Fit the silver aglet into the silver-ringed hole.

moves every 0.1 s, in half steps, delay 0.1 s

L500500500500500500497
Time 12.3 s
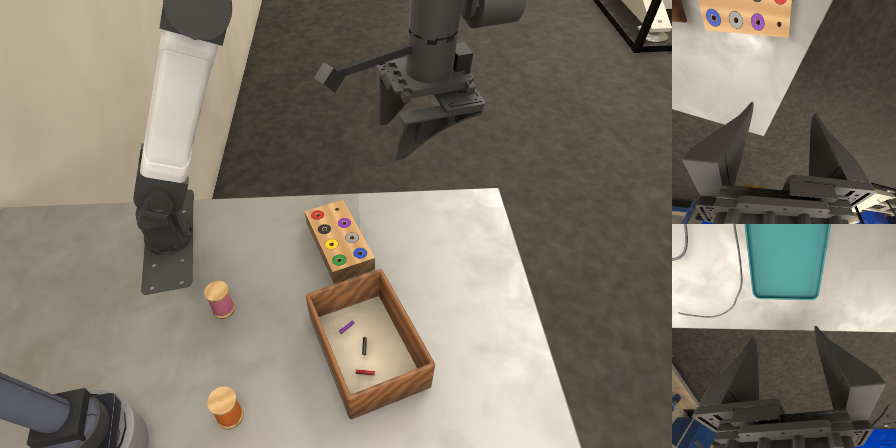C547 R541602241501600501481500598075 L512602387500600500480500598075

L498502490
L493506475500498500494
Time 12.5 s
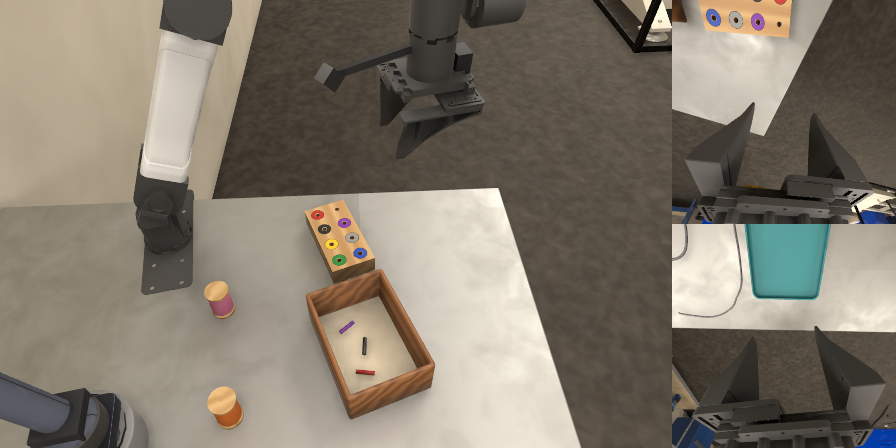C547 R541602241501600501481500598075 L512602387500600500481500598072

L484510446501494502500
L477514414501492502493
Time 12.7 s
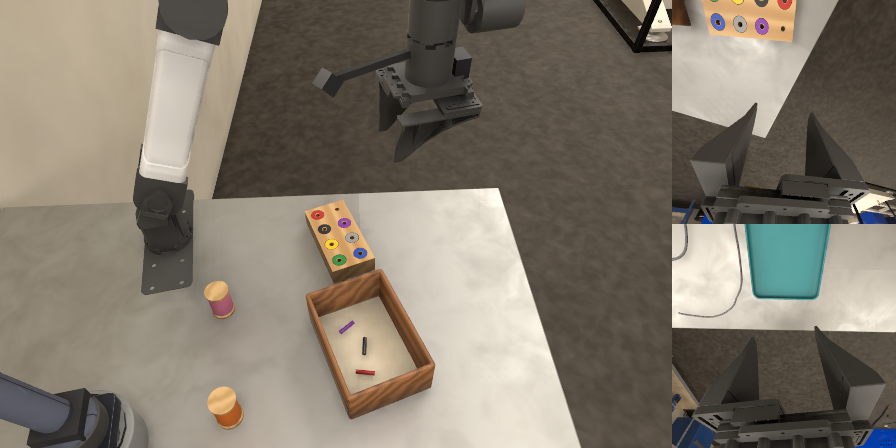C547 R541602241501600501481500598075 L511603382500600500479500598066

L469518393499492503500
L466522386499492503493
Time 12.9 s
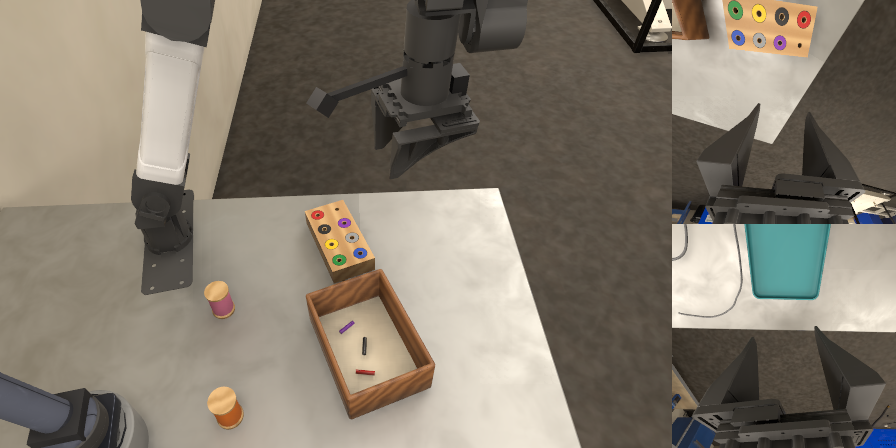C547 R541602241501600501481500598075 L508605372499600499476500597059

L463522383501490502500
L463520383501490502493
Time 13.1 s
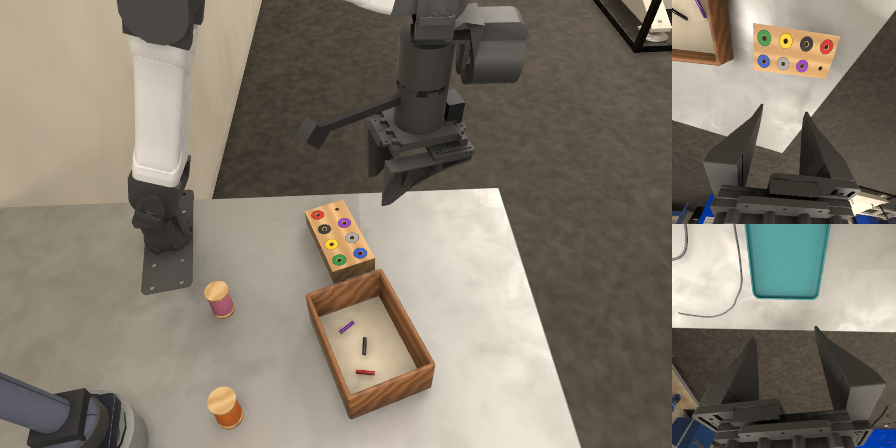C547 R541602241501600501481500598075 L505607361498600499474500596052

L463516383499490503500
L463516379500490504493
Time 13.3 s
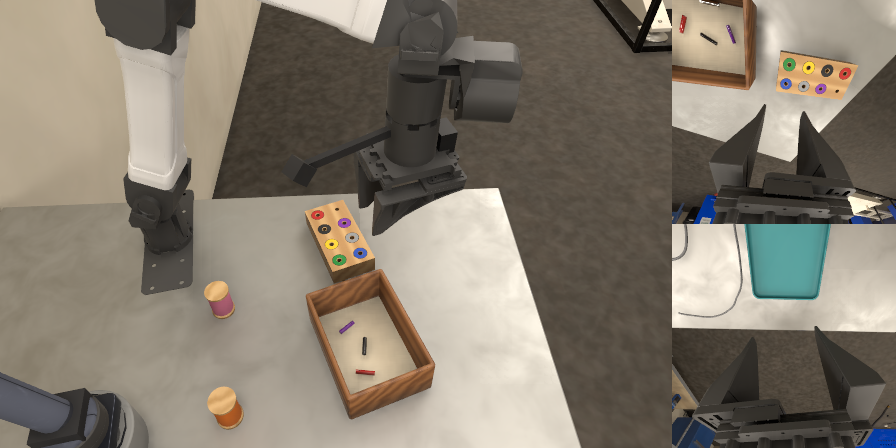C547 R541602241501600501481500598075 L501609350498600499471501596045

L461514375500490504500
L459512376499490503500
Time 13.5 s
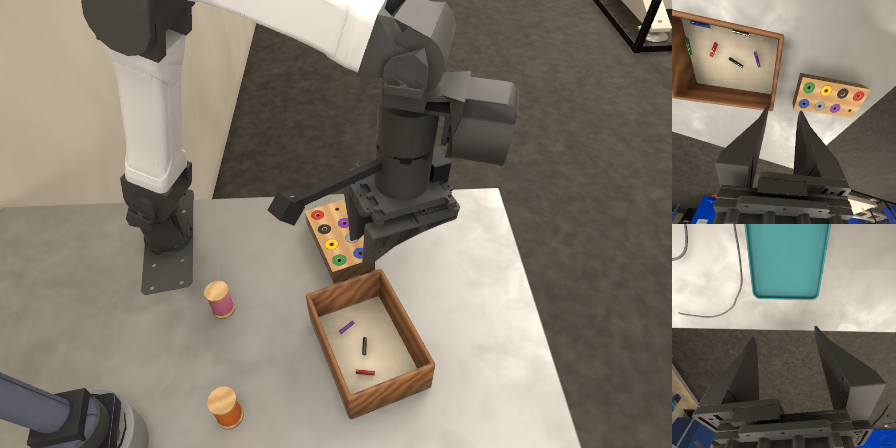C547 R541602241501600501481500598075 L498610338496600498468500595038

L466510399501492502500
L475508430
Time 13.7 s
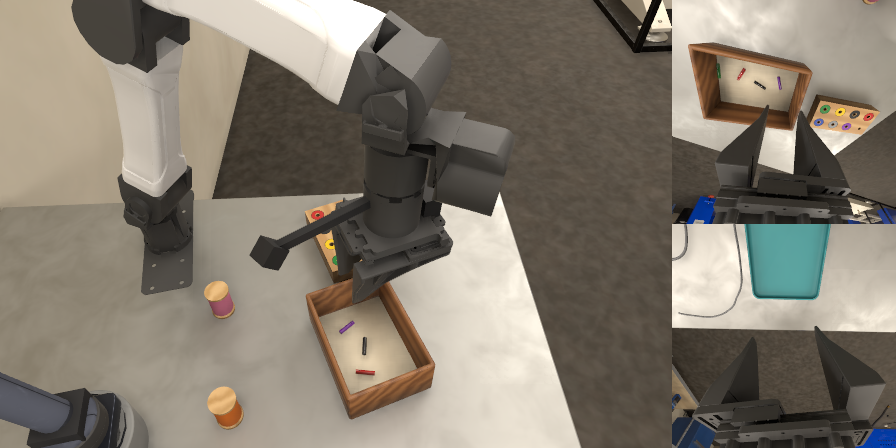C547 R541602241501600501481500598075 L495611327496600498465500594038

L487504462501498502500
L494502483498498501497
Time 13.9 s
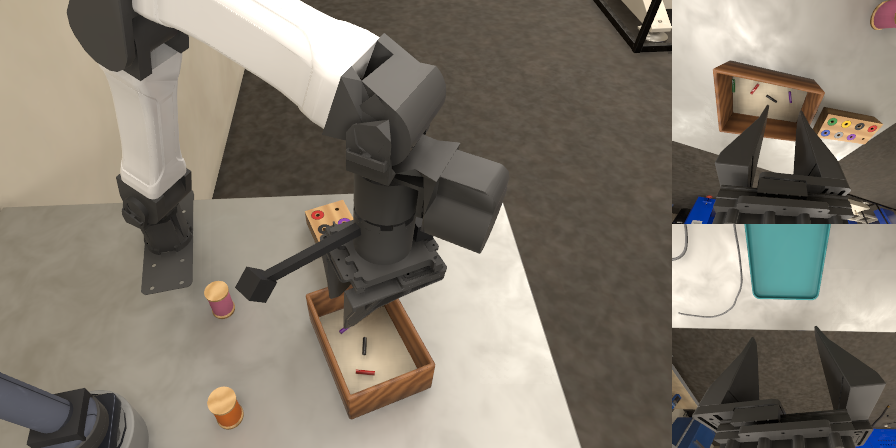C547 R541602241501600501481500598075 L493612323495600499464500593038

hold
L499502498500500500500
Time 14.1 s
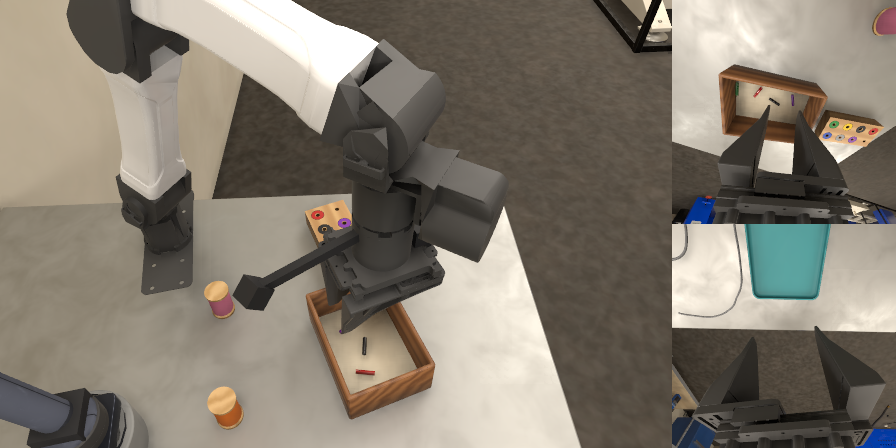C547 R541602241501600501481500598075 L493612323495600498464500593035

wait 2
L494520496495504502500
L486540493491506504500
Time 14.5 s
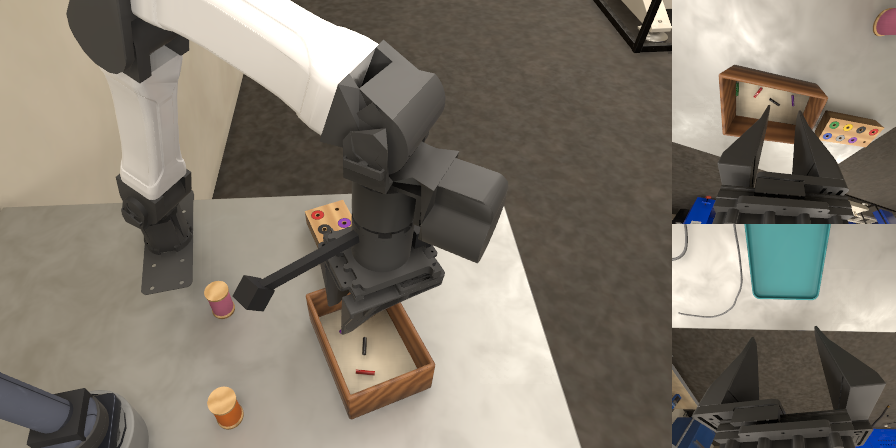C547 R541602241501600501481500598075 L493612322495600498464500593035

L487550495491506504500
L490550498
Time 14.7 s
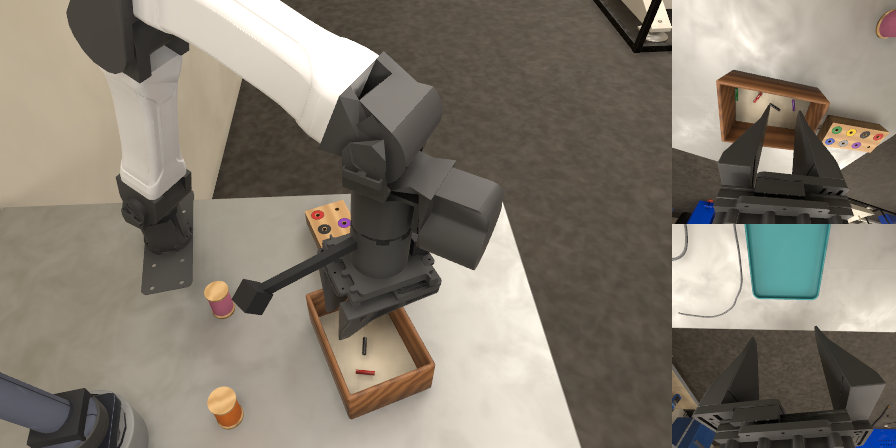C547 R541602241501600501481500598075 L491616322493600495466503594035

L493550499
L496548500
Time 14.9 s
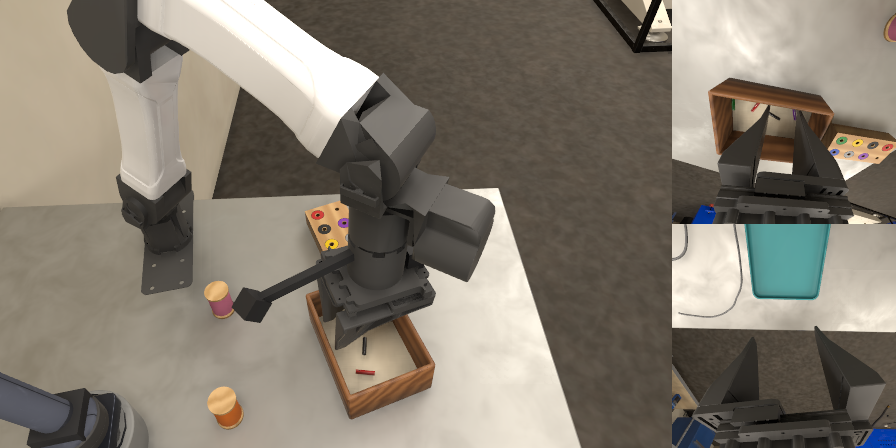C547 R541602241501600501481500598075 L491621322493600493467504594035

L497538499
L497526499
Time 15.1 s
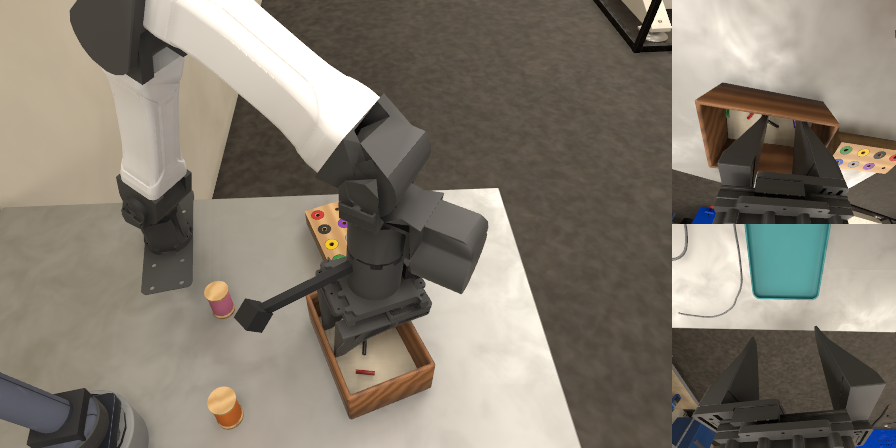C547 R541602241501600501481500598075 L490625321493600494467504594035

L498516501
hold
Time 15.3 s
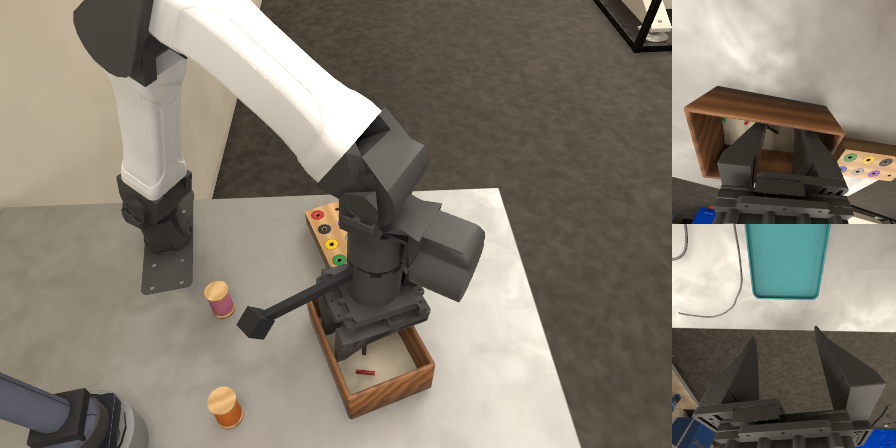C547 R541602241501600501481500598075 L490628322493600494467504594035

hold
L499500498500500500496
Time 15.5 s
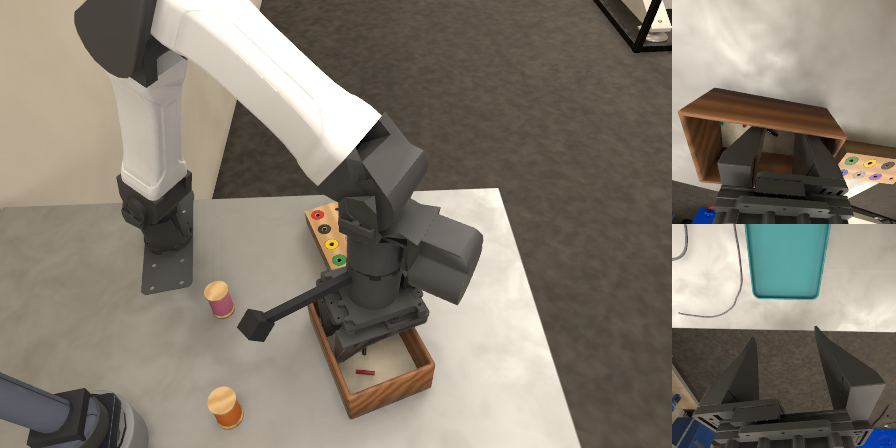C547 R541602241501600501481500598075 L490628322493600494467504594035

hold
L502502499500500500496
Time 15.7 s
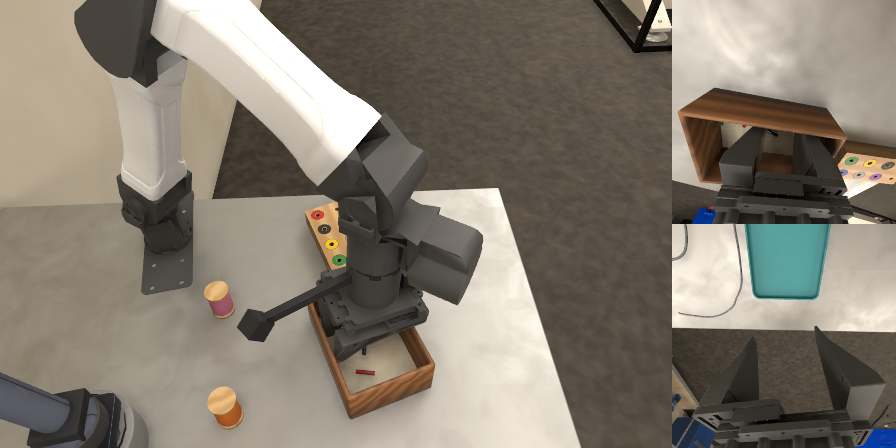C547 R541602241501600501481500598075 L490628322493600494467504594031

hold
L500500500500500500496
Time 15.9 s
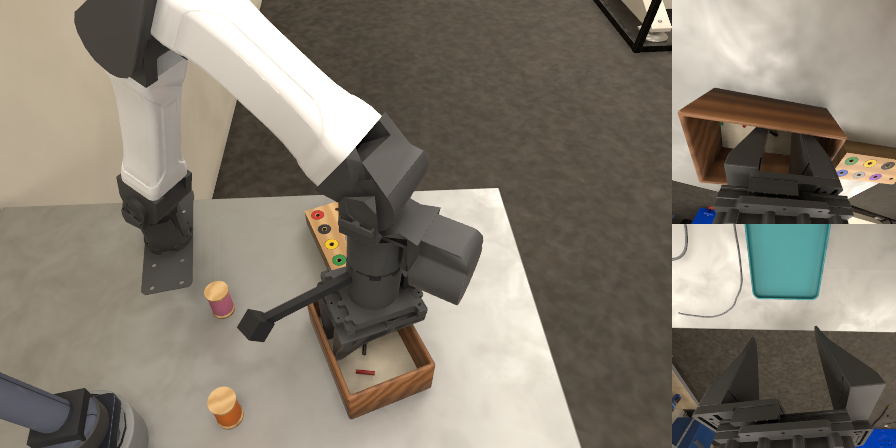C547 R541602241501600501481500598075 L490628322493600494467504594027

hold
L499500498500500500496
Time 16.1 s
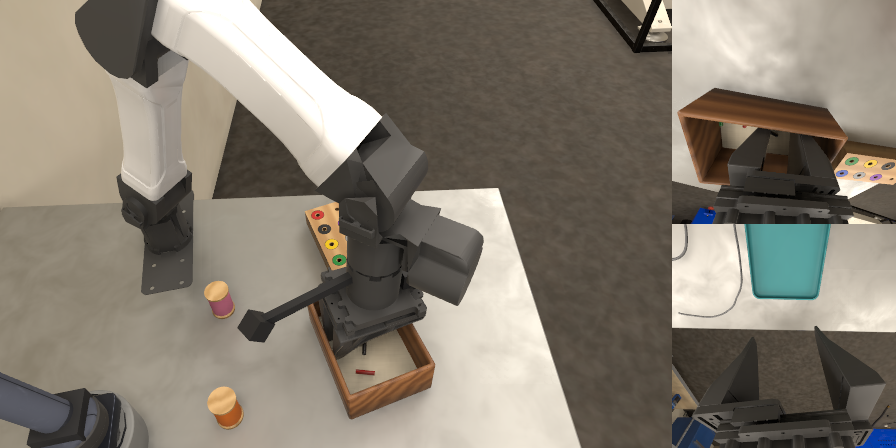C547 R541602241501600501481500598075 L490628322493600494467504594023

hold
L502500499500500500496
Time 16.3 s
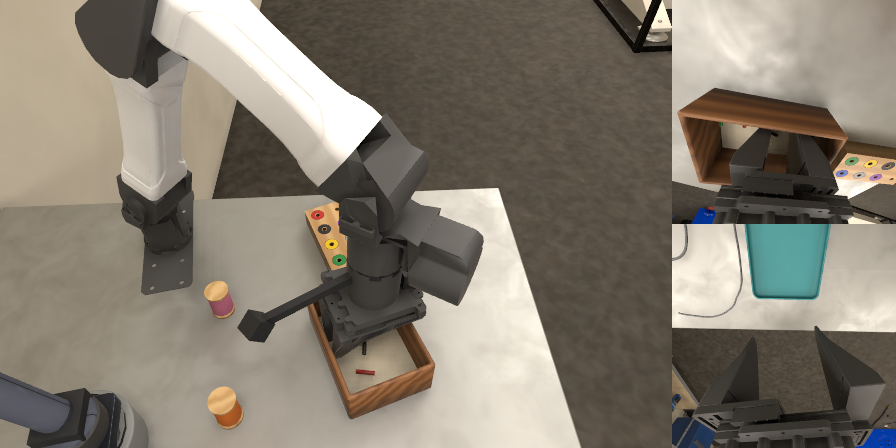C547 R541602241501600501481500598075 L490628321493600494467504594021

hold
hold
L500500500
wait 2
L501486502
L504470500
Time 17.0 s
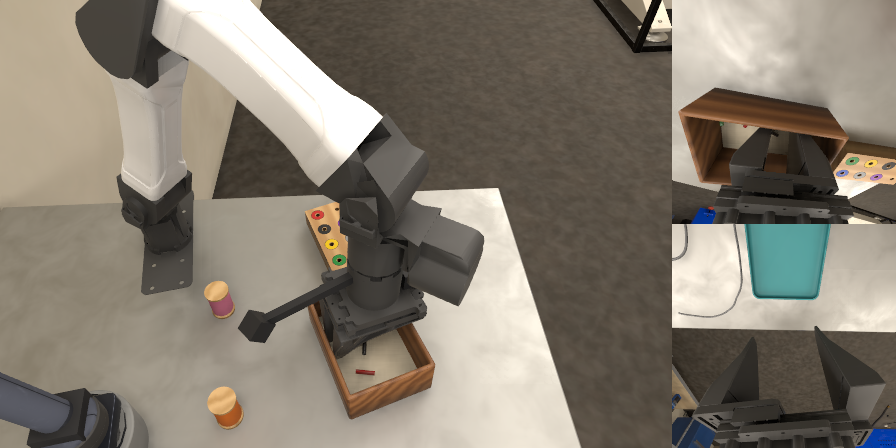C547 R541602241501600501481500598075 L490628322493600494467504594021

L509446500
L511428504499504498500
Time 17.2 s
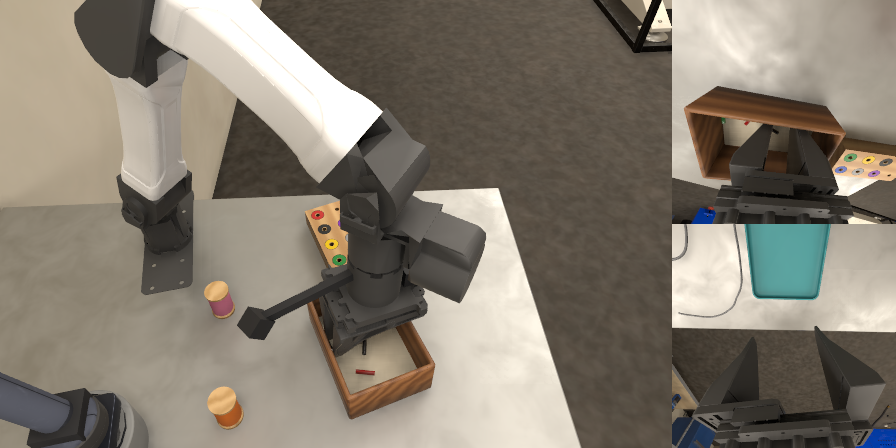C547 R541602241501600501481500598075 L491625322493600494467504594021

L510414508499512498500
L507414515499524498500
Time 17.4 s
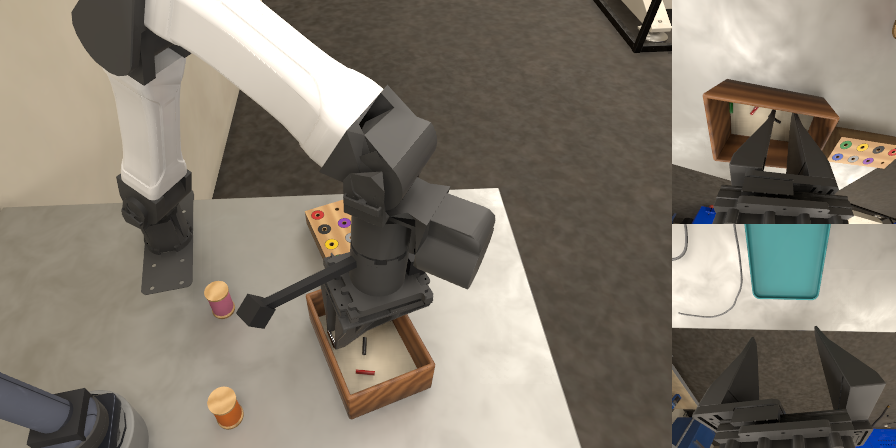C547 R541602241501600501481500598075 L492617322493600494468504595021

L503440531501534497500
L502470552501540497500
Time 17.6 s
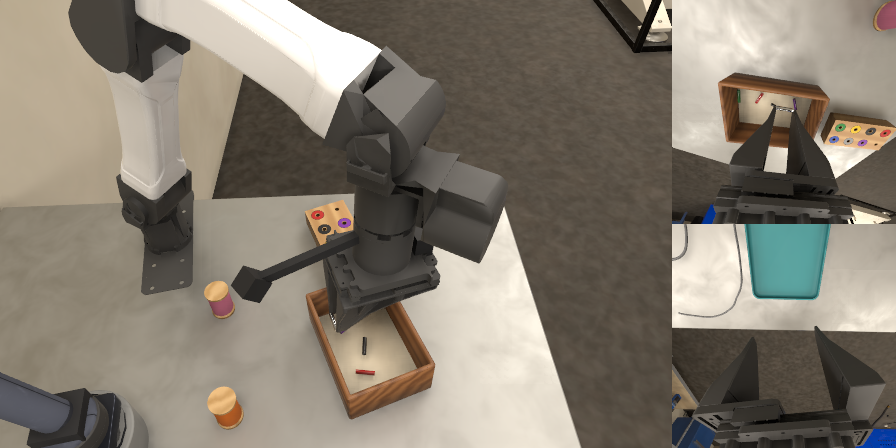C547 R541602241501600501481500598075 L493609324494600494477504597021

L501494565500544496500
L501504570498544496500
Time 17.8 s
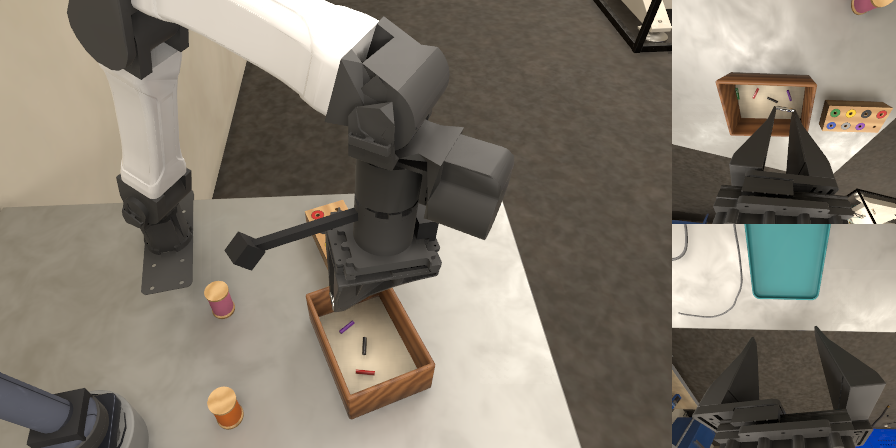C547 R541602241501600501481500598075 L493608329494600495490504599021

L500508572498546496500
L502508572500546496500
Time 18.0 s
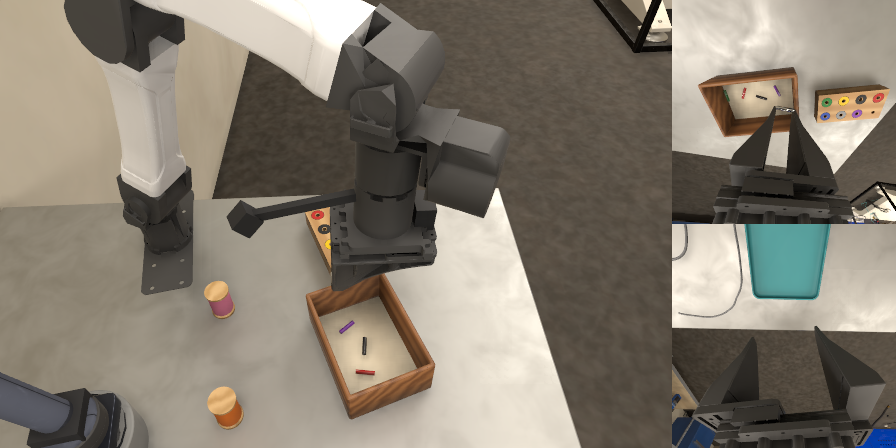C547 R541602241501600501481500598075 L493608336494600495505505600021

L502506573499544494500
L502506572498544495500
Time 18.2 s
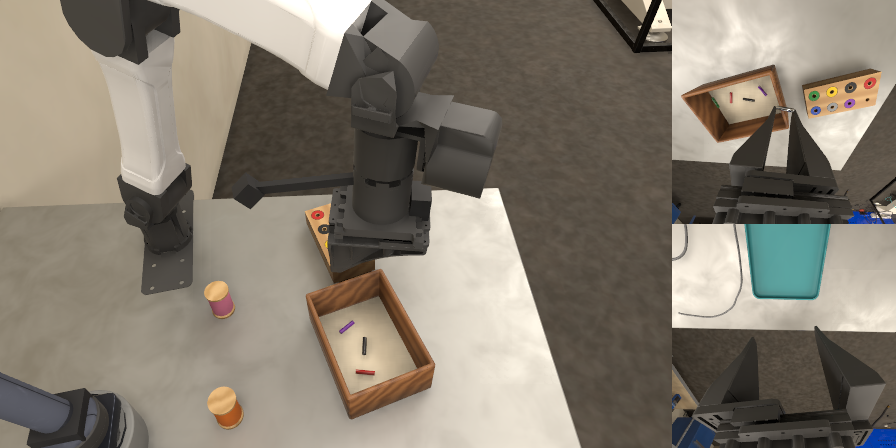C547 R541602241501600501481500598075 L493609342495600496520505598021

L503510569498544496500
L503516569498544496500
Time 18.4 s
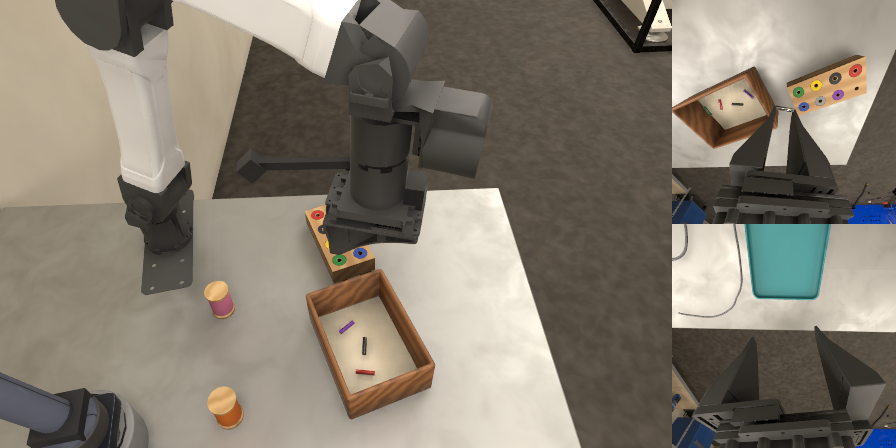C547 R541602241501600501481500598075 L493610349496600496534505594021

L505530564498542496500
L505544555498538496500
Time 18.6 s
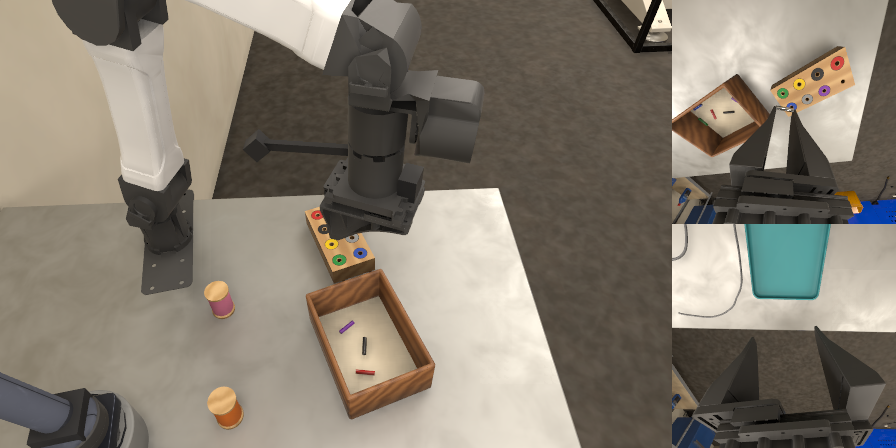C547 R541602241501600501481500598075 L493611356497600496547505588021

L506546537498528496500
L503536521499518498500
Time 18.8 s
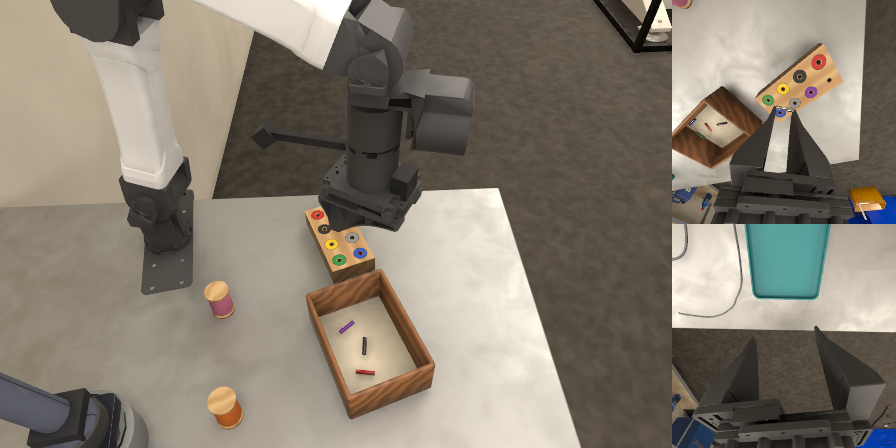C547 R541602241501600501481500598075 L493616360497600496557505582021

L500520509
hold
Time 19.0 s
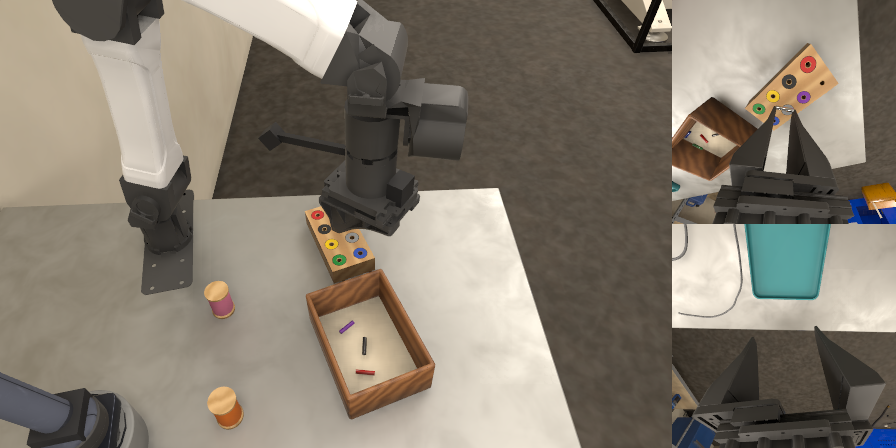C547 R541602241501600501481500598075 L494619362498600496561504579021

hold
hold
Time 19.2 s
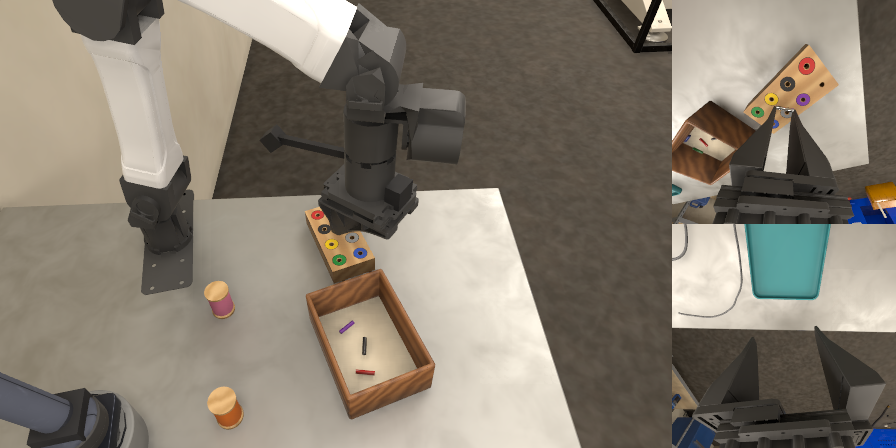C547 R541602241501600501481500598075 L493619362498600496561505579021

L500512504501502497500
L500522509502502495500
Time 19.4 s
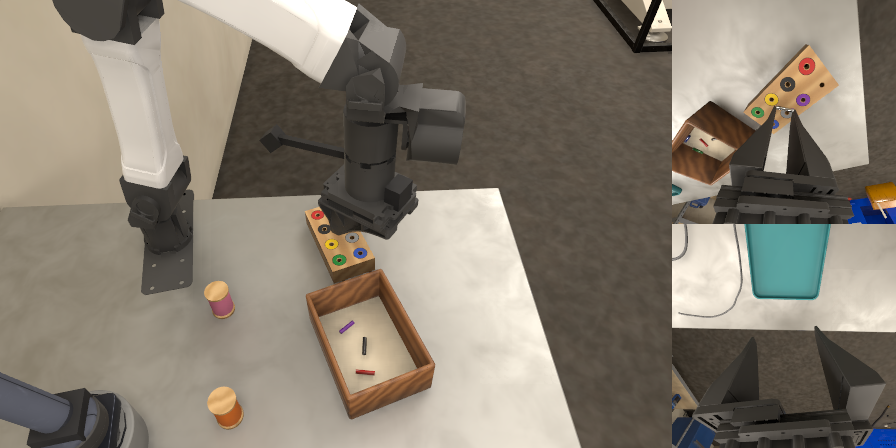C547 R541602241501600501481500598075 L493620362498600496561504579021

L499524507
L500518504
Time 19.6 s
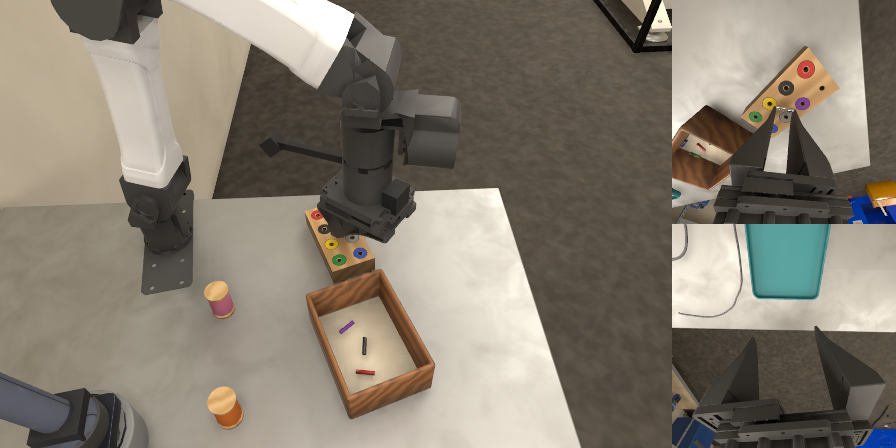C547 R541602241501600501481500598075 L493623363499600497562503579021

hold
L501504502499500498510
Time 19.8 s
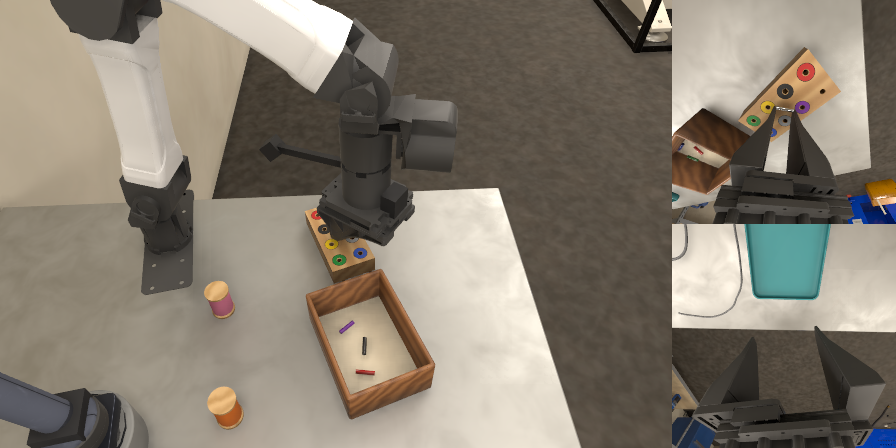C547 R541602241501600501481500598075 L493624363500600497562503579021

hold
hold
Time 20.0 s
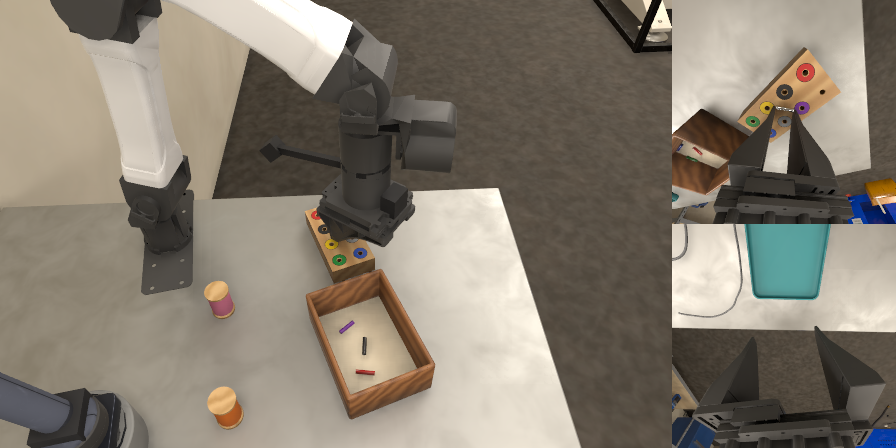C547 R541602241501600501481500598075 L493624363500600496562503579031

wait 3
L501492502499496498500
L501484502498490495500
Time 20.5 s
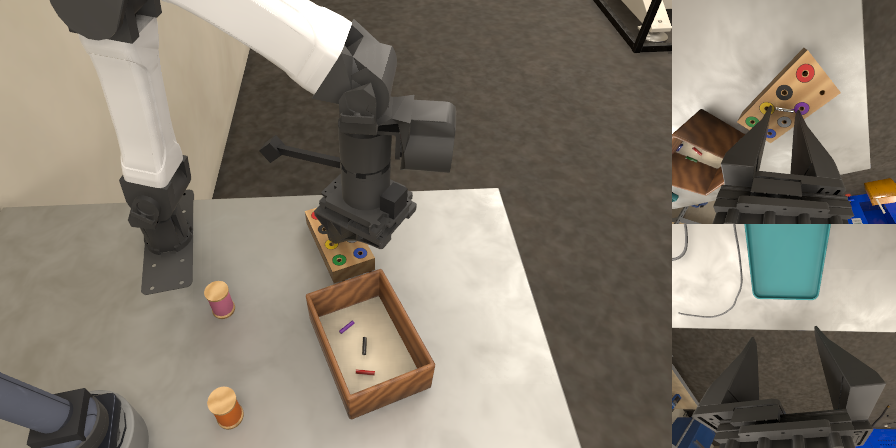C547 R541602241501600501481500598075 L493624363500600496561503579031

L502480499493480490500
L502482499491472484497
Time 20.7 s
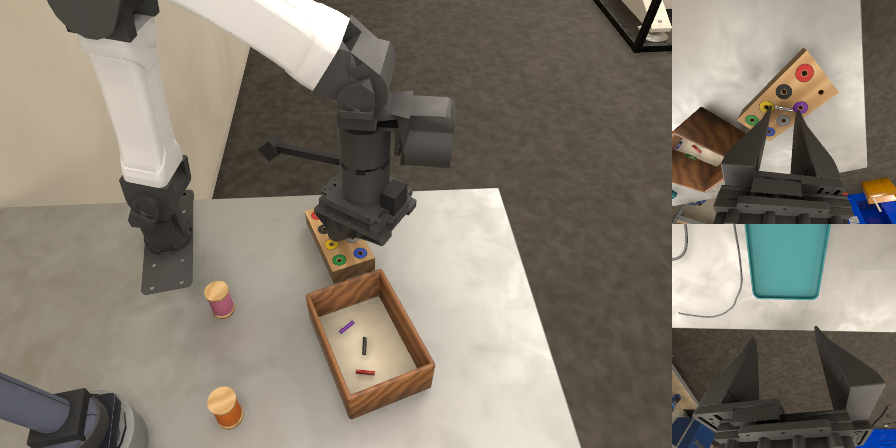C547 R541602241501600501481500598075 L493622364503600495558502581031

L500486500490466483500
L500492500489462481500
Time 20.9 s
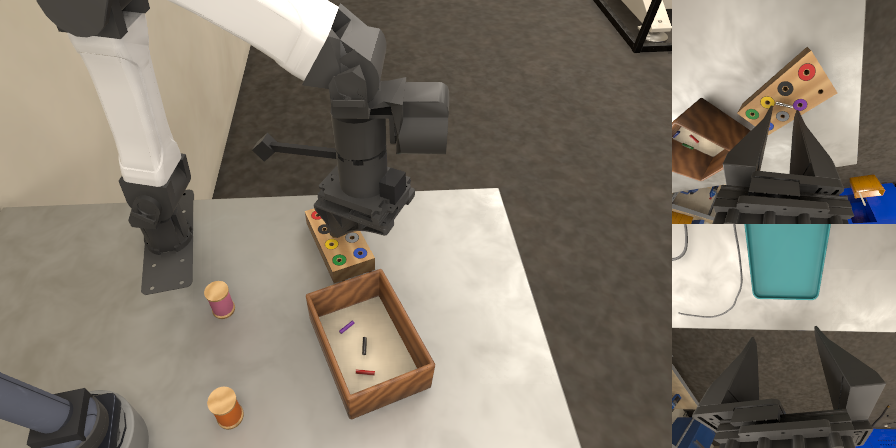C547 R541602241501600501481500598075 L493620364509599493550502587028

L499496498491462480500
L499496498490462478500
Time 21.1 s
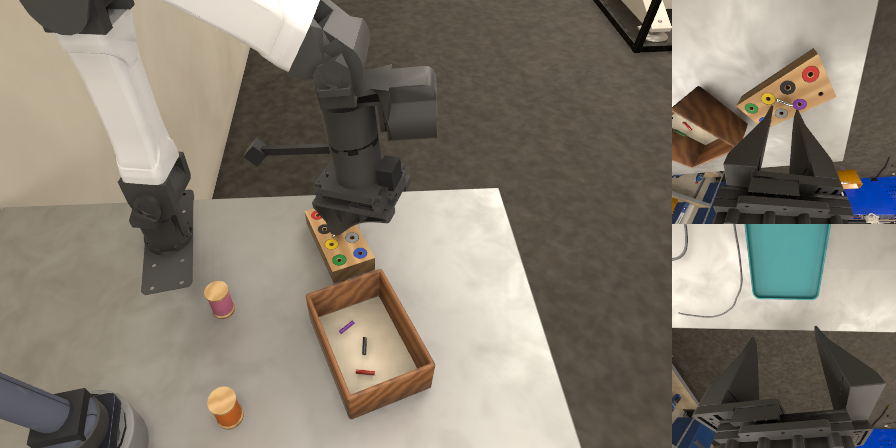C547 R541602241501600501481500598075 L493620364516598491539502592028

L497498499492462477500
L498498501495462478497
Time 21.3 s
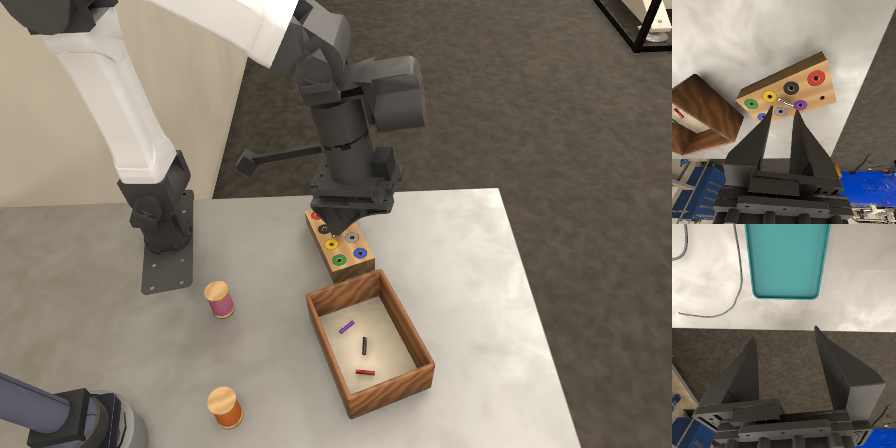C547 R541602241501600501481500598075 L493619364524597491527502596028

L498498501497462479497
L500498500497462479500
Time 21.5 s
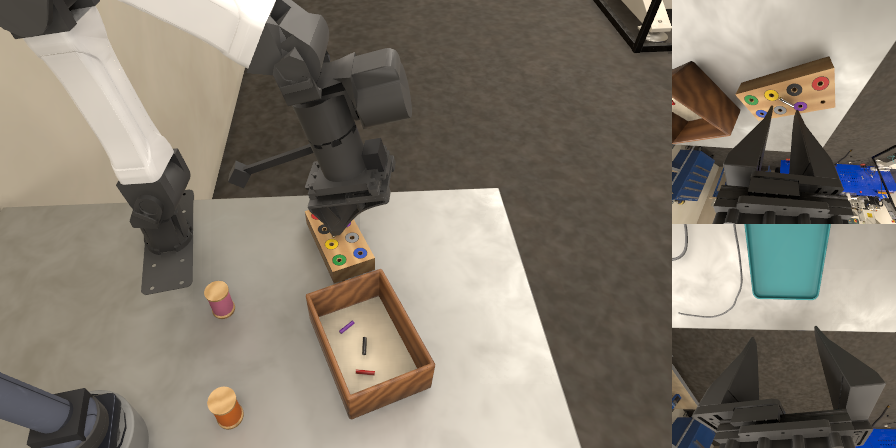C547 R541602241501600501481500598075 L493619364532595493515502599025

L498500501499462478500
L498500501501462478500
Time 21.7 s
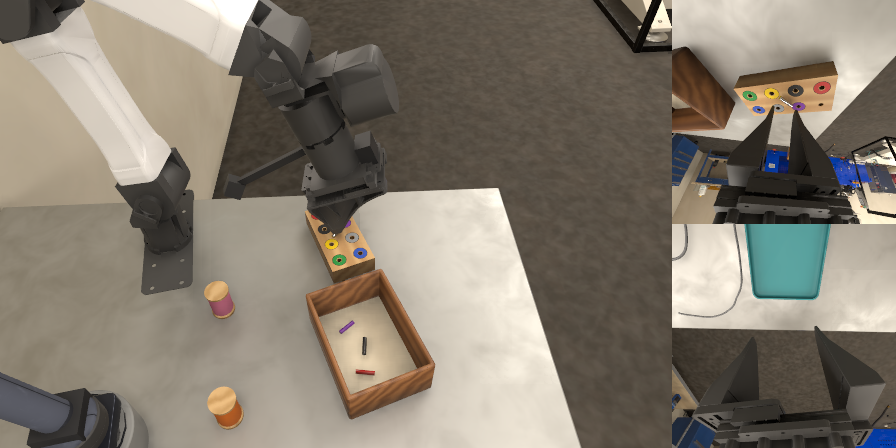C547 R541602241501600501481500598075 L493619364539592497503502600025

L498498501503462477500
L498498501503462477497
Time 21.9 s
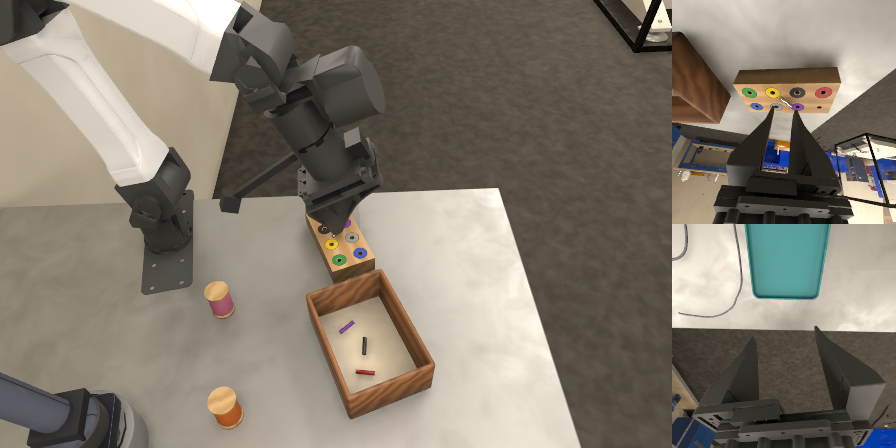C547 R541602241501600501481500598075 L492619364545589503491502600025

L498498501505462478500
L497500499506462480500
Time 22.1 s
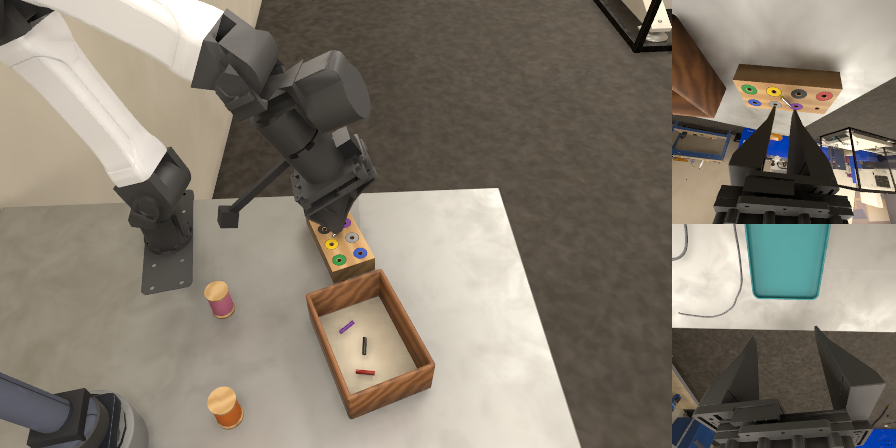C547 R541602241501600501481500598075 L492619364551586510479502598022

L498500501509462481500
L498502501509462481500
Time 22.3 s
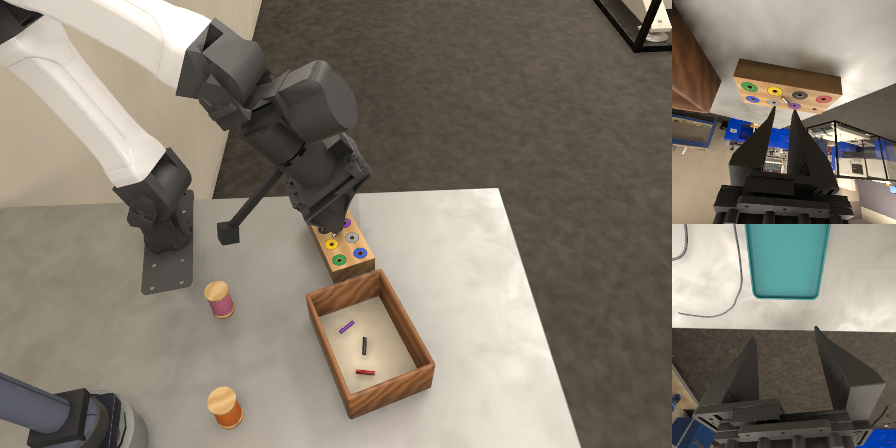C547 R541602241501600501481500598075 L492619364554582518467501594022

L500502500511460480500
L499502498511460482497
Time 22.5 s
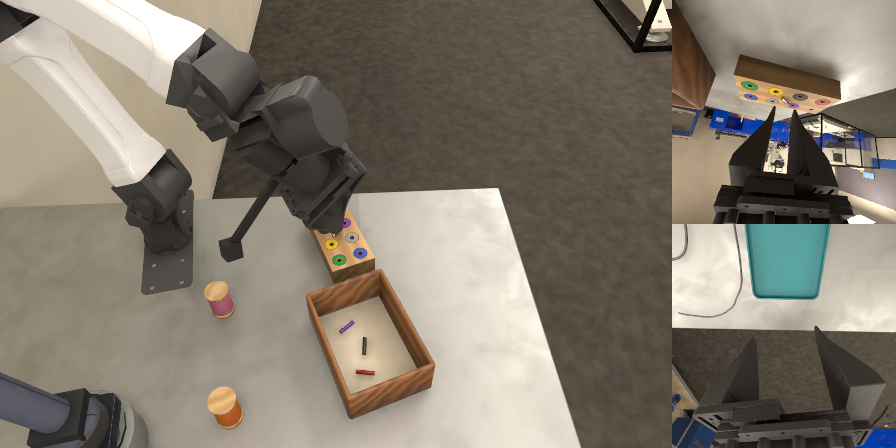C547 R541602241501600501481500598075 L492619364556578528455501589022

L499500498513460481500
L497500499514460483500
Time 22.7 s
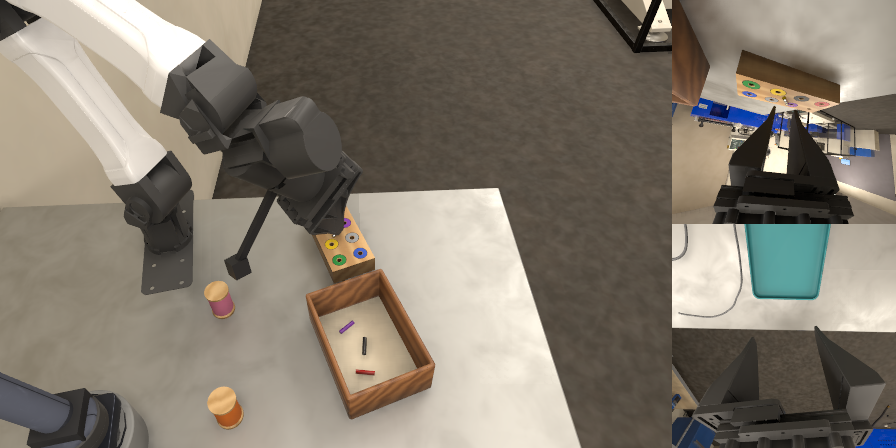C547 R541602241501600501481500598075 L491619363556573538444500583019

L496500502515460484500
L496500502516462486500
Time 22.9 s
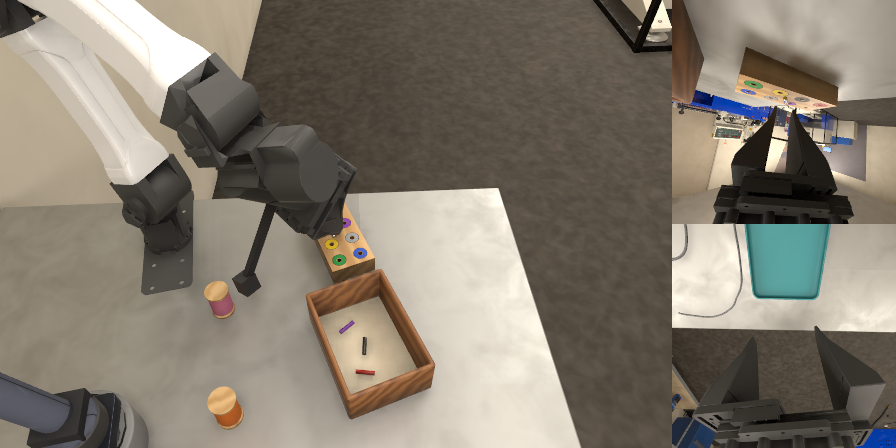C547 R541602241501600501481500598075 L491620363554568549433500574019

L496500502513470490500
L496498502510478493500
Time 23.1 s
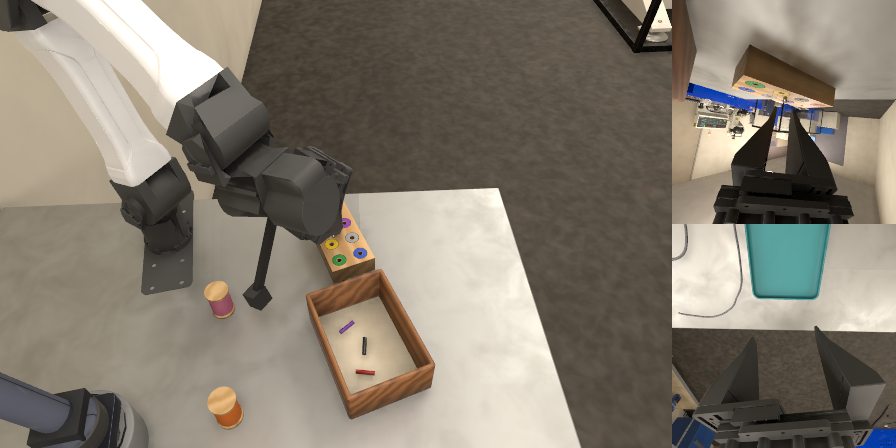C547 R541602241501600501481500598075 L491620363551564558425499566019

hold
hold
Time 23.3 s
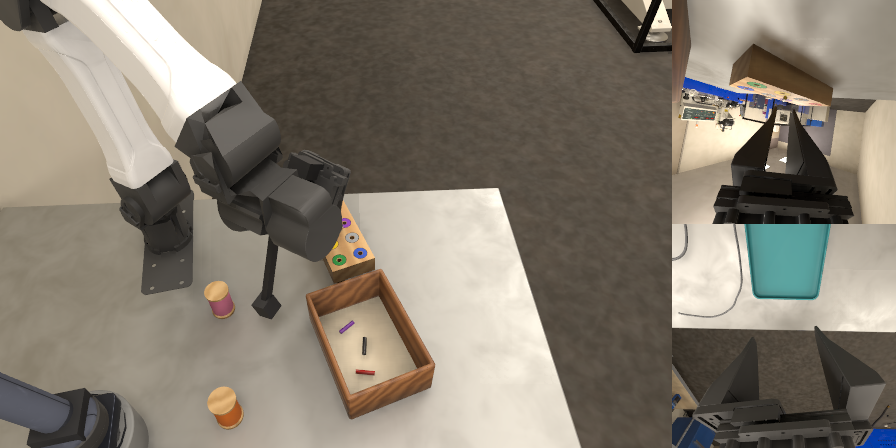C547 R541602241501600501481500598075 L490620363548561563421499561019

hold
L502510499503500497500
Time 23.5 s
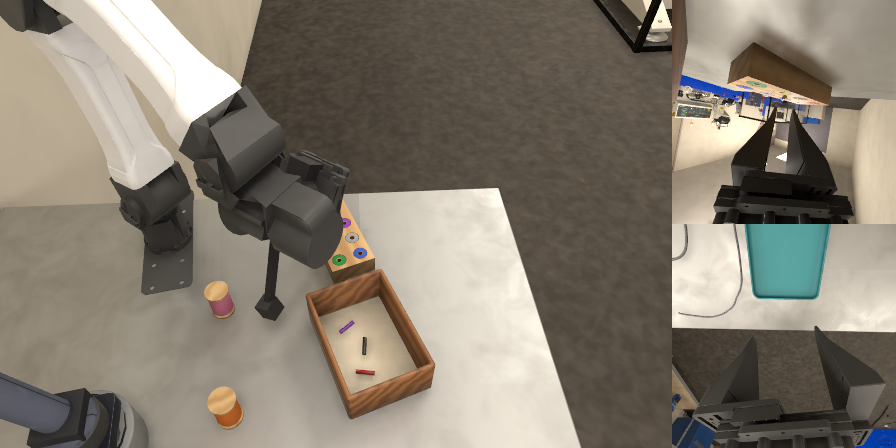C547 R541602241501600501481500598075 L490619363547561564420499560019

L501520497
L501522497503500497500
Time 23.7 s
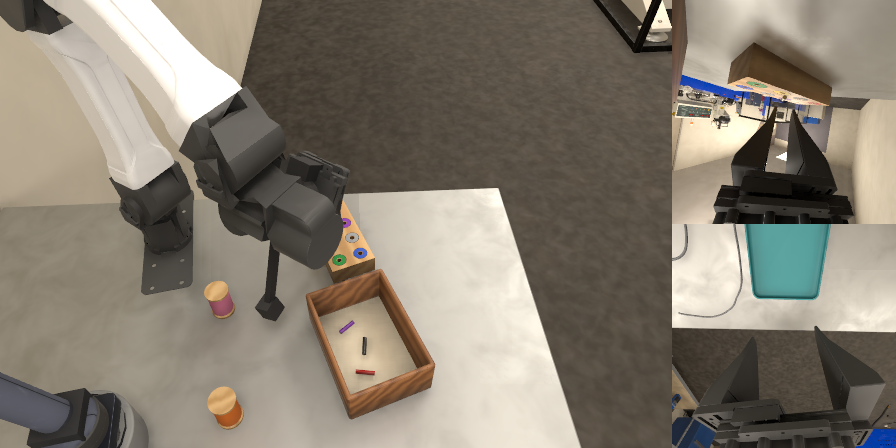C547 R541602241501600501481500598075 L490621363548560564420499561019

L501516497
hold
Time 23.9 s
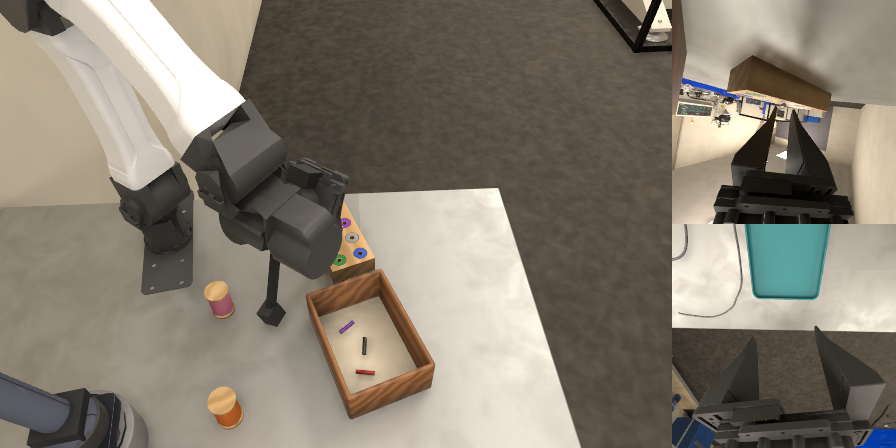C547 R541602241501600501481500598075 L490623363549559564420499561019

L500504500
hold
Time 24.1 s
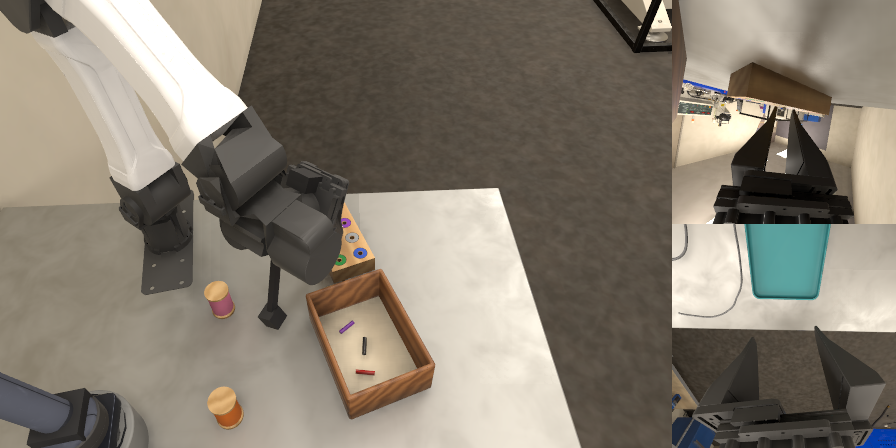C547 R541602241501600501481500598075 L490623363549559565420499561019

L500502500498500501481
hold
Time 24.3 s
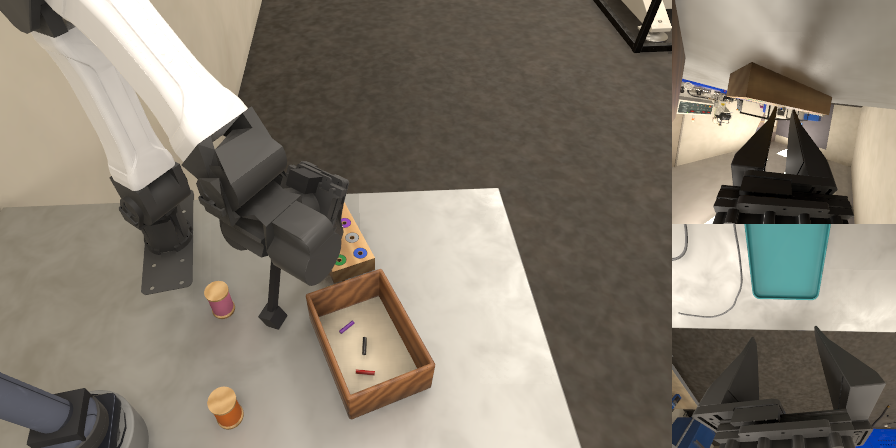C547 R541602241501600501481500598075 L491623363549558565420499561017

hold
hold
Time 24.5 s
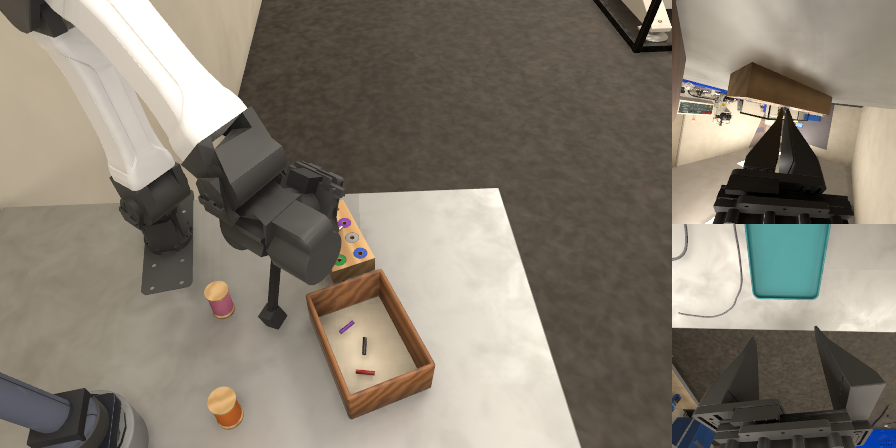C547 R541602241501600501481500598075 L491623363549558565420499561004

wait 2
L498498496494498505500
L500490496485496511500
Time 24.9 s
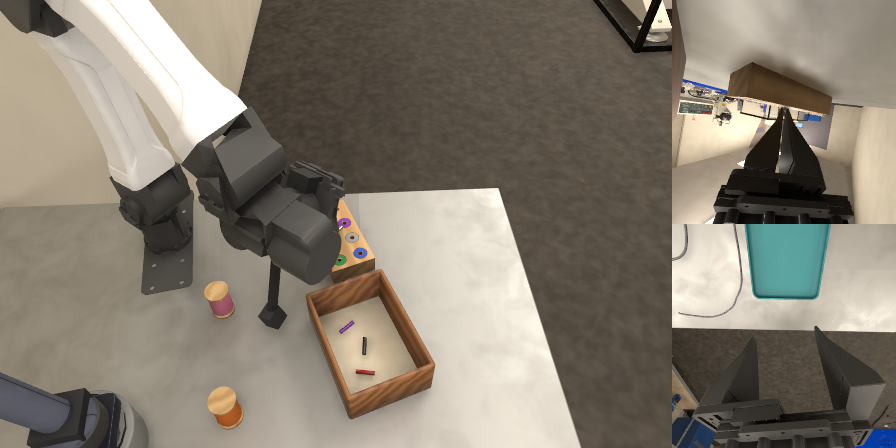C547 R541602241501600501481500598075 L491623363548559564420499560004

L503486497474496516500
L505484498468494521500
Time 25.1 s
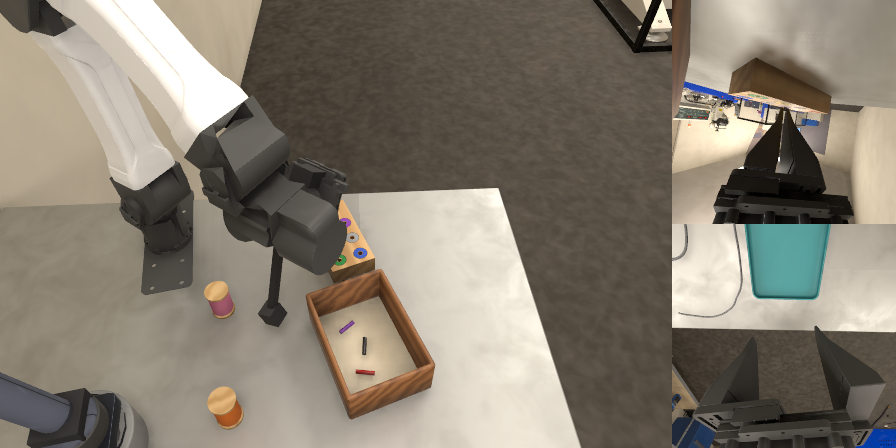C547 R541602241501600501481500598075 L491622363544566561419500559004

L507486497464494523500
L508488499462492524500
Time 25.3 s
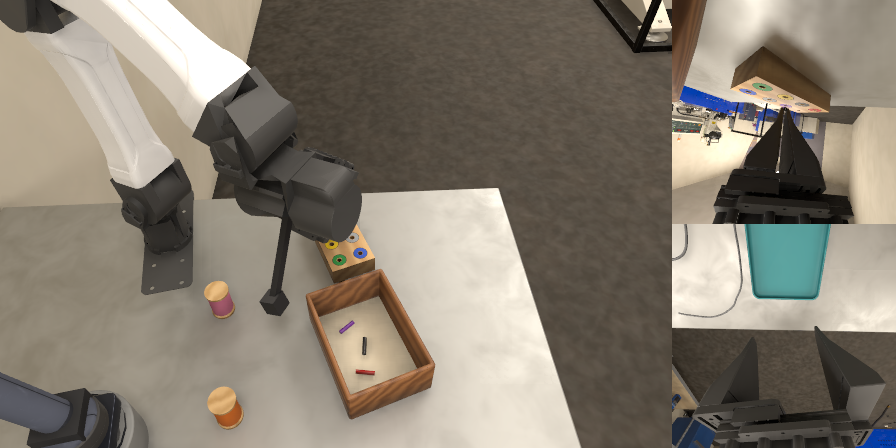C547 R541602241501600501481500598075 L492620363538576553418501557004

L508490499462492524500
L509492500464494523500
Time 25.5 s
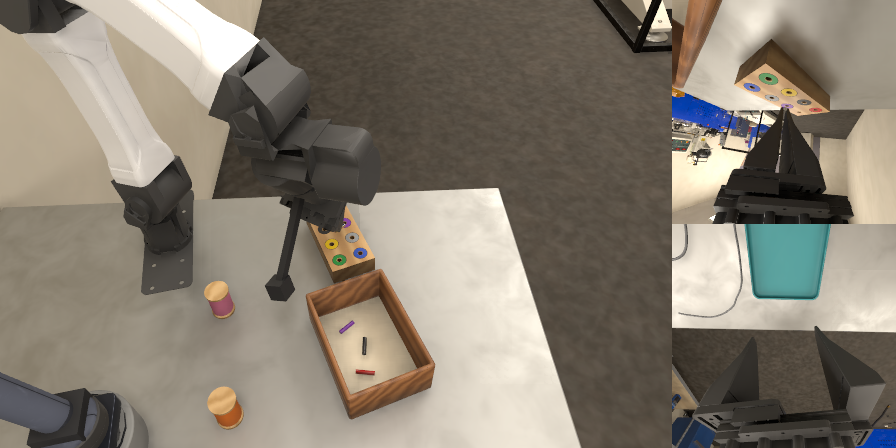C547 R541602241501600501481500598075 L493619363530584544416501555004

L508492499464494523500
L508492499462492522500
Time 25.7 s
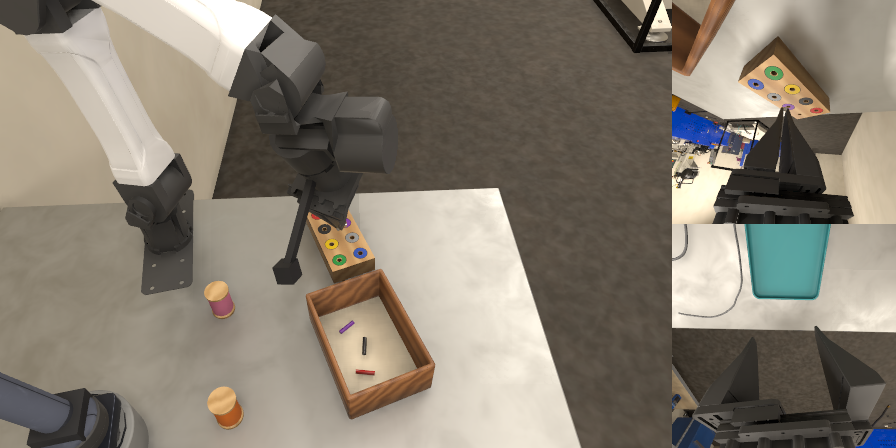C547 R541602241501600501481500598075 L493619363523591535415502553004

L508494499462492522500
L509496500461492520500
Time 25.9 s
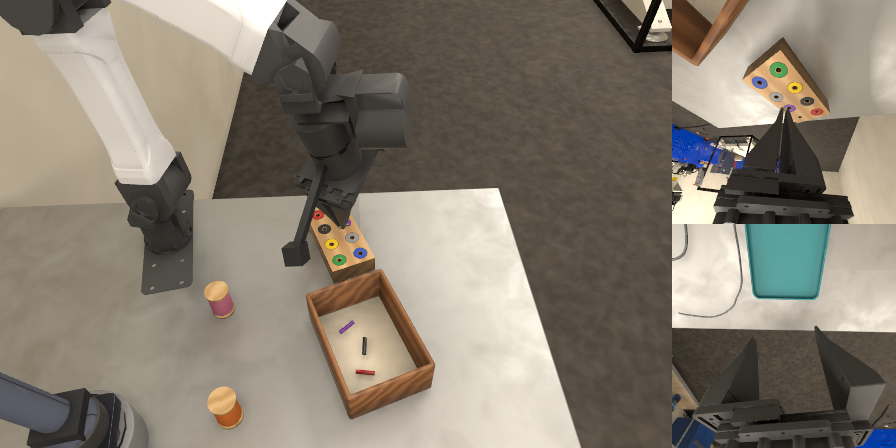C547 R541602241501600501481500598075 L494618363516596523414502550004

L509496500461492520500
L508494499461492520500
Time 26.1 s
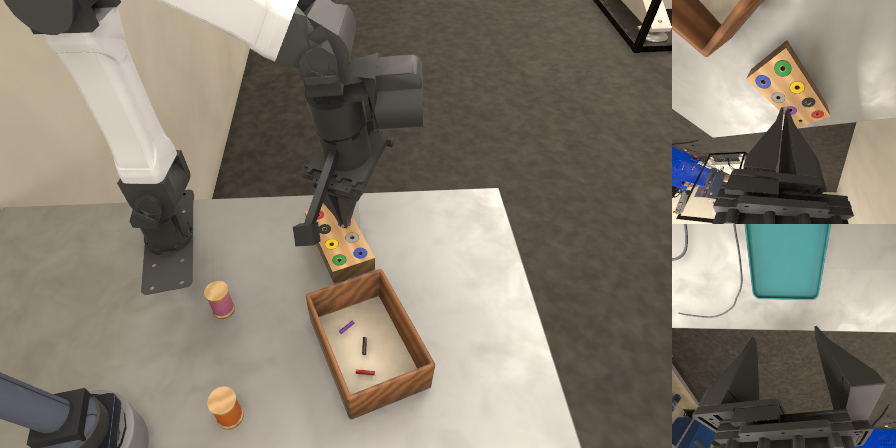C547 R541602241501600501481500598075 L495618363509599511412503548004

L508496499461492520500
L508498499460492518500
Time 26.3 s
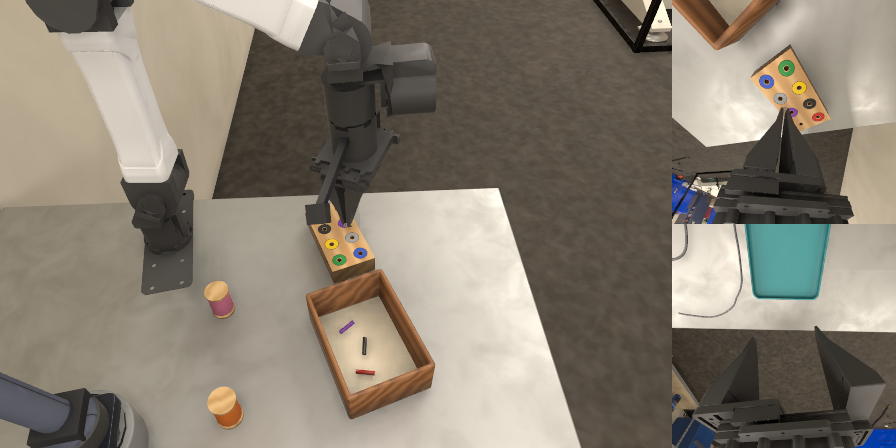C547 R541602241501600501481500598075 L496617362503600498411503545004

L507502501459492516500
L507504501461492515500
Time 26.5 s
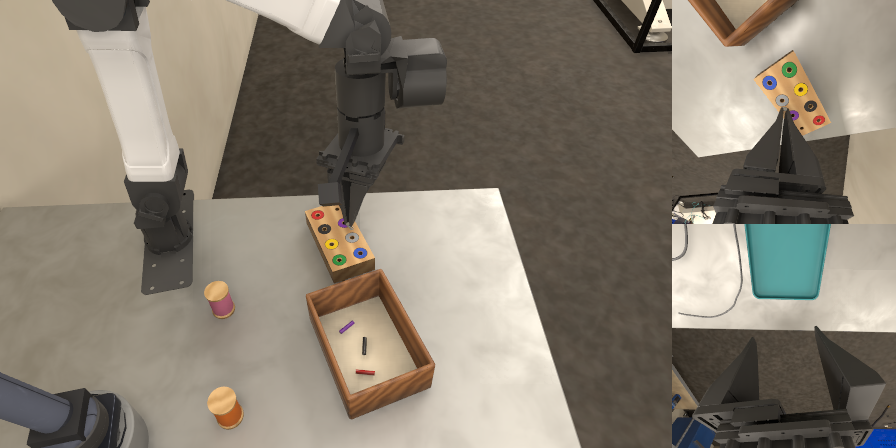C547 R541602241501600501481500598075 L497617363498599485409504542004

L504504500468494512500
L504502498477496508500
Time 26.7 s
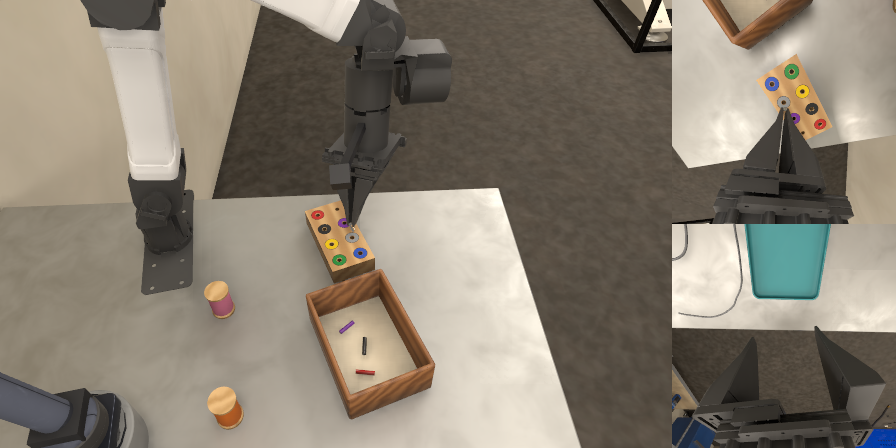C547 R541602241501600501481500598075 L497618363494596474408505539004

L502502499487498506500
hold
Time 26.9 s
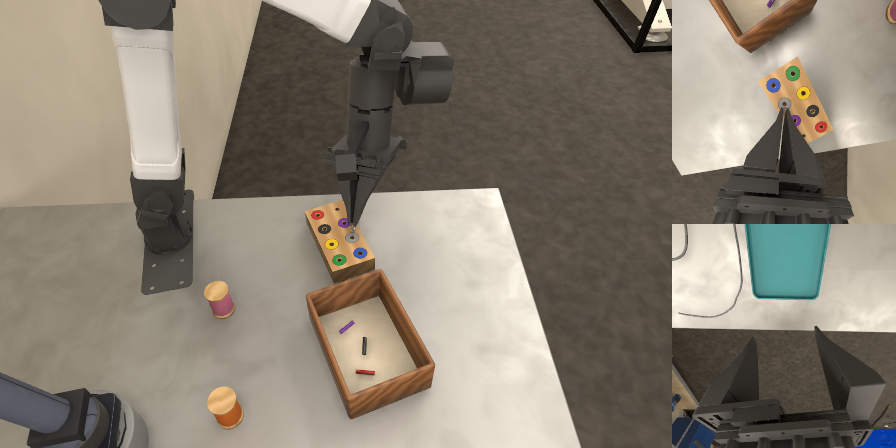C547 R541602241501600501481500598075 L497618363492595469408505538004

L500500500
hold
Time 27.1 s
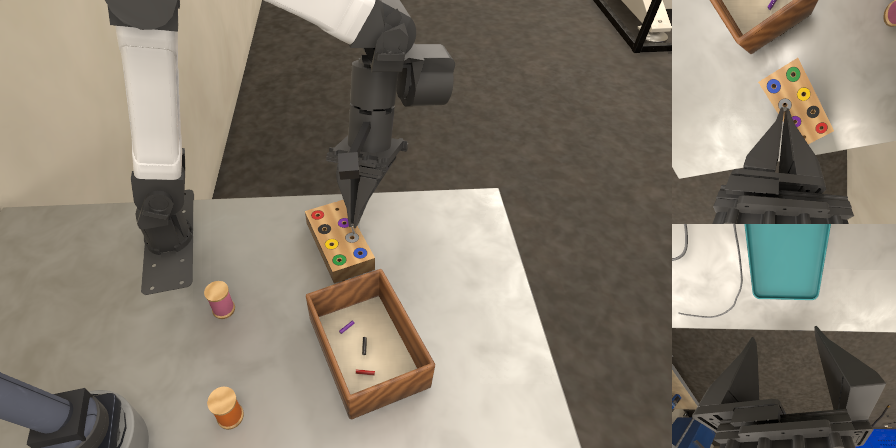C547 R541602241501600501481500598075 L497618363492595469408504538004

hold
L499506498
L497510497499500503500
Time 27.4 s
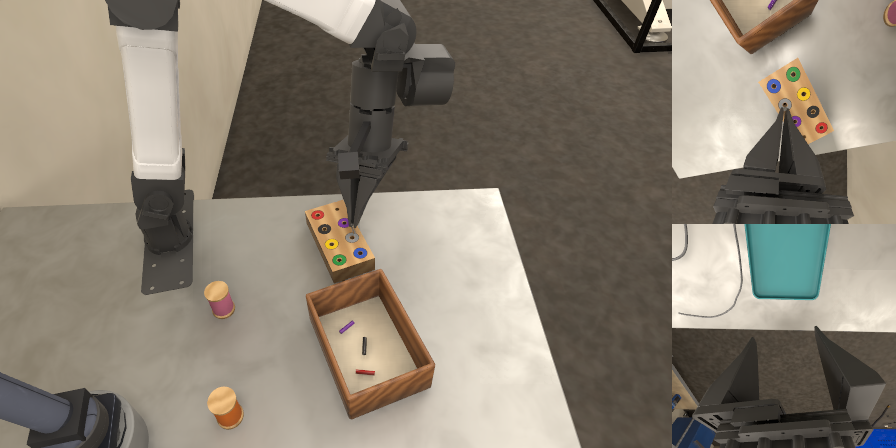C547 R541602241501600501481500598075 L497618363492595469408504538004

L497512497
L497510499
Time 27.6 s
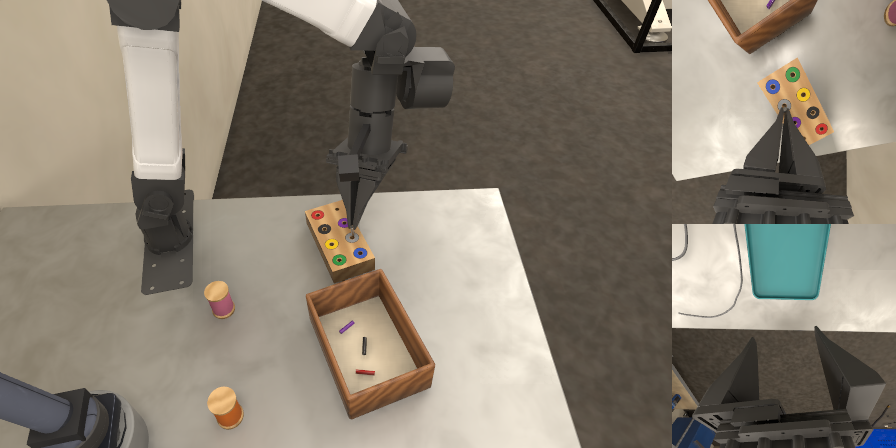C547 R541602241501600501481500598075 L497619362491595469408503538004

L499506498498500501500
L498504496495500502500
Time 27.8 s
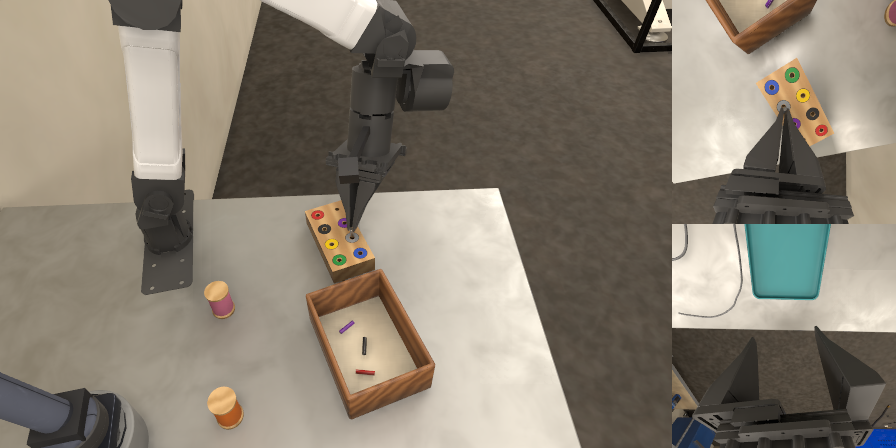C547 R541602241501600501481500598075 L497620362490594468408504538004

L500506500485500505500
L502506504475500509500
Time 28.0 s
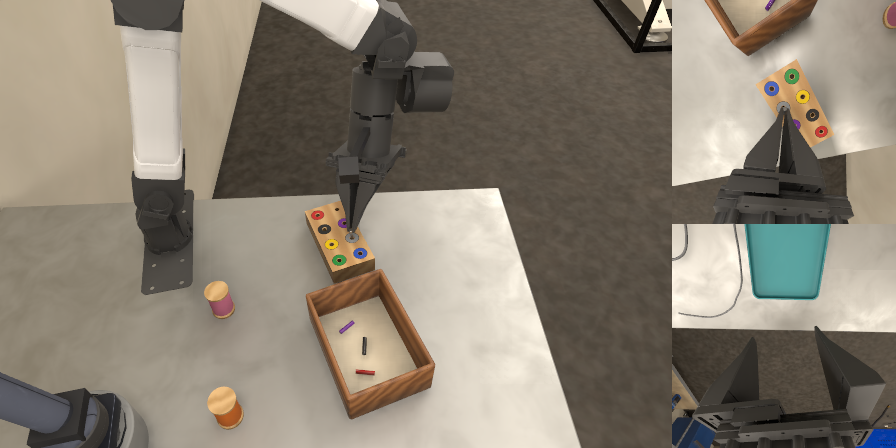C547 R541602241501600501481500598075 L497620362489593464407504538004

L504504505467500510500
L504506505467500510500
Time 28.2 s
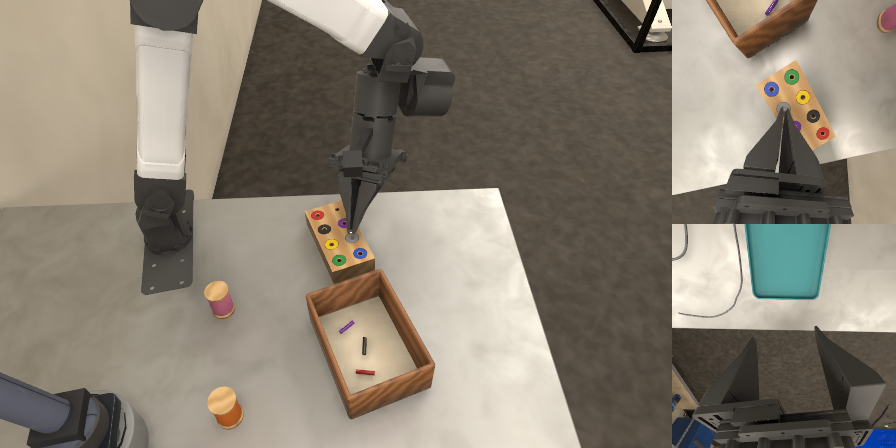C547 R541602241501600501481500598075 L497621363486588455407504537004

L502508504477500508500
L501508502
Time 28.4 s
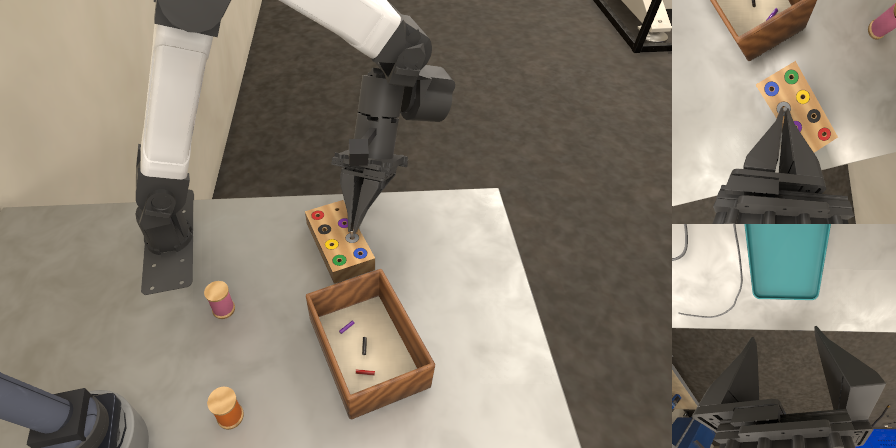C547 R541602241501600501481500598075 L497622363483584448407505537004

L501508502
L503506501
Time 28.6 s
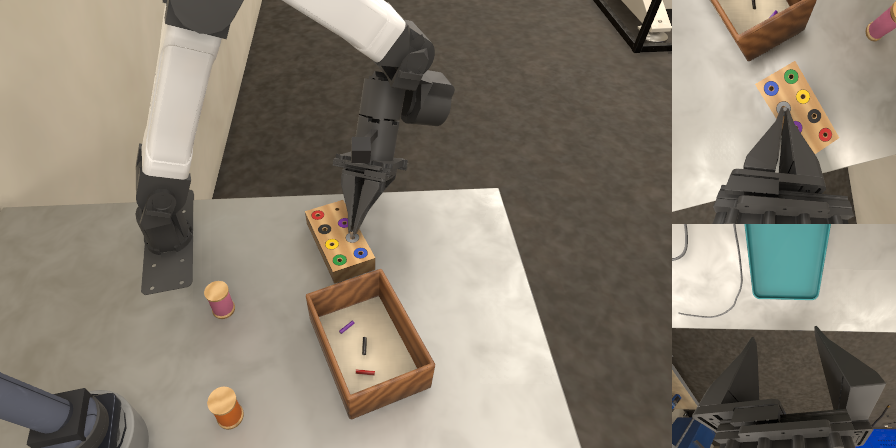C547 R541602241501600501481500598075 L497622363483583447407504537004

L502504499
hold
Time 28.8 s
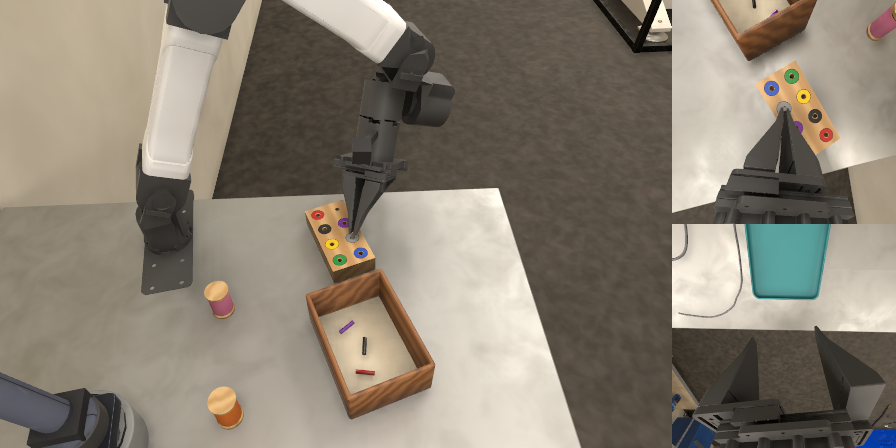C547 R541602241501600501481500598075 L497622363483583447407504537004

hold
L501504502500500500514
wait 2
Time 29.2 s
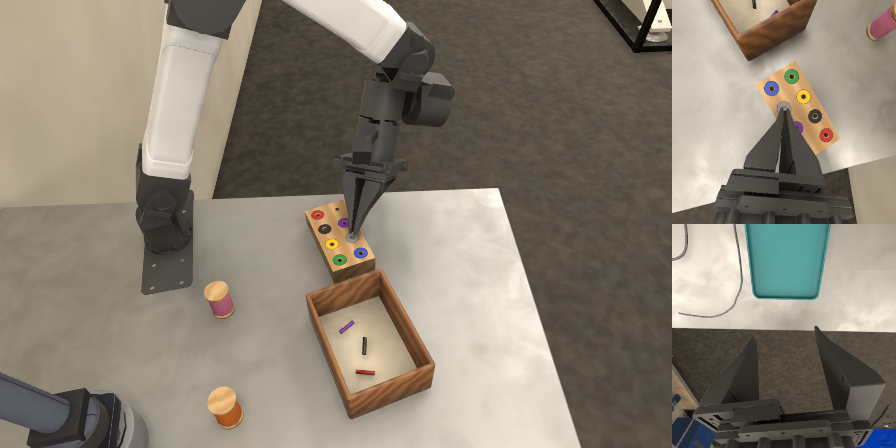C547 R541602241501600501481500598075 L497622363483583446407504536018

hold
L500494500504502498500
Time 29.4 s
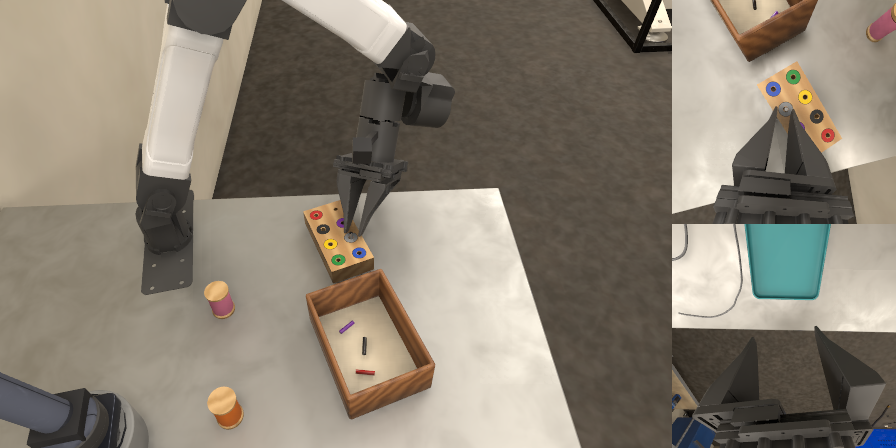C547 R541602241501600501481500598075 L497622363483583446407504536018

L500476500505502498500
L500460500513500494507
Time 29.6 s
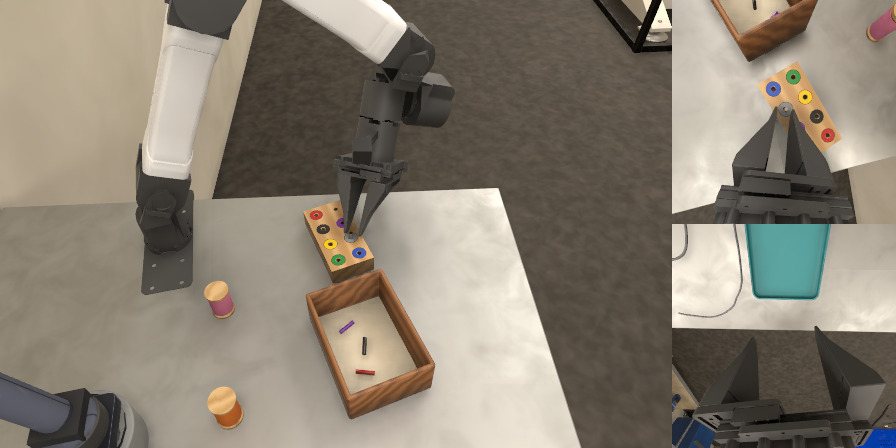C547 R541602241501600501481500598075 L497622363483583447407504537018

L502452499522500490500
L502450499530500489505
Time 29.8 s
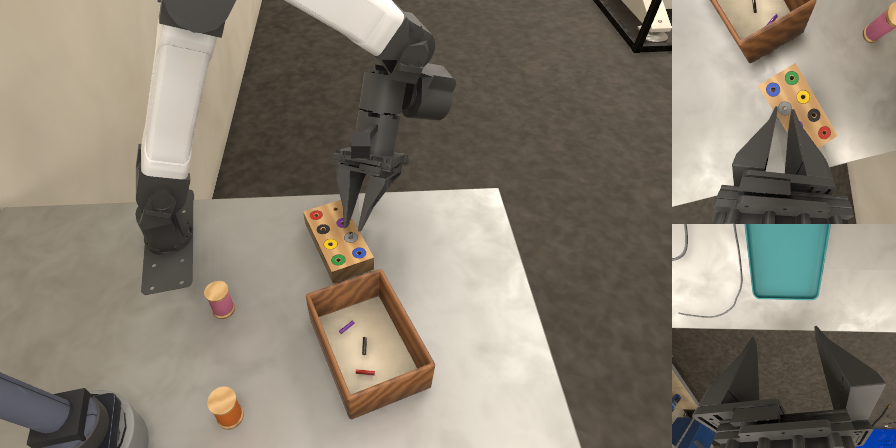C547 R541602241501600501481500598075 L497617363485586451407505537025

L500448500532500488500
L498448501534498487506
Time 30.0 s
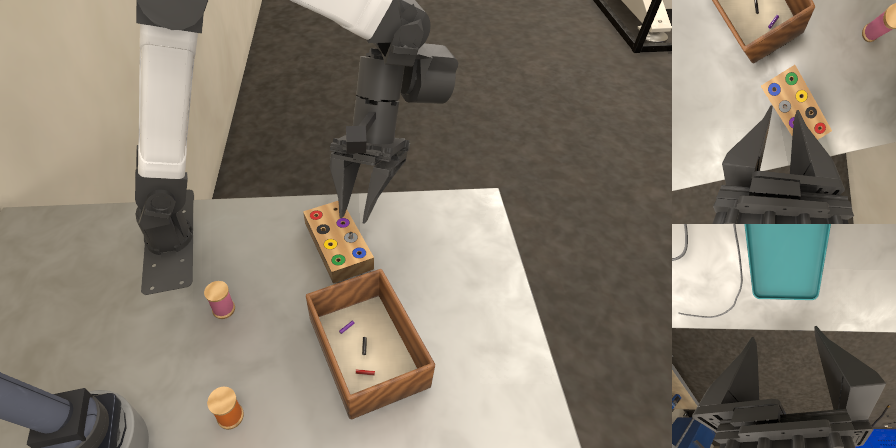C547 R541602241501600501481500598075 L497613363488591460408505538029

L500448500534498487500
L501458502526500490500
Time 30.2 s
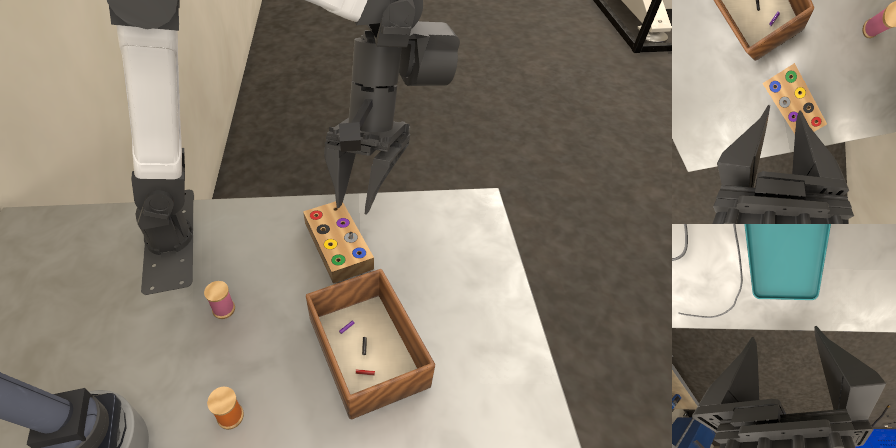C547 R541602241501600501481500598075 L497608363492595470408504538035

L500476500515500493500
hold
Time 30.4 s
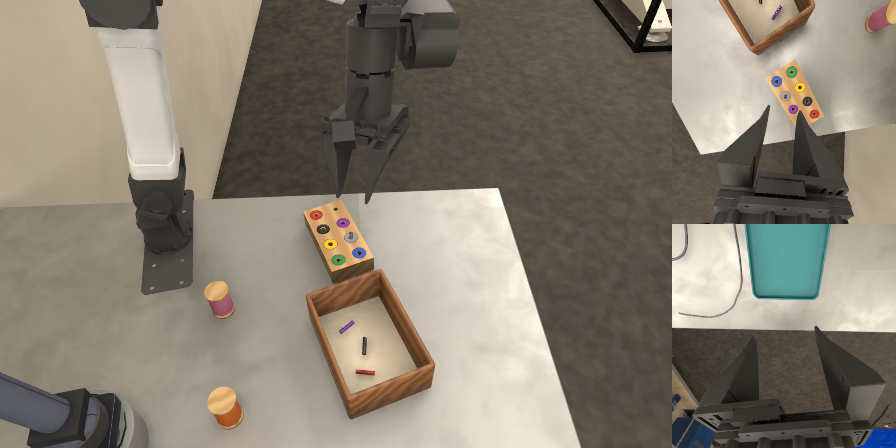C547 R541602241501600501481500598075 L498604363495597478408504538035

hold
hold
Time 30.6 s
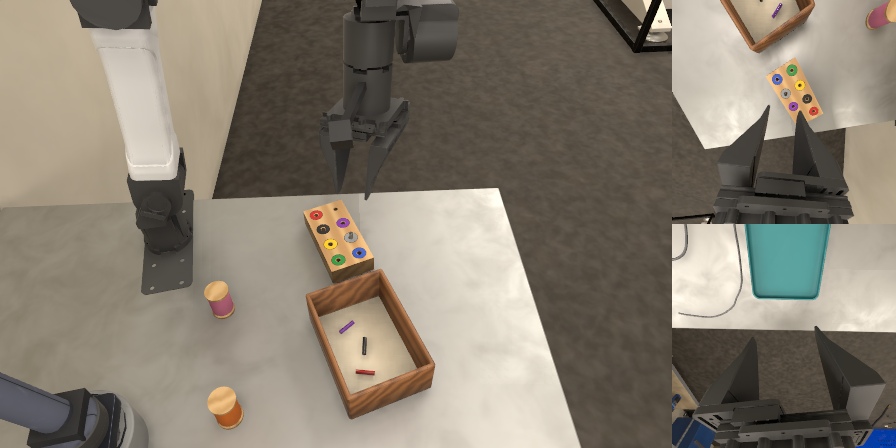C547 R541602241501600501481500598075 L498604363496598479408505538035

hold
hold
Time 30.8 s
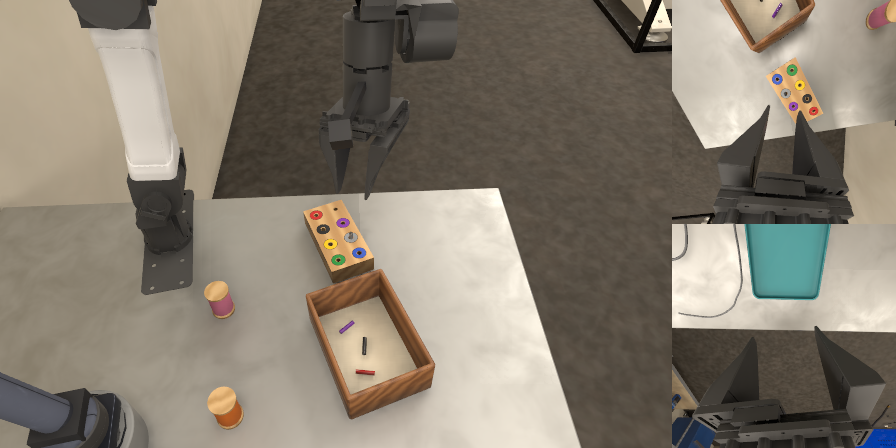C547 R541602241501600501481500598075 L498604363496598479408505538035

hold
hold
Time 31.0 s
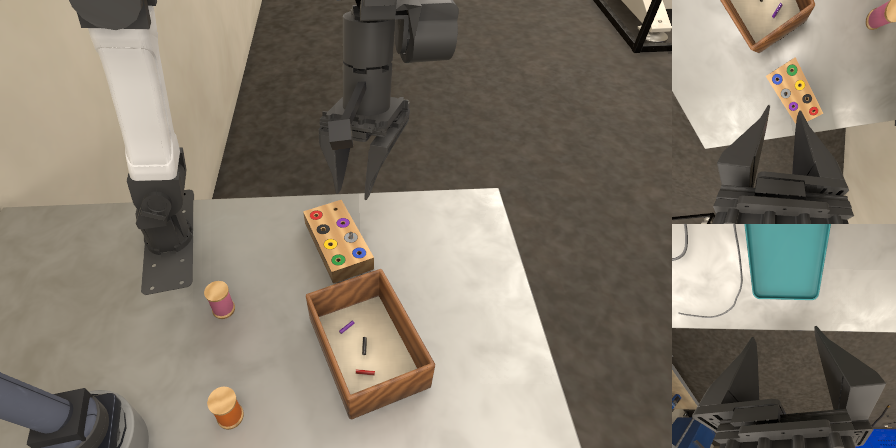C547 R541602241501600501481500598075 L498603362496598479408505538035

hold
hold
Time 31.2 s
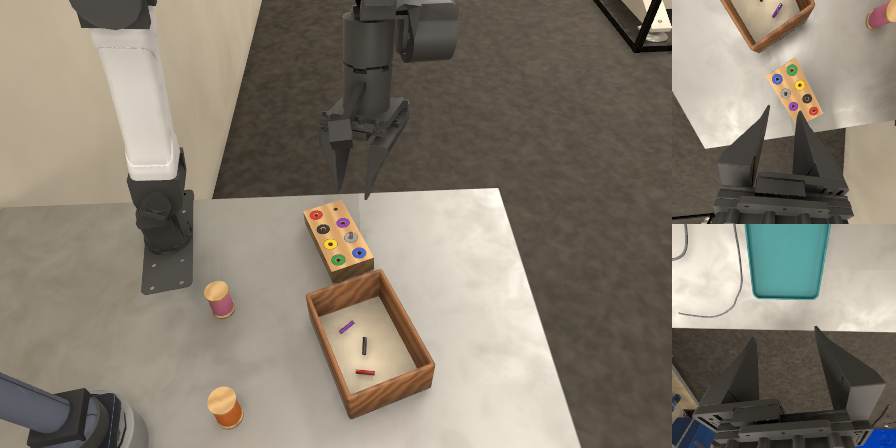C547 R541602241501600501481500598075 L498603362496598479408505538035

hold
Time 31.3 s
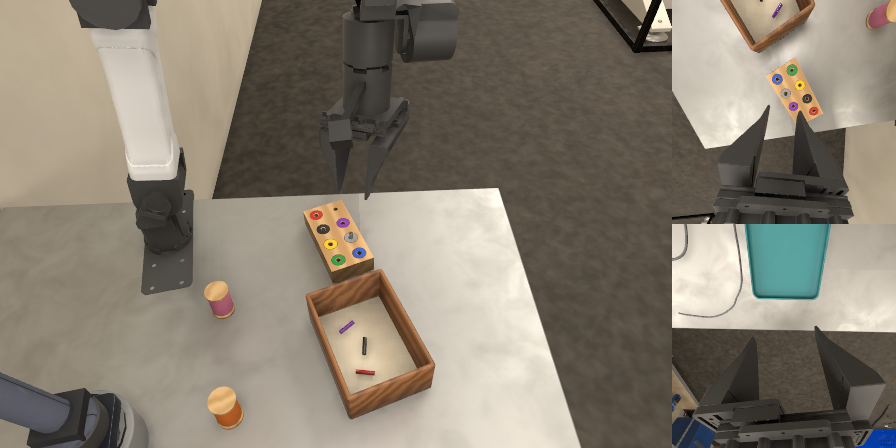C547 R541602241501600501481500598075 L498603362496598479408505538035

hold
hold
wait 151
done
